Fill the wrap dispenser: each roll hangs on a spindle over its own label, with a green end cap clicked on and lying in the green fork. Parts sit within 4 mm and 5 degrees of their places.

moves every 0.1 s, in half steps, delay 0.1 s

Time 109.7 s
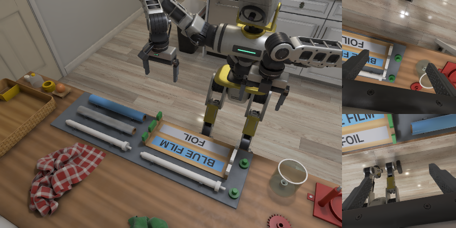C548 R488644435500600500409500541110e476590506 L571642394500600500591500459110e642600396

hold
B500500495
B500500484
B500500468
R499500501 B500500453
R497500503 L496500501 B500500440
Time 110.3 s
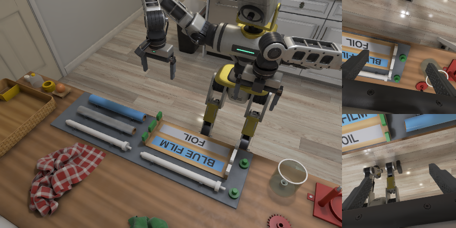C548 R484644441500600500411500547110e477590511 L565642395500600500589500454110e638600394

B500500432
L499500501 B500500429
R501500501 B500500430
B500500435
B500500443
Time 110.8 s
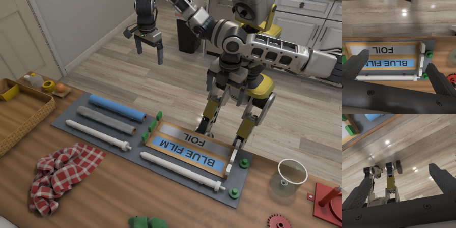C548 R474644469500600500426500567110e484590538 L541642404500600500574500433110e612600385

B500500456
R500500497 L501500499 B500500471
B501500487
R500500497 L503500497 B508500501
R500500497 B522500512
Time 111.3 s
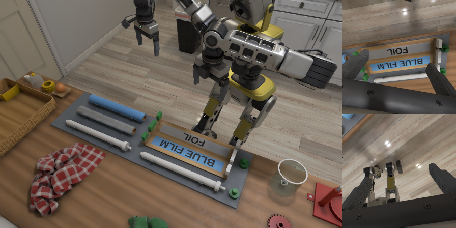C548 R472644482500600500434500575110e491590552 L531642410500600500566500425110e596600383

B538501520
B549501524
B552501526
B548501524
B537501518
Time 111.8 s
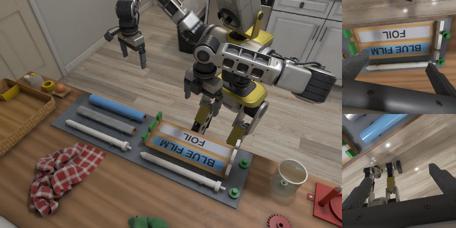C548 R457644458500600500428500570110e473590531 L521642391500600500572500430110e590600370

B521500510
hold
hold
hold
hold
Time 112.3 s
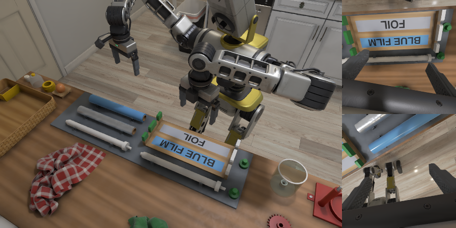C548 R453644450500600500427500568110e464590520 L519642384500600500573500432110e587600363

hold
hold
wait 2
R496500501497502500500
R491498505496506498500
R486494508493510498500
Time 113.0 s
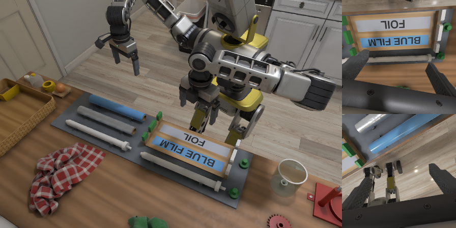C548 R452644450500600499427501569110e464591522 L519642384500600500573500432110e587600363

R480492511490516498500e506504524
R475492515486520500500e509506533
R473492517483524499500e507514540
R467492520480526497500e503522544
R462492521478530494500e504528548
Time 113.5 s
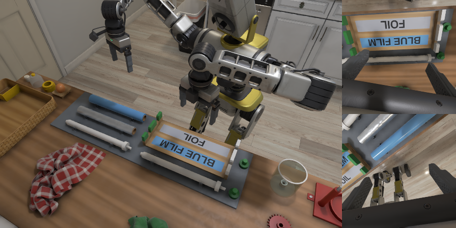C548 R446642453500599487440511580110e466594531 L519642384500600500573500432110e587600363

R461494523476532492500e504534551
R461496523472534491500e505540553
R458500523471534489500e504548554
R460504518468534486500e501556551
R463508513467534482500e498562545
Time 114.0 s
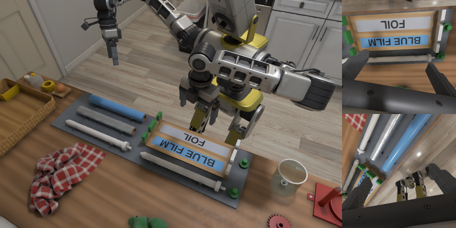C548 R436641459502594465465533588110e466603542 L519642384500600500573500432110e587600363

R464512506465534478500e496570539
R466516496464530476500e492578532
R472518485465528475500
R477520475467524473500e483580508
R478528474474518472500e479582498
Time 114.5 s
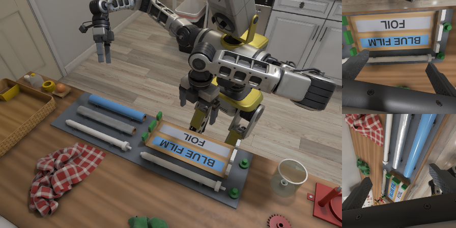C548 R427645458505575434504566575110e464626552 L519642384500600500573500432110e587600363

R480538475485510475500e474578484
R483546473494504479500e468572472
R490548463498500480500e469564461 Le501496501
R499544449501496483500e465554448
R506538437503492486500e463546436
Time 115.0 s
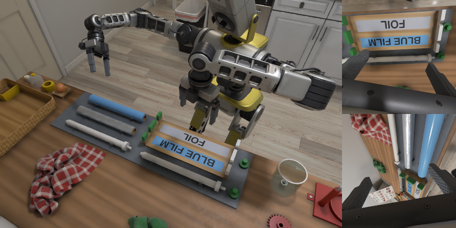C548 R423656450516565426523571567110e456644543 L519642384500600500573500432110e587600363

R514534427507490488500e464528432
R521526423510488493500e464518424
R525518422511486498500e467506421
R528512422514486500500e470494418
R528504425517486506500e473480416
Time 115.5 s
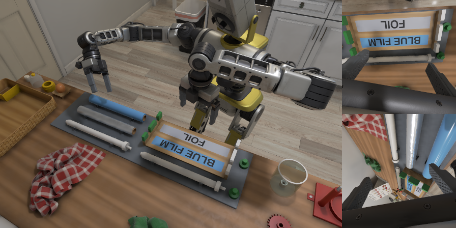C548 R427663430529569434520563575110e446648522 L519642384500600500573500432110e587600364

R528500433521488508500e480476420
R520502451528496507500e484462424
R507504475538506506500e491456437
R493502493541514506500e496454443 Le500500500
R487496504542518507500e500456450
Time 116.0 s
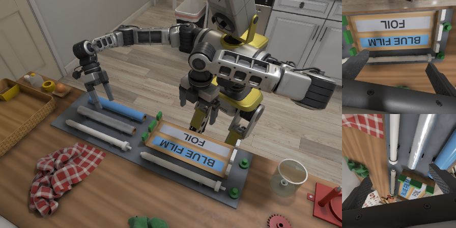C548 R432664417527586456515542590110e443639504 L519642384500600500573500432110e587600364

R484490509541520508500e503452453
R481482512538522511500e506450456
R480478513532522514500e508454468
R481474515528522515500e509458475
R482474516524520514500e508464473
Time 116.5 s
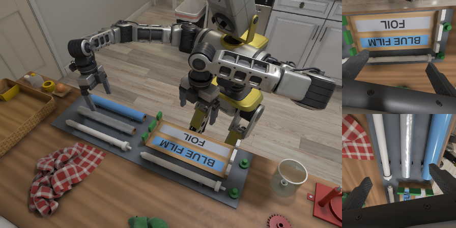C548 R428661419514597481529514595110e444628495 L519642384500600500573500432110e587600364

R484474515522518512500e511466479
R488476514518516511500e509470480
R491480511511512509500e507478493
R491486508508508506500
R494490505
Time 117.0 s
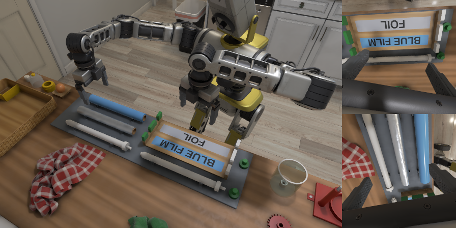C548 R424654424501600498543501590110e446619489 L519642384500600500573500432110e587600364

R499496501501502501500
hold
hold
L504504496500496500460
L509506489503488500460
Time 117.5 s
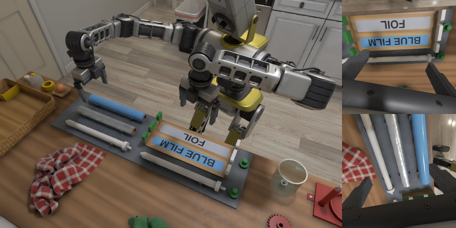C548 R423653424500600500545500589110e446619489 L519642384500600500573500432110e587600364

L519512479506478500460
L525518471507472502460
L529522464507466502468
L531522463507464502500
L531522463507464502500
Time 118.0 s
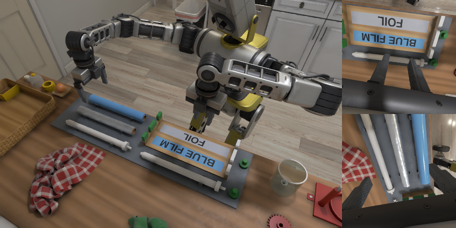C548 R423653424500600500545500589110e446619489 L525647377498600505587504452036e596605360

L531520463508462500500
L531520463508462500500
L531522463507464502500
L531522463507464502500
L531522463507464502500
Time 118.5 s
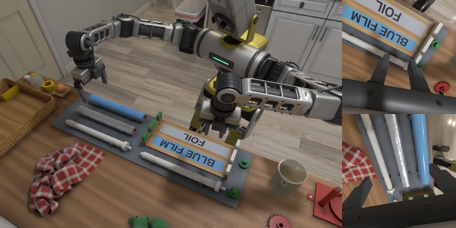C548 R423653424500600500545500589110e446619489 L532652368495599511598507481036e606610358

L531522463508464500500
L531522463508464500500e541516503
L531522463507462502500
L529520464507462502500
R500500500 L530522461507464502500
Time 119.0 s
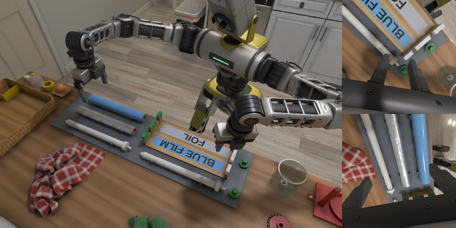C548 R423653424500600500545500589110e446619489 L541658357488598515598509519036e619616358

L530522461507464502500
L530522461507464502500
L530520461508462500500
R500504500 L528522463508462500500
R500508500500500500460 L528522466507464502500
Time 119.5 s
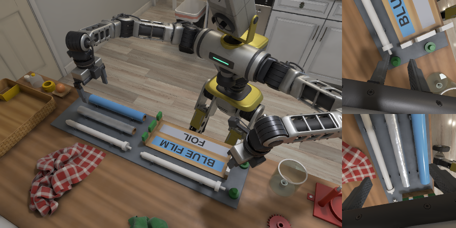C548 R423653424500600500545500589110e446619489 L549664347481597518585507551036e628623359

R500514500501500501460 L527524467507464502500
R501518501501500501462 L524526470507464502500
R500526500 L518530475507464502500
R500534500 L513532479507464502500
R499544501 L512532483507464502500
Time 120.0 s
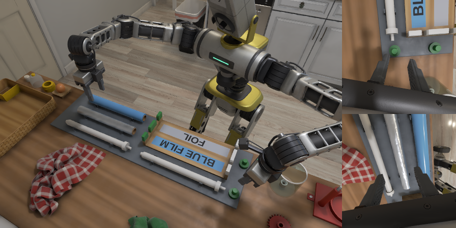C548 R424657424500600500545500589057e446621490 L555670340475595517566504575036e633627361

R500548500 L510528485507468502500
R500544500 L507522490506476500500
R500532500 L504514493503486500500e507498504
R500516500 L503506497501494501500
hold
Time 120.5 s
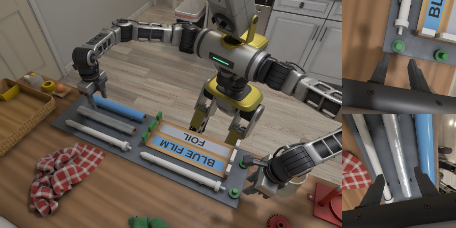C548 R424668424500600500545500589057e445626492 L557677336470594515545500589036e637630362

R500500500 L500500500
hold
hold
L496510501
L493524504
L486544508
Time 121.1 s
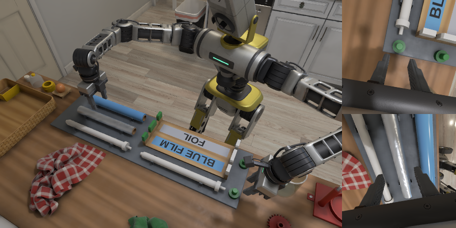C548 R424668424500600500545500589057e444626492 L556678336469594515545500589036e637630362

L480560511
L478562509
L481556509
L487538507
L493522504
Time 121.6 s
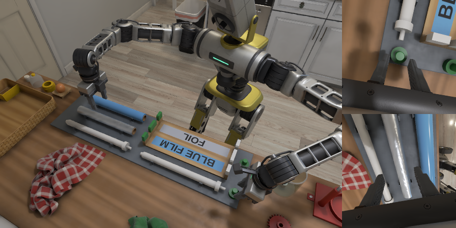C548 R423668424500600500545500589057e444626492 L552691339469594515545500589036e634632360

L497510500
L500504500
hold
L500498500500500500464
hold
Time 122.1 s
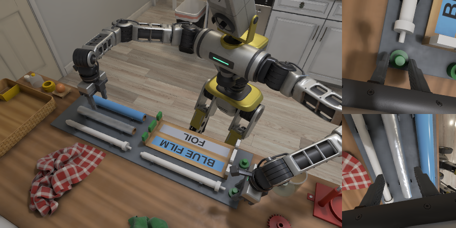C548 R424668424500600500545500589057e444626492 L551695339469594515545500589036e633632360

hold
hold
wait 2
L500486500
L500468500
L500440500
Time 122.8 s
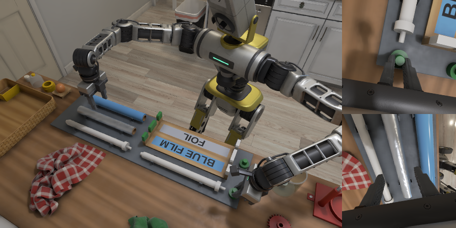C548 R424668424500600500545500589057e444626492 L551692339469594515545500589017e633631360

L500418503
L496408507e497472503
L488414514
L475436529
L460460548
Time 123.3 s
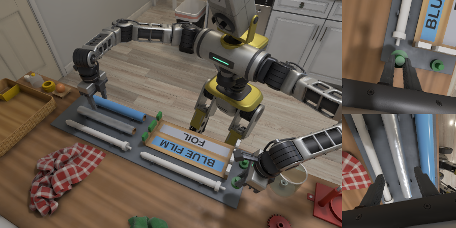C548 R424668424500600500545500589057e444626492 L550673340469594515545500589017e633627361

L447484566
L438500577
L435510583e452476487
L434510584e445470488
L434510584e438468489
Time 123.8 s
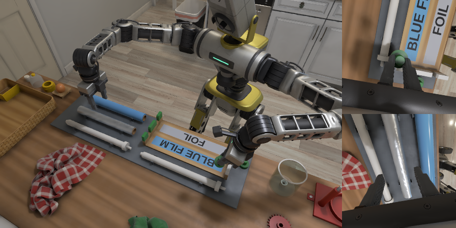C548 R424668424500600500545500589057e444626492 L534669360470594515545500589017e621619358

L434508584
L434510584
L432510583
L434510584e412470506
L432508583
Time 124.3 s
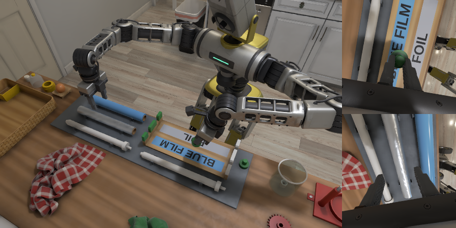C548 R424668424499600500545500589057e444626492 L518672380470594515545500589017e605614356

L432508583
L434510581
L441516574
L448526565e421490527
L463544548
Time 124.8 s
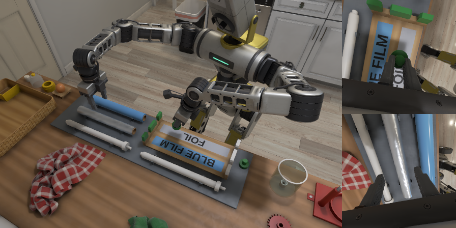C548 R423668424500600500545500589057e444626492 L500676404470594515545500589017e576607362

L476558530
L488564514
L497562503
L500544500
L501524499
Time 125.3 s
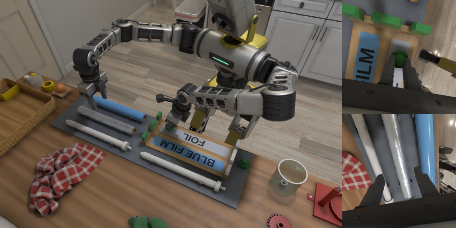C548 R424668424500600500545500589057e444626492 L495689409469594515545500589017e568612364

hold
L501502499500500500514
L500500500
hold
hold
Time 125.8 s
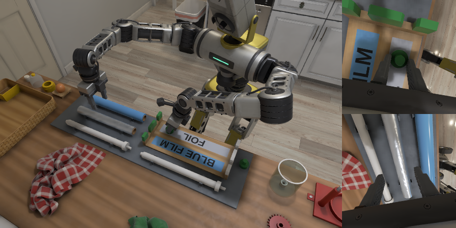C548 R424668424500600500545500589057e444626492 L495692409469594516545500589031e567613363

hold
hold
L504488499
L510476493
L520460481
L531450468
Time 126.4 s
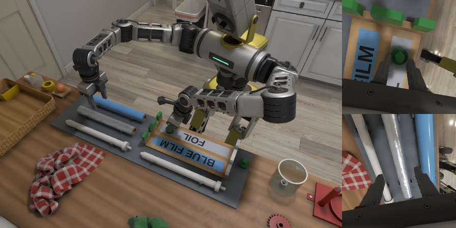C548 R423668424500600500545500589057e444626492 L497689408469594515545500589031e569612363

L544452451
L553462437e584494479
L558472421e596502479
L561480416
L564484413
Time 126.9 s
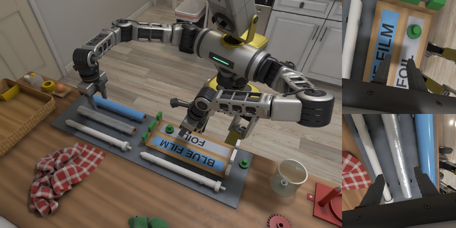C548 R424668424500600500545500589057e444626492 L509679392469594515545500589031e589610358

L562484412
L562482412
L562482412
L562484412e569518509
L562488412
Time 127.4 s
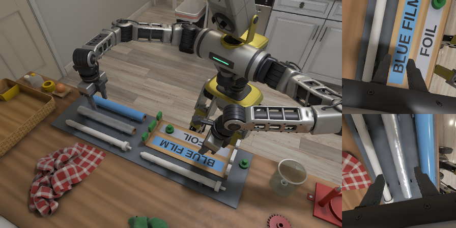C548 R424668424500600500545500589057e444626492 L528674366469594516545500589031e617618357

L562496414
L561510416499500499493
L556524420
L551534428
L539532448
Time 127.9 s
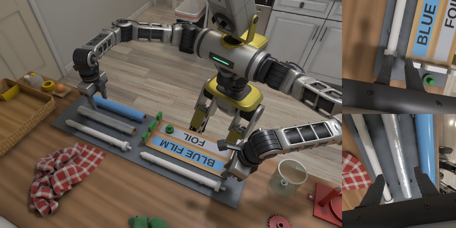C548 R424668424500600500545500589057e444626492 L543677345469594516545500589024e629626359

L524522467
L510510485
hold
hold
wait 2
R500512500 L496510501
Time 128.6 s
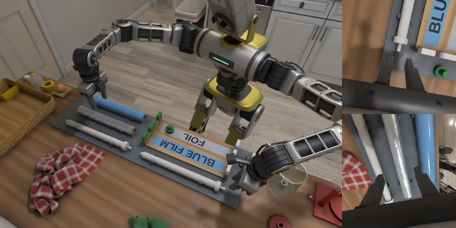C548 R424668424500600500545500589057e444626492 L547680340469594515545500589024e630627359

R500528500 L490524504
R500552500 L484548509e486500494
R500570500 L480562511
R501582501 L480564511
R500584503 L483554508
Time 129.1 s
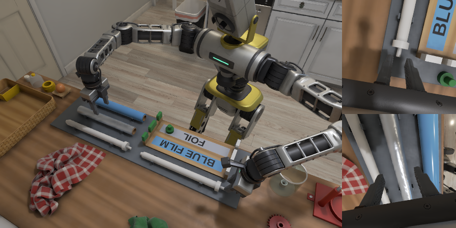C548 R424681424500600500545500589057e444632493 L543691342470594515545500589024e626628357

R499576501 L487536507
R500564500 L493520504
R501546499 L499510501
R501530499
R500514500
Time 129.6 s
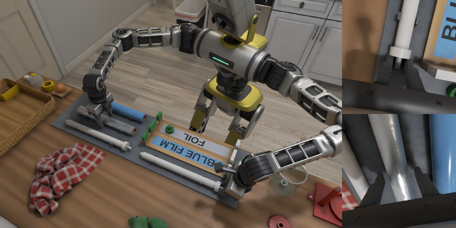C548 R424697424500600500545500589057e443639493 L541698343469594515545500589024e624630356

hold
R500500500
R500500500500500500476 L500498500500500500476
hold
hold
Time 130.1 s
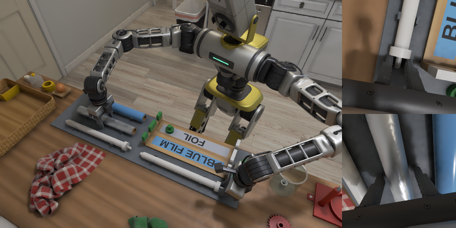C548 R424699424500600500545500589036e443639493 L541698343469594515545500589009e624630357

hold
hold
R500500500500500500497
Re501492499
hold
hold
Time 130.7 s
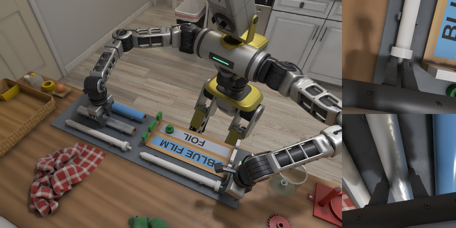C548 R424699424500600500545500589035e443638493 L541698343469594515545500589009e624630357

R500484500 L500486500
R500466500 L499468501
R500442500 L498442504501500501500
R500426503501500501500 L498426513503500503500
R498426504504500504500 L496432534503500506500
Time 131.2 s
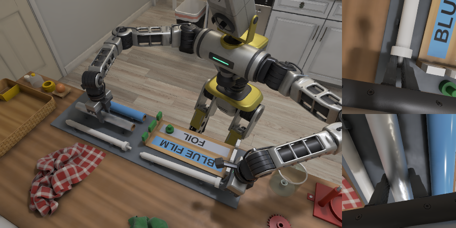C548 R423688424499600501545500589035e443634494 L540687344469594516545500589010e626627357

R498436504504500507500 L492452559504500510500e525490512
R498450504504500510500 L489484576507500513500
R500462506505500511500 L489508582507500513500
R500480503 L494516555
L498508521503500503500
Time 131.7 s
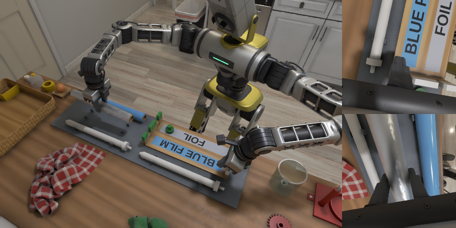C548 R423676425491600504545500589035e444628493 L538683361460590519545501589000e631628360

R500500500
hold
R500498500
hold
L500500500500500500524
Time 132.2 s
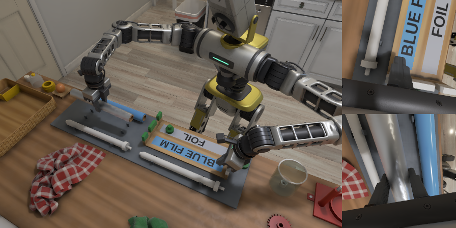C548 R423676425492600504545500589035e444628493 L538683362460589520545500589000e632628360

L500498500
L501494499
L505488487499500499500
L511484471499500496500
L519486447496500493500
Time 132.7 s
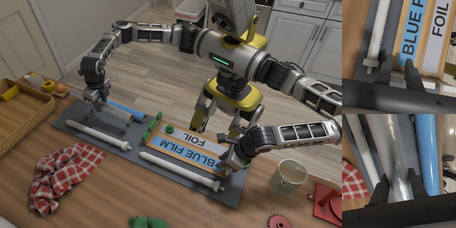C548 R423676425492600504545500589035e444628493 L539681360461590519545500589024e632628360

L525490427493500490500
L527498423495500489500
L524504431496500490500
L514504454497500494500
L508502476497500497500
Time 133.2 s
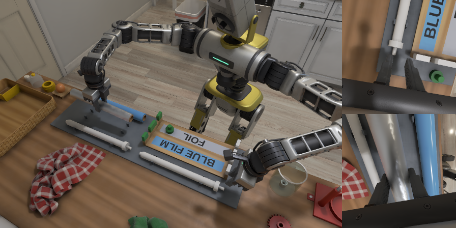C548 R423676425492600504545500589035e444628493 L545680342468594516545500589024e630627359

L505500490
hold
L500500500
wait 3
L496510501
L493524504
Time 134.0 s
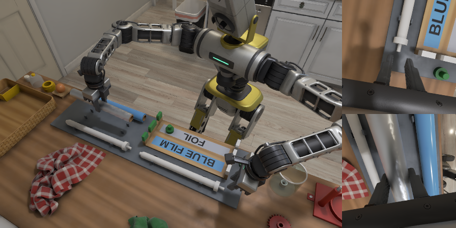C548 R423676425492600504545500589035e444628493 L545680341469594515545500589024e629627359

L486546508e486500494
L480562511
L478562509
L483554508
L489536505500500500500
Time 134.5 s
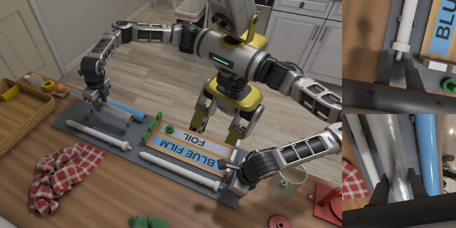C548 R423676425492600504545500589035e444628493 L541692343469594515545500589024e626629357

L493522504
L497510503
hold
hold
L500498500500500500476
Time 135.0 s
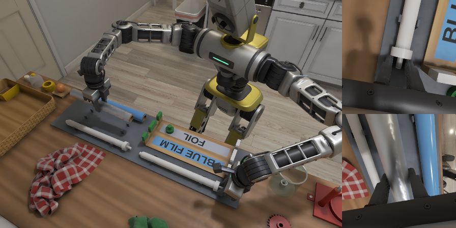C548 R423676425492600504545500589035e444628493 L540698343469594515545500589024e624630356

hold
hold
L500500500
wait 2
L500486500
L500468500
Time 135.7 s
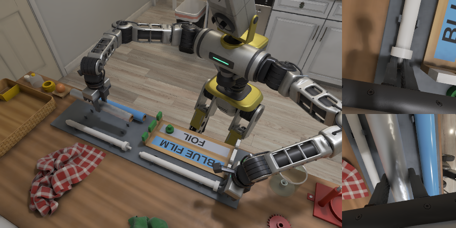C548 R423676425492600504545500589035e444628493 L540697343470594515545500589009e624630356

R500496503501500501500 L498440504
L500426514501500504500
R499496501500500503500 L496430534504500507500
R499496501 L495452556507500510500
R501494501 L493482575507500513500e528500512
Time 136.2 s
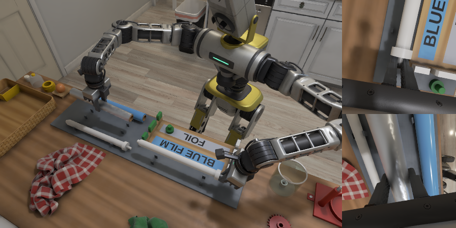C548 R423675426490599505545500589035e444628493 L539681350466592517545500589009e628627358

R503494500501500501500 L493508583508500514500
R510496496 L492528576505500511500
R517500492 L495538559504500507500
R519502491 L497530538
R514502492 L499518520503500503500
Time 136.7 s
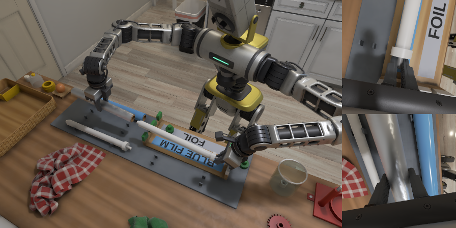C548 R425675425489599505545500589035e444627493 L538687367459589520544500590009e632629360

R507500496 L500506508
L500502503
hold
hold
R501498499
R503496497
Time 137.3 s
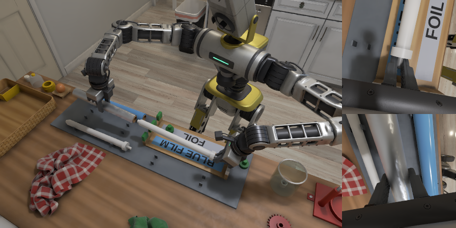C548 R427675424490599505545500589035e444627492 L537688368458588521544500590009e632630360

R506494495
R509494492
R516498491
R520500489
R523502489501500501500
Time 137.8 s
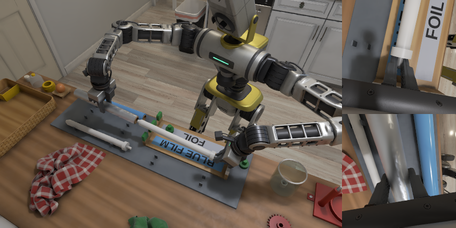C548 R430675422490599505545500589035e444627490 L537688368458588521544500590009e632630360

R523502489
R519502491
R513502493
R507500496
hold
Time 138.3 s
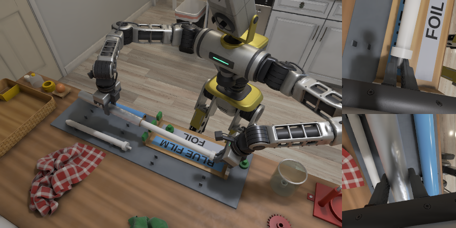C548 R434675420489599506545500589035e445627488 L537688368458588521544500590009e632630360

hold
hold
R511500495
R529502487
R555506474
R575510463
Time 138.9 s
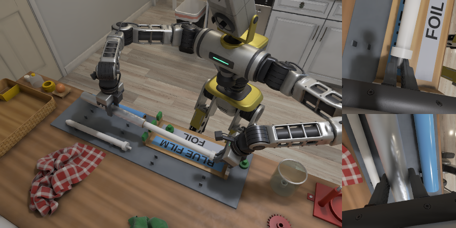C548 R440676417489599506545500589035e445627486 L537688368458588521544500590009e632630360

R588512456
R594512454
R596512454499500499500
R596512454
R594512454e530498436
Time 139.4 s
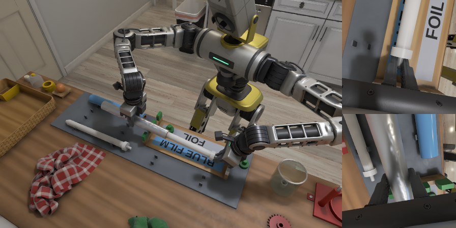C548 R462679406489599506545500589035e449628474 L537688368458588521545500590009e632630360

R594512454e538494432
R594512454
R594510454
R589512458 L500500500
R579514462 L500504500
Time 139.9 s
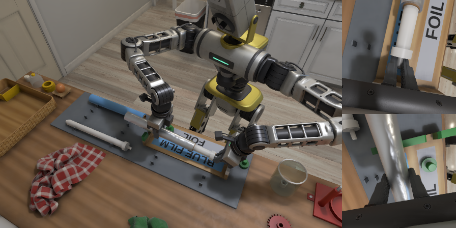C548 R487682394489599506545500589035e459627457 L537688368458588521544500590009e632630360

R559518472 L501510499
R537520481499500499500 L501514499
R523518489 L500514500500500500500
R513514493499500499517 L500510500
R506508497
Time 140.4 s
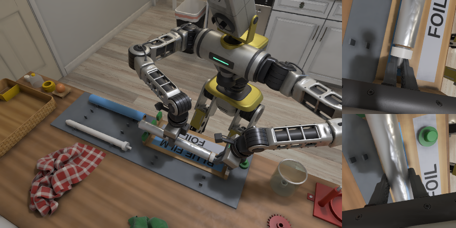C548 R499687388490599505545500589044e467630447 L538692368458589521545500589009e632631359

hold
L500500500
hold
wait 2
R499488501
R494476503499500496500
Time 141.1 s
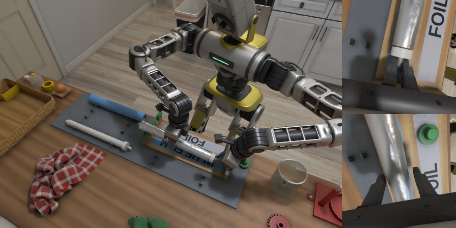C548 R499688388490599505545500589052e467630447 L538692368458588521545500589009e632631359

R491454505496500493500
R488440511495500491483
R487442521495500491500
R488456531496500490500
R489478543
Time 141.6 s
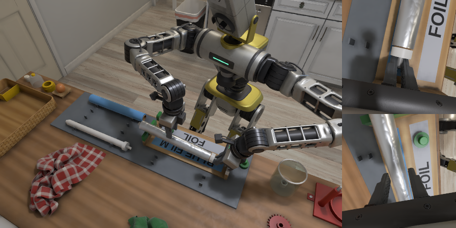C548 R496674392498600501545500589035e462625454 L538692368458588521545500589009e632631360

R490500556499500496500
R494522566
R496534566
R498530551
R499520534
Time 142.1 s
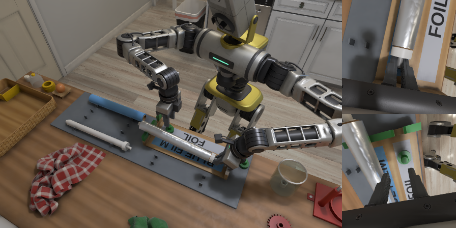C548 R495679407500600500545501589035e453628466 L538692368458588521545500589009e632631360

R499510517
hold
hold
R501514499
R500530500
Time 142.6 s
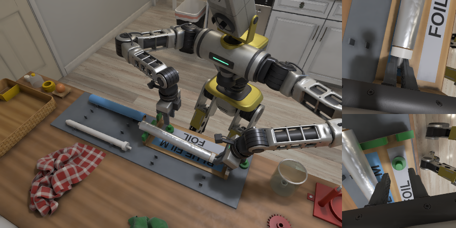C548 R495681410500600500545500589035e452629467 L538692368458588521545500589009e632631359

R500552500
R499562499
R499552499
R500530500
R500512500
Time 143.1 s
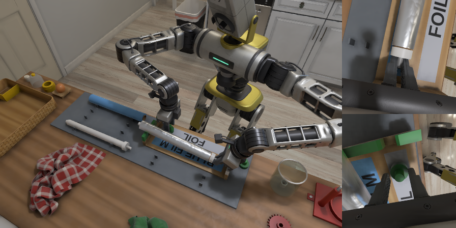C548 R495693409500600500545500589035e451635467 L538692368458588521545500589009e632631359

R500504500
hold
R500500500499500499465
hold
R500498500500500500500
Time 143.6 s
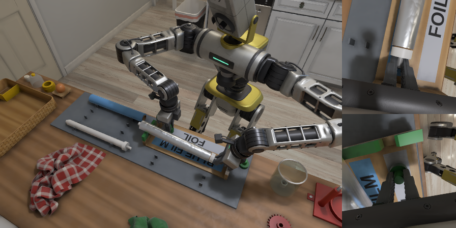C548 R495694409500600500545500589017e451636467 L538692368458588521545500589009e632631359

hold
R500500500
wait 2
R500488500499500499500
R500472500499500496500
R497450500496500493500
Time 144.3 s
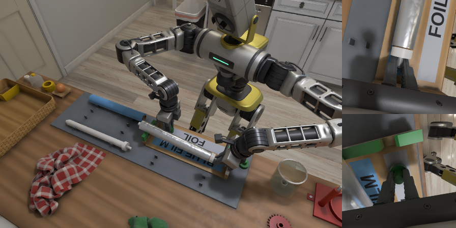C548 R495693409500600500545500589016e451636467 L538692368458588521545500589009e632631359

R491436503495500489500
R479436506492500483500
R463448510489500477500
R444466514488500473500
R430480519485500470500e474520587
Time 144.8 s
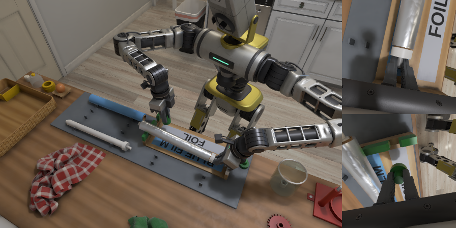C548 R490678411513599493545500589016e447633476 L538692368458588521545500589009e632631359

R417490523483500467500e478526597
R413494524481500465500
R410498524484500466500
R414498523484500466500
R422498519483500467500
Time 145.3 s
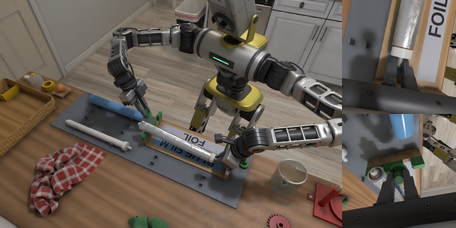C548 R466675417545587478545499589016e443641501 L538692368458588521545500589009e632631359

R433500513481500465500
R449504504481500465500
R465510497483500467500
R479512489483500467500
R489514483483500464500
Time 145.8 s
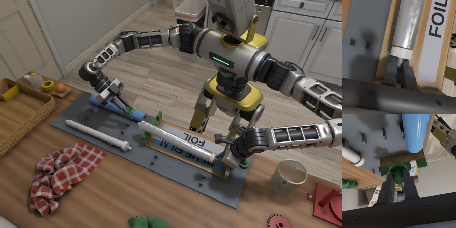C548 R452676419569564465545500589016e443649503 L538692368458588521545500589009e632631359

R494514481483500464500
R495514483483500467500
R495514483483500467500
R499514482483500467500
R508514482484500468500
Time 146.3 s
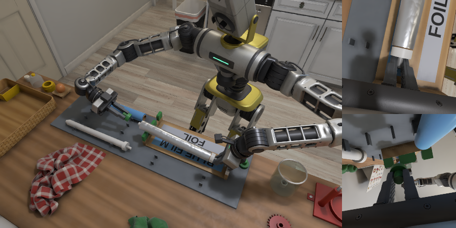C548 R450680414584532457545500589016e446659495 L538692368458588521545500589009e632631359

R515512484487500471500
R519510488492500480500
R514506492495500489500
R507502496
R503500497499500499500
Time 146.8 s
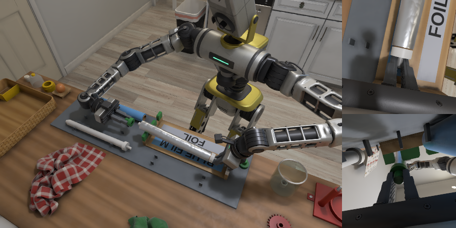C548 R454682411589512455545500589016e448665492 L538692368458588521545500589009e632631359

hold
hold
R506496497
R513490493
R522486491
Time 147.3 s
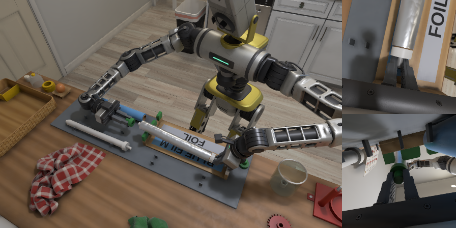C548 R455682410589511455545500589016e448665492 L538692368458588521545500589009e632631359

R526484490
R524488488
R524496488e497496503
R524502488
R526502487
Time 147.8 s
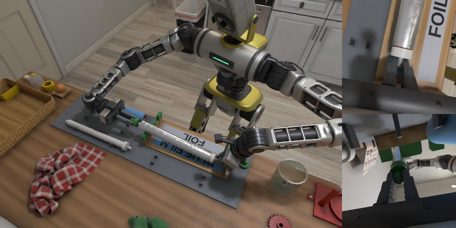C548 R461679407589511455545500589016e448665494 L538692368458588521545500589009e632631359

R530504485
R534504484 L499498501500500500500
R533504486
R529504487
R514502495
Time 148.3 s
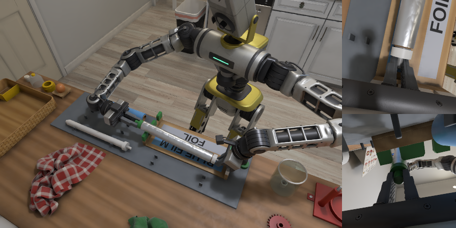C548 R464679405588512455546500589016e448665494 L540692367460589520545499589009e632631360

R500500500
R489500505
R486498508
R488498508
hold
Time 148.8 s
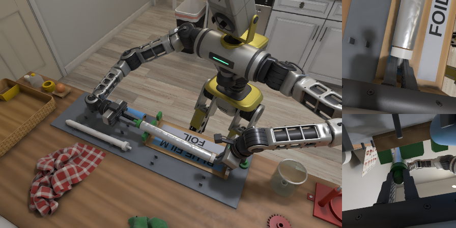C548 R462679406589511455545500589016e448665494 L538692368459589520545500589009e631630359

hold
R494500503
R494500503500500500535
hold
hold
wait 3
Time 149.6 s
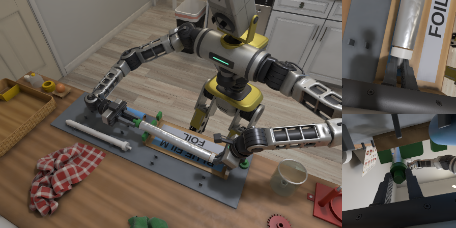C548 R462679407589511455545500589051e448665494 L538692368459589521545500589009e631631359

hold
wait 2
R504498499501500504500
R510494496505500509500
R519488491508500517500
R526486487512500524500
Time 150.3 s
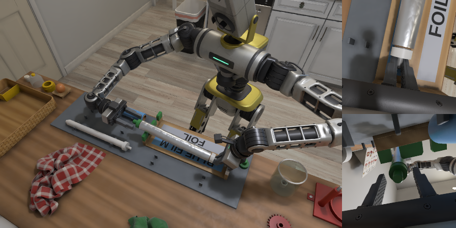C548 R463678406588516455545500589051e447663495 L538692368459589521545500589009e631631359

R534488484515500530500
R540492482516500532500
R545498477516500532500
R549506476516500532500
R555512474516500532500
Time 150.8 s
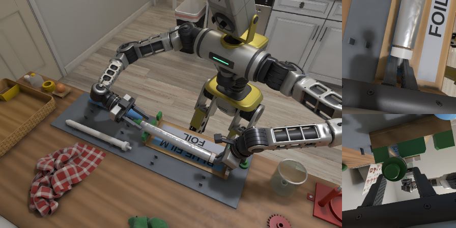C548 R472676402581543459545500589051e445656494 L538692368459589521545500589009e631631359

R558518471517500533500e498460463
R558520471517500533500e502458455
R558520471516500532500
R556520472516500532500
R556520472515500530500
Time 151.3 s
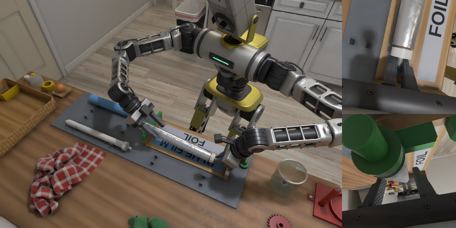C548 R487681394564570468545500589051e445647483 L538692368459589521545500589009e631631359

R552522473512502527500
R546524476511502523500
R536522483508500517500
R524516488505500511500
R511508495
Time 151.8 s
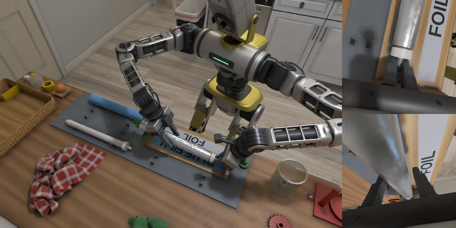C548 R500687388546586477545500589051e450640469 L538692368459589521545500589009e631631359

hold
hold
R500500500500500500482
hold
hold
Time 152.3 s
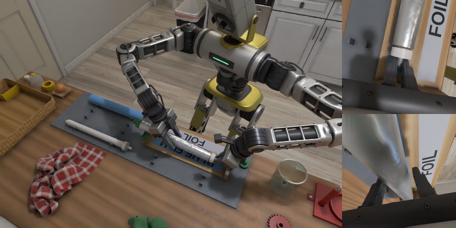C548 R501688387544587477546500589037e451640467 L538692368459589521545500589009e631631359

R500500500500500500496
hold
hold
L499500501501500501519
hold
hold
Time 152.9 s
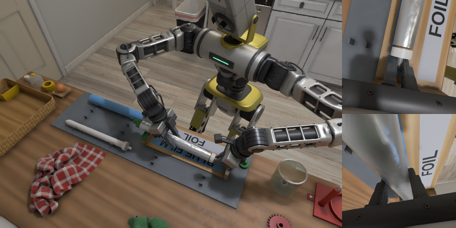C548 R501688387544587478545500589035e451640467 L538692368459589521545500589015e631631359

hold
L504494499
R501496501 L510482496
R503490500 L519462494499500499500
R506480497500500497500 L531442493497500497500
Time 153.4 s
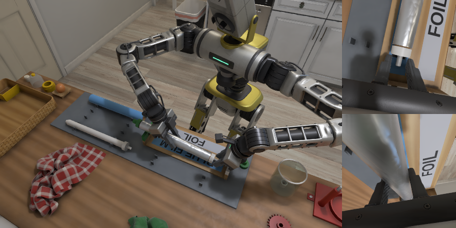C548 R501688387544587478545500589035e451639467 L539689368459589521545500589028e634631361

R516470499499500496500 L547428494496500493500
R528464507497500494500 L557420499496500490500
R545468518496500493500 L558422503495500489500
R557476529495500491500 L556428508495500489500
R563484535495498491500 L545444507495500489500
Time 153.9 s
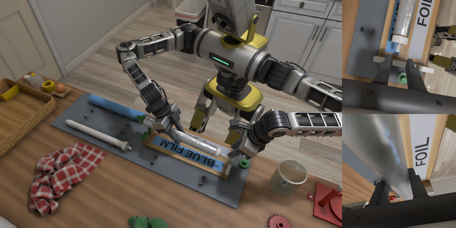C548 R507681388547585476545500589035e451638467 L551672367464592518545500589028e641631365

R561492533496498490500 L530466505
R549498526497500491500 L516484502499500496500
R532502517497500494500 L506494500
R517502509
hold
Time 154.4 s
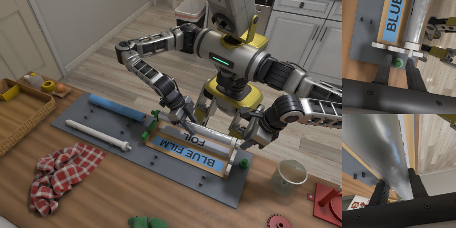C548 R521679395553580473545500589035e450639469 L558663368469594515545500590028e644631367

R501498501
hold
hold
R500504500500500497500 L504506499500500500508
R500508500499500496500 L511512498
R500514500497500494500 L519518496
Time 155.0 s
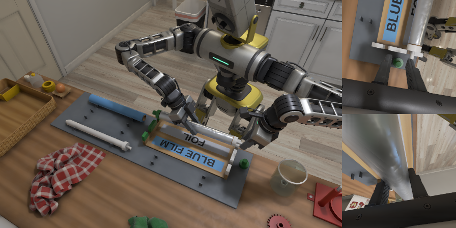C548 R522680396554579473545500589035e450640470 L558664368469594515544500590036e645632368

R501516501496500496500 L524522497
R500514503497500497500 L527526494
R497510503e498500504 L527526494
R497514500 L526526495
R497520500501500501500 L526526495
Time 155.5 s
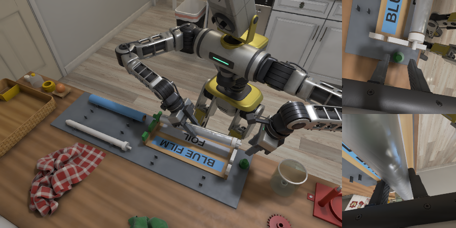C548 R522684396557577472545500589035e449642471 L564670367469594515544500590036e649637371

R499528501503500503500 L527526494
R500532500503500506500 L526524492
R500528500503500506500 L520520495
R500520500501500504500 L514514498
R500510500 L507508499
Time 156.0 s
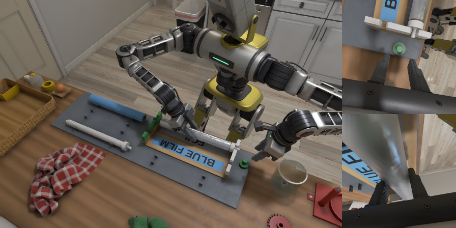C548 R521691396554580473545500589035e450644470 L571676365469594515545500590036e655642377

Le499506501
hold
R499500501 L500498500
hold
R500500500500500500516 L500502500
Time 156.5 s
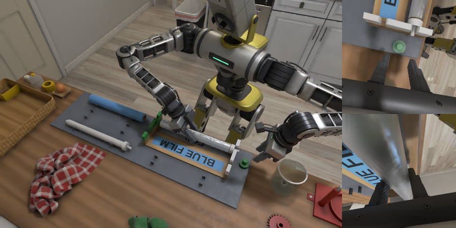C548 R521692396553580473545500589035e450645470 L571677365469594515545500590036e655643377

L499510501
L493522504
L486542508500502500500
L480560511
L480562511
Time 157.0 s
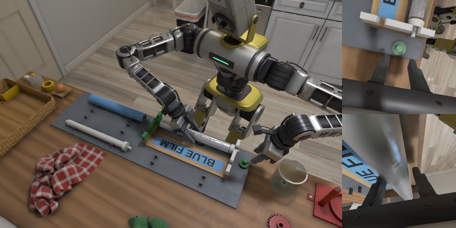C548 R521692396553580473545500589051e450645470 L569684366469594515545500589036e655643377

L484554509
L490538507
L493522504
L496510501
hold
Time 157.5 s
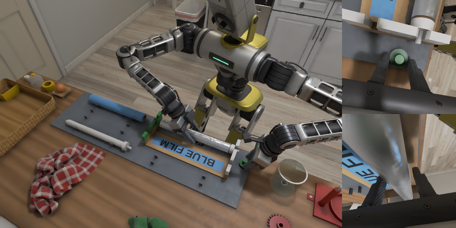C548 R521692396553580473545500589051e450645470 L566694368469594515545500589036e653642375

hold
L500498500500500500464
hold
hold
hold
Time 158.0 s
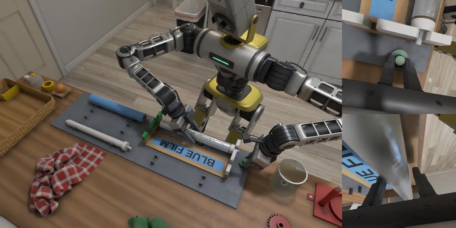C548 R521692396553580473545500589051e450645470 L566694368469594515545500589017e653642375

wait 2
R494488503 L500486500
R486474508 L500466500
R473452515501500501500 L500436500
R458438523503500503500 L497412500
R442438529503500506500 L490406501
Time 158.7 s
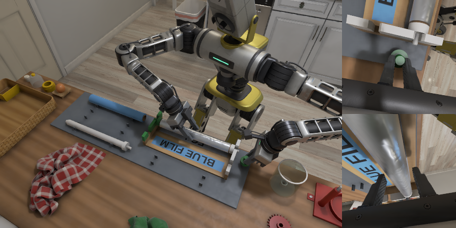C548 R518687398553581473545500589051e449642472 L566687368469594515545500589017e653641375

R428452537504500510500 L479416504
R415468544508500514500 L455440504
R404482549511500517510e488470558 L430466508e443440457
R398488552511500520500 L409490508
R396490553512500522500 L396504509
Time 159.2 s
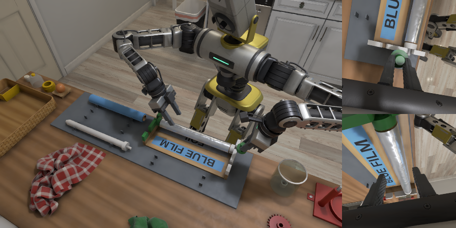C548 R496675410543588478545500589061e444633489 L554668369470594516545500589017e640627364

R396492553512500522500 L391514512
R396492553512500522500 L388514512
R396490553511500523500 L388512512e389458475
R396490553511500523500 L389512510e389464484
R398490552511500520500 L389512510e390476491
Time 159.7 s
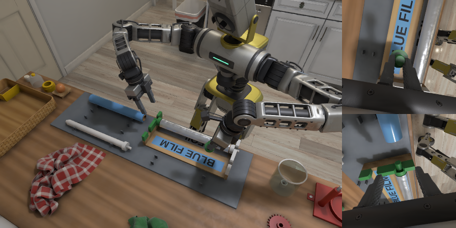C548 R468672424524596487545500589061e443630503 L525671372470594516545500589017e611615356

R396488553511500520500 L389512510e390488496
R396488553512500522500 L388512512e388496503
R399488553512500522500 L388512512e389500510
R409490546509500519500 L389514510
R425492537507500516500 L391514509
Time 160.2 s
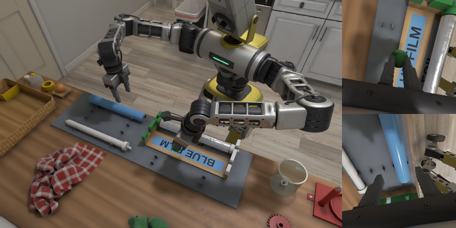C548 R441669438506600497545500589061e444628511 L496674375470594516545500589017e581614358

R455496523505500511500 L396520509
L409528508
R499500501 L432544506
L455558501
L477568499
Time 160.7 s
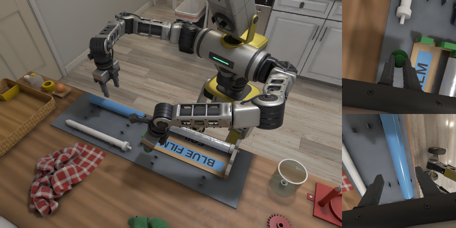C548 R433669442500600500545500589061e444628512 L474680378470594516545500589017e562619364

L493566498
L500548500
L501528499
L500512500
L500504500500500500514
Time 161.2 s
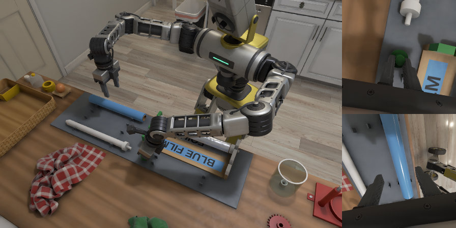C548 R433669442500600500545500589061e444628512 L471694378469594515545500589017e558627364

hold
hold
hold
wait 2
L504486499
L507472496
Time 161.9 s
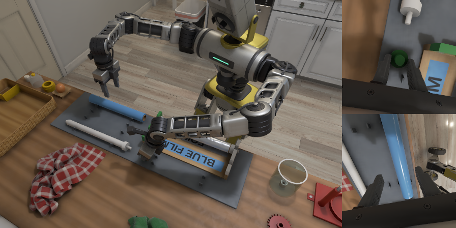C548 R433669442500600500545500589061e444628512 L471695378469594515545500589031e558627364

L500454500
L486448508500500500493
L460450521e465478530
L441462531e446486545
L444476528500498500500
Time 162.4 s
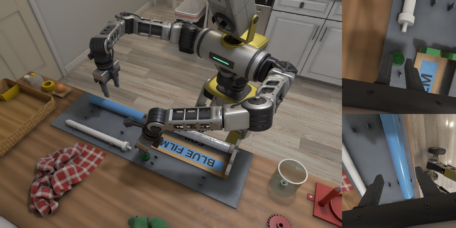C548 R433669442500600500545500589061e444628512 L468684379469594515545500589024e557622367

L460488521
L480496511
hold
hold
L500500500
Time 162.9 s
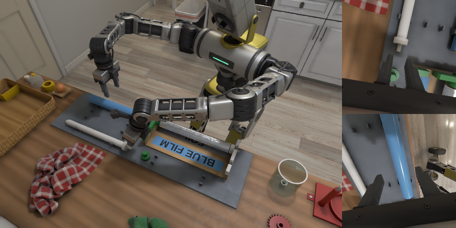C548 R433669442500600500545500589061e444628512 L459680384469594515544500590024e548622374

R500502500 L499502499
R500512500 L496510501
R500526500 L493524504
R499550501 L486546508
R499570501e500514508 L478564509
R500582500e498522504 L477564511
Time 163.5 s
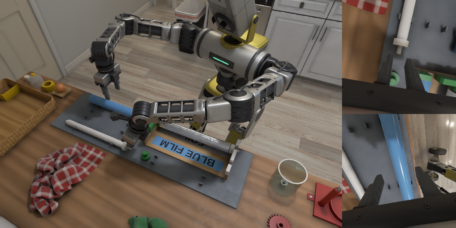C548 R433676442500600500545500589061e444631513 L457687385469594515545500590024e545628376

R499582499e498524504 L481554509
R500576500 L489536505
R500564500 L494522503
R500546500
R500530500
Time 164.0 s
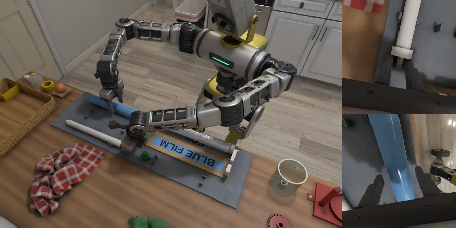C548 R433694442500600500545500589061e444636513 L454698387469594515545500590024e542633378

R500514500 L500500500
hold
R500500500
R500500500500500500476 L500500500500500500476
hold
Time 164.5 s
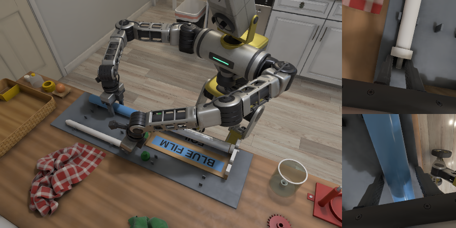C548 R433699442500600500545500589061e444637513 L453698387469594515544500590024e541633379

hold
hold
hold
R500498500500500500496
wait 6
R500484500 L500488500
R500470500 L500470500
R500448500 L503444500
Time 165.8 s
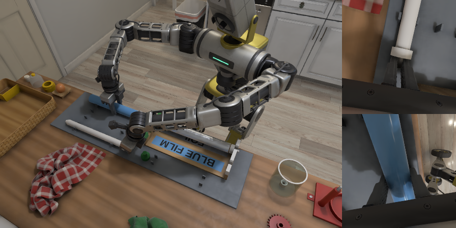C548 R433697442500600500545500589040e444636513 L453696387469594515545500590009e542632379

R500434500 L509430497
R499434501 L526432495501500501500
R497448503501500501500 L546446490503500503500
R494466503503500503500 L570466484
R493480501504500504500 L588482480504500504500
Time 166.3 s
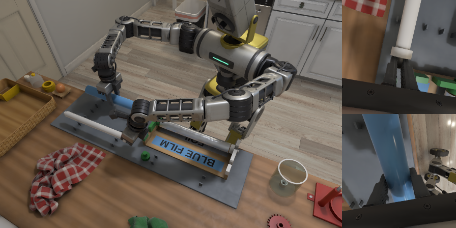C548 R432682442499600500545500589040e444632513 L460681385468594515544500590009e552621371

R494486503 L601494479504502504500
R493488504501500504500 L605498478503502506500e606478447
R493488504501500504500 L607500477501500504500
R493488504501500504500 L607500477503500503500
R494488503501500504500 L607502477504500504500
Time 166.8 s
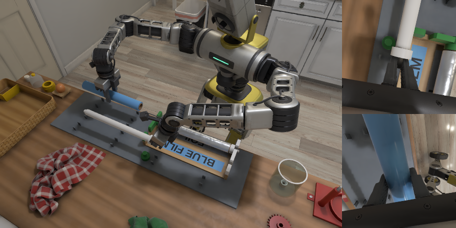C548 R431679443496600502545500589040e444631513 L485679380464592517545501589009e574616359

R493488504503500506500 L607502477504500504500
R493488504 L606500475503500503500
R493488501501500504500 L604504477503500503500
R492488497501500504500 L597510478501500504500e609522505
R490488490503500503500 L590516479e599524512
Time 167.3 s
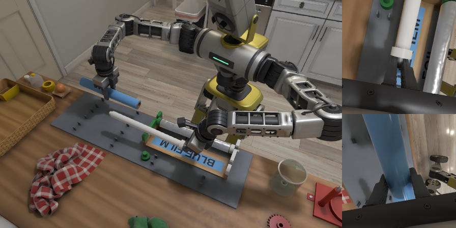C548 R428676444492600504545500589040e444630512 L515680374460590520545500589009e611621355

R488490473503500503500 L578522481503502503500e586526516
R485492454 L571528483e576532517
R484494436 L561528486501500501500
R487498430 L550524489
R498500439 L531516493
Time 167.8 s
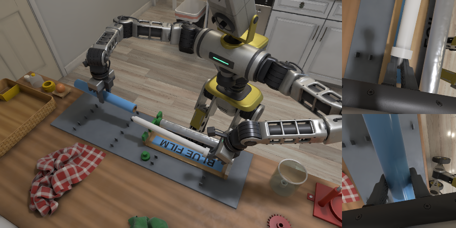C548 R425674435490599505545500589040e443628502 L533686369459589521545500589009e627627358

R507500455 L514506495501500501500
R514500474 L504502499
R513500488
hold
hold
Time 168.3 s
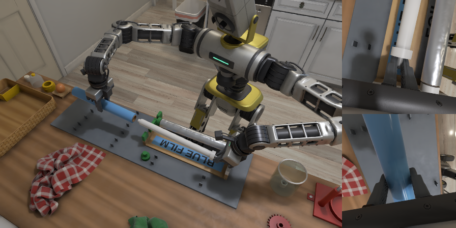C548 R427675424490599505545500589040e444628492 L537688368458588521545500589009e632630360

hold
hold
hold
R500500500
hold
R501500501
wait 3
R501500499
R506502497500502500500e501494499
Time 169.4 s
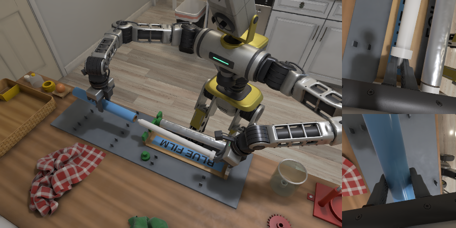C548 R427675425490599505545500589040e444628493 L537688368458589521545500589009e632630360

R511502495
R517500492
R522500491
R523502489
R523502489
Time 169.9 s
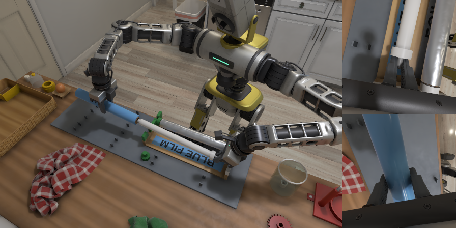C548 R431676423490599505546500589040e444627491 L537688368458589521545500589009e632630360

R519500491
R513500493
hold
hold
hold
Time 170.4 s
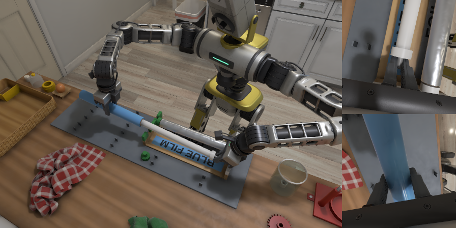C548 R434676421490599505546500589040e445627490 L537688368458589521545500589009e632630360

R513500493
R529502487
R555506474
R575508463
R589510455
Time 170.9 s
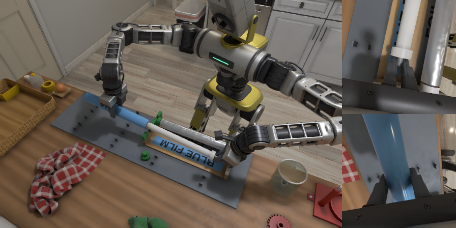C548 R445677416490599505546500589040e446627485 L537688368459589521545500589009e632630360

R594510454
R595512452
R595510452e526492437
R595510452
R595510452
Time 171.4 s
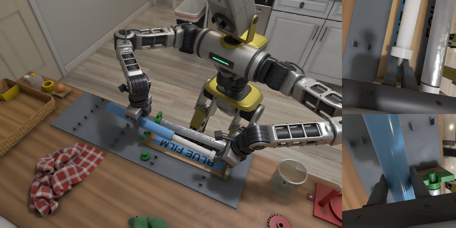C548 R467680404490599505546500589040e450627472 L537688368459589521545500589009e632630360

R595512452
R592510452
R588510456 L501500501
R578514460 L501502501
R558516471 L501508501
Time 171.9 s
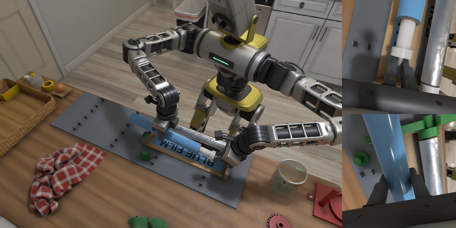C548 R493684391490599506546500589040e463628451 L538688368458589521545500589009e632630360

R539518480 L500514500
R523514489 L500514500
R513512493500500500517 L500510500
hold
hold
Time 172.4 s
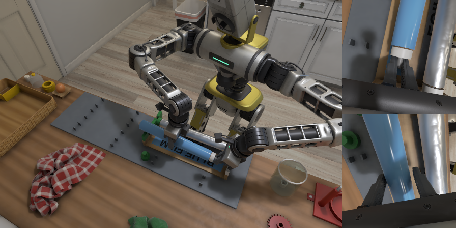C548 R499687388490599505546500589057e468630447 L538691368459589521545500589009e632631359

hold
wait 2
R496488504499500499500
R489472505496500496500
R474452505495498491500
R459440503495498489479
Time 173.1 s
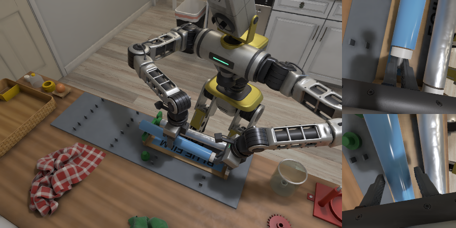C548 R498684389492600503546500589057e465628450 L538691368459589521545500589009e632631359

R444444492495500489500
R434458479496500490500
R425480466
R422502461
R433526464500500500500
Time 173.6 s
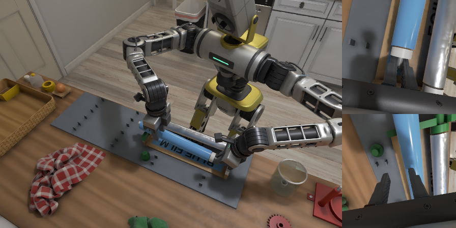C548 R483673385500600500545500589036e462626453 L538691368459589521545500589009e632631360

R449540471
R467542482
R483532491
R494516497
R499504499
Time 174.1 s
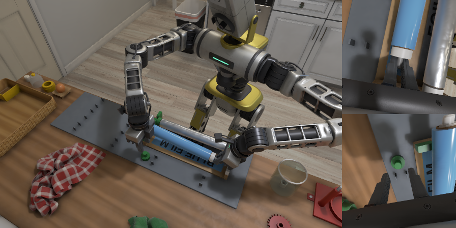C548 R471682378500600500545500589036e464631450 L538691368459589521545500589009e632631359

hold
hold
R501514499
R500530500
R500552500
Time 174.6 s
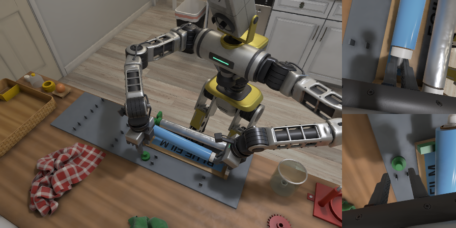C548 R471684378500600500545500589036e464631450 L538691368459589521545500589009e632631359

R500562500
R500552500
R500532500
R500514500
hold
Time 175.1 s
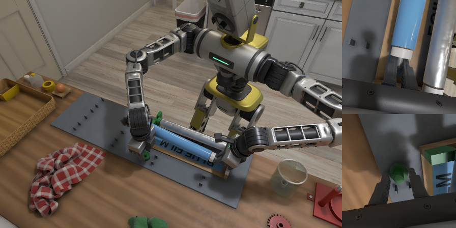C548 R471696378500600500545500589036e463638450 L538691368459589521545500589009e632631359

hold
R500498500500500500464
hold
hold
R500500500
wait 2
R500488500499500499500
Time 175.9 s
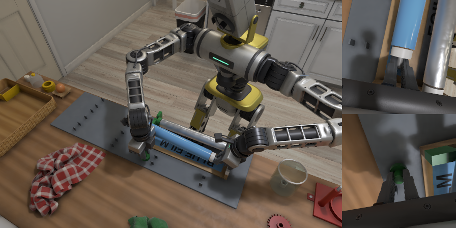C548 R471696378500600500545500589016e463638450 L538691368459589521545500589009e632631359

R499476501497500494500
R496460507495500489500
R490452512492500483500
R478454520488500478500
R468464530487500474500
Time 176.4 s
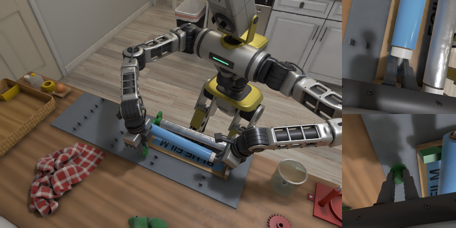C548 R469687380510599495545500589016e460636453 L538691368459589521545500589009e632631359

R458478540485500470500
R452488548484500468500
R447496552484500466500
R446496553484500466500
R446496551484500466500
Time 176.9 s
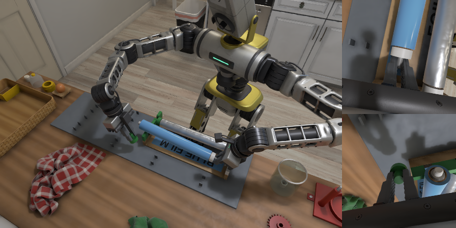C548 R456682393540589480545500589016e448642474 L538691368458589521545500589009e632631360

R449496551483500467500
R459496547483500467500
R470496541483500467500
R482498533484500466500
R493500528484500466500
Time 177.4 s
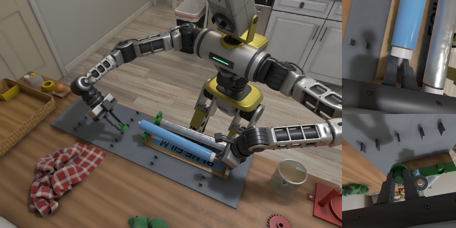C548 R446681405565569467545500589016e445649486 L538691368459589521545500589009e632631360

R503498524483500467500
R509498522483500467500
R511498520484500466500
R512498519484500466500
R514498517484500468500
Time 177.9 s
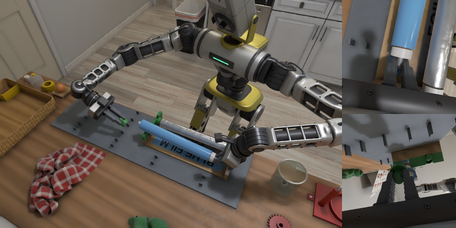C548 R447681410580543459546500589016e446656490 L538691368459589521545500589009e632631360

R516502515484500468500
R521504505485500470500e508528506
R523506498487498474500
R521506494491498481500
R514506495495500489500
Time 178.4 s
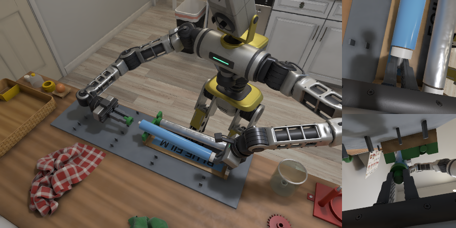C548 R452681412588515455545500589016e448664493 L538691368458589521545500589009e632630359

R507502496
R504500499499500499500
hold
R500500500
R500498500
R506494497
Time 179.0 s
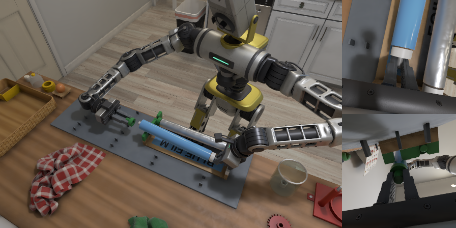C548 R454682411589511455545500589016e449667493 L538691368459589521545500589009e632630359

R511490495
R519486491
R524482488
R526488487
R524496488
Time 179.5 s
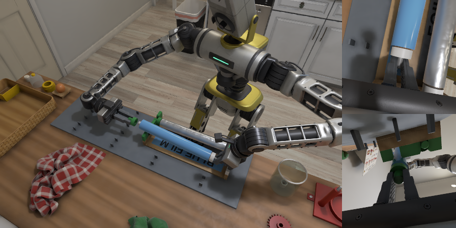C548 R458679409589511455545500589016e448666494 L538691368459589521545500589009e632630359

R524502488
R526502487
R530504485
R534504484 L497498503
R534502484
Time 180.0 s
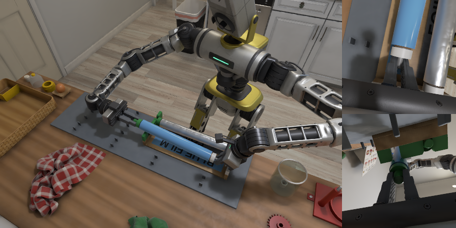C548 R464679406588511454546500589016e449668495 L539691368459589521545500589009e633631360

R530502485
R516502493
R503500500
R491500505
R486498508
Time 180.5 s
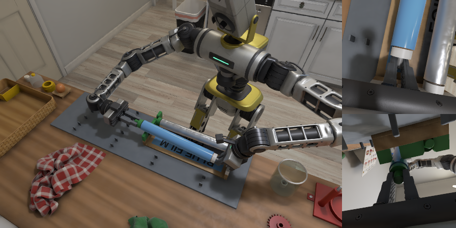C548 R464679406588511455546500589016e449668494 L539691368460589521545500589009e632631360

R490498507
R493498504500500500500
hold
hold
R496500501500500500539
hold
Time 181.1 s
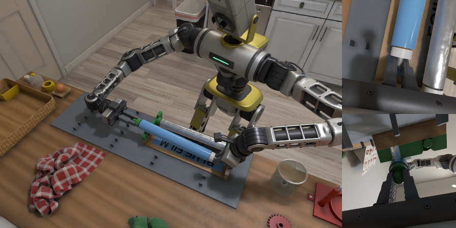C548 R462679407589511455545500589016e449667494 L537691369459589521545500589009e631630359

R497500503
hold
R503498500501500501500
R506494497503500506500
R513490493507500513500
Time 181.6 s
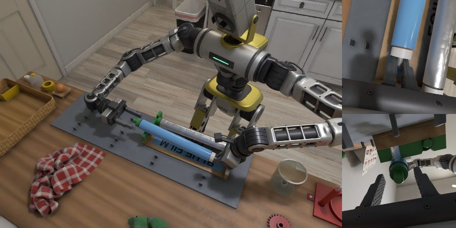C548 R462678407589512455545500589055e448667495 L538691368459589521545500589009e631630359

R523486489511500523500
R533484486513500529500
R536486483515500530500
R543494479516500532500e489460494
R548502475517500533500
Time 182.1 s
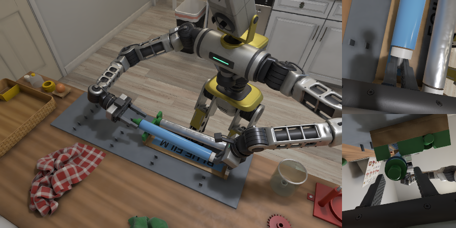C548 R468675404584533457545500589055e446661495 L538691369459589521545500589009e631630359

R552510473517500533500
R555516474516500532500
R556518472516500532500
R558520471516500532500
R558520471516502532500
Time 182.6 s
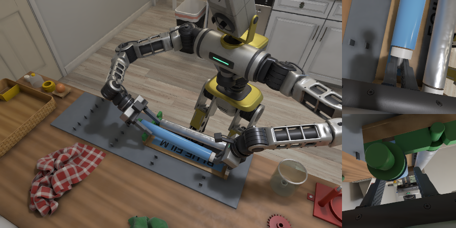C548 R484678396568565466545500589055e445650485 L538691369459589521545500589009e631630359

R556522472516500532500
R555522474515500530500
R550524475513500526500
R542522480511500520500
R530518485507500513500
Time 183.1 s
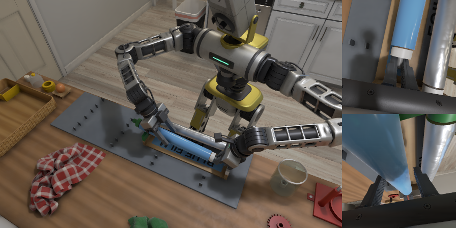C548 R497684389550583475545500589055e449644472 L538691368459589521545500589009e631630359

R517512492503500509500
R507504496
hold
hold
R500500500500500500481
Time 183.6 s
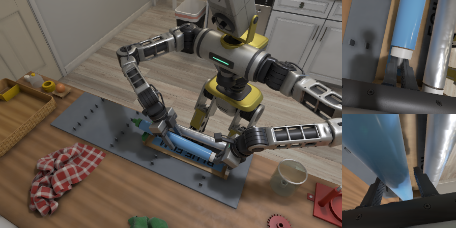C548 R501687387543587478545500589055e451643467 L538691368459589521545500589009e631631359

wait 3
R500500500500500500494
hold
hold
L500500500500498500519
hold
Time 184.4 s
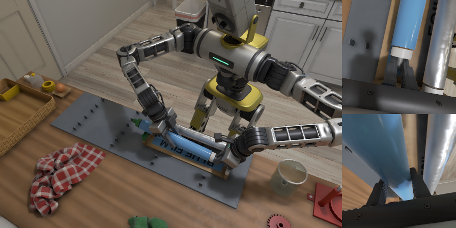C548 R501687387543587478545500589041e451643467 L538691368459589521545500589010e631631359

hold
R500498500
L503494500
L509484497
R503492500500500497500 L519464491
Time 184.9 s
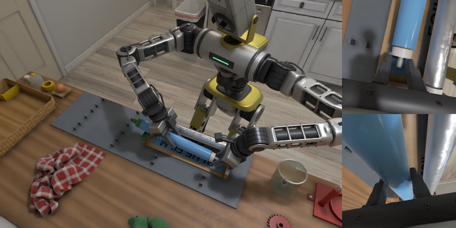C548 R501687387543588478545500589041e452643466 L538689368459589521544500590028e633631360

R509482497499500496500 L530440485499500499500
R517474492497500494500 L540424479496502493500
R527470485496500493500 L548418475495502489500
R538472479493500490500 L548422475493500487500
R546480476493500487500 L543432479493500487500
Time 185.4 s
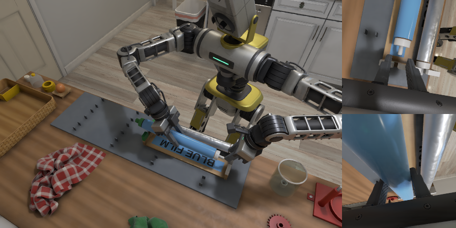C548 R506682385547585476545500589041e452642465 L548673363463591518545500589028e638630363

R543488479495500489500 L533448486496500490500
R530492483496500493500 L519470491499500493500
R516494491499500496500 L509488495499500496500
R506498497
R501498501499500499500
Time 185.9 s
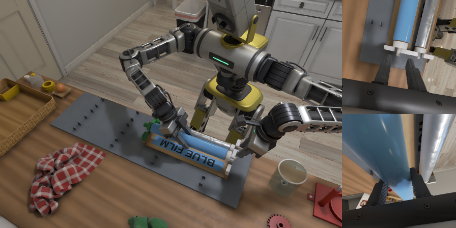C548 R514679381554580473545499589041e455644461 L554663360469594515545500589028e640628364

hold
R500498500
R500502500
R500508500
R500512500499502499500
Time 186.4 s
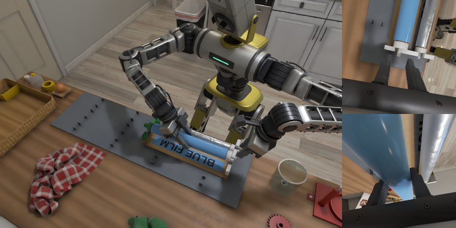C548 R514680381554580473545500589041e455644461 L554663360469594515545500589028e640628364

R499516499499502496500e497508506
R497516500499500496500e496508507 Le501492501
R496512501
R497512503
R499516501500500503500
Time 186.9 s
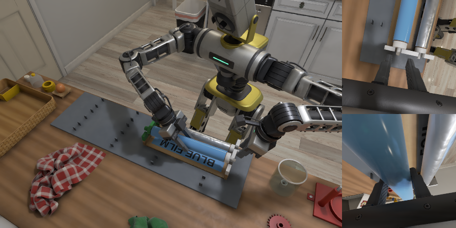C548 R514684381556578472545500589041e454646462 L554663360469594515545500589028e640627365

R499524501501500504500
R500530500503500506500
R500528500503500506500
R500522500
R500512500503500503500
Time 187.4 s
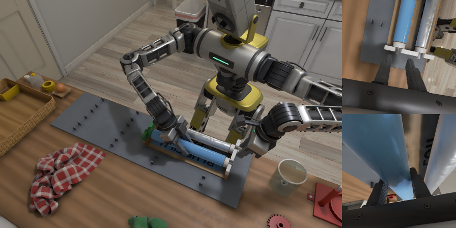C548 R513691381552581473545500589041e455648461 L554663360469594515545500589028e640627365

R500504500501500501500
hold
hold
hold
R500500500500500500514
hold
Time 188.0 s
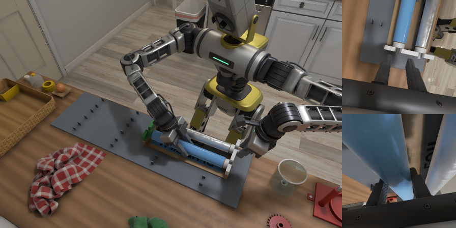C548 R513692381552581474545500589042e455648461 L554663360469594515545500589028e640627365

hold
hold
R497494503
R490484507
R478466512
R464446517
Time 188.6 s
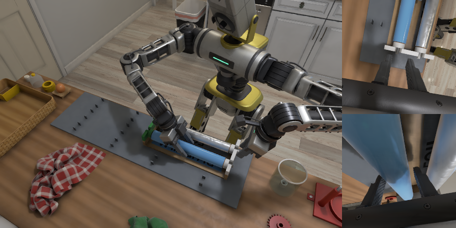C548 R512690382552581474545500589055e454647463 L554663360469594515545500589028e640627365

R457428521
R455416523
R457412524500500500525
R460408521
R466420516
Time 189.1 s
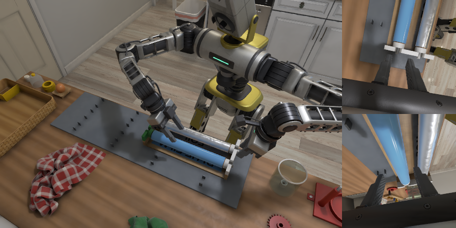C548 R502671387552581473546500589057e450639469 L554663360469594515545500589028e640627365

R477442511
R487468507
hold
R500498500
hold
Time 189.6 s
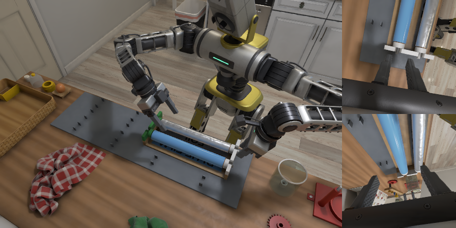C548 R496658389552581473546500589080e449633471 L554663360469594515545500589028e640627365

hold
hold
hold
hold
hold
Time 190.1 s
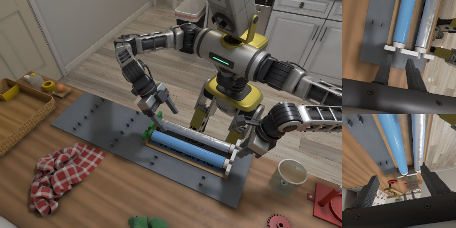C548 R497658389552581473546500589080e450633471 L554663360469594515545500589028e640627365

hold
hold
hold
hold
hold
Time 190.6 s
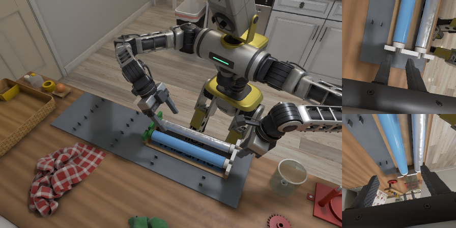C548 R497658389552581473546500589080e450633471 L554663360469594515545500589028e640627365

done
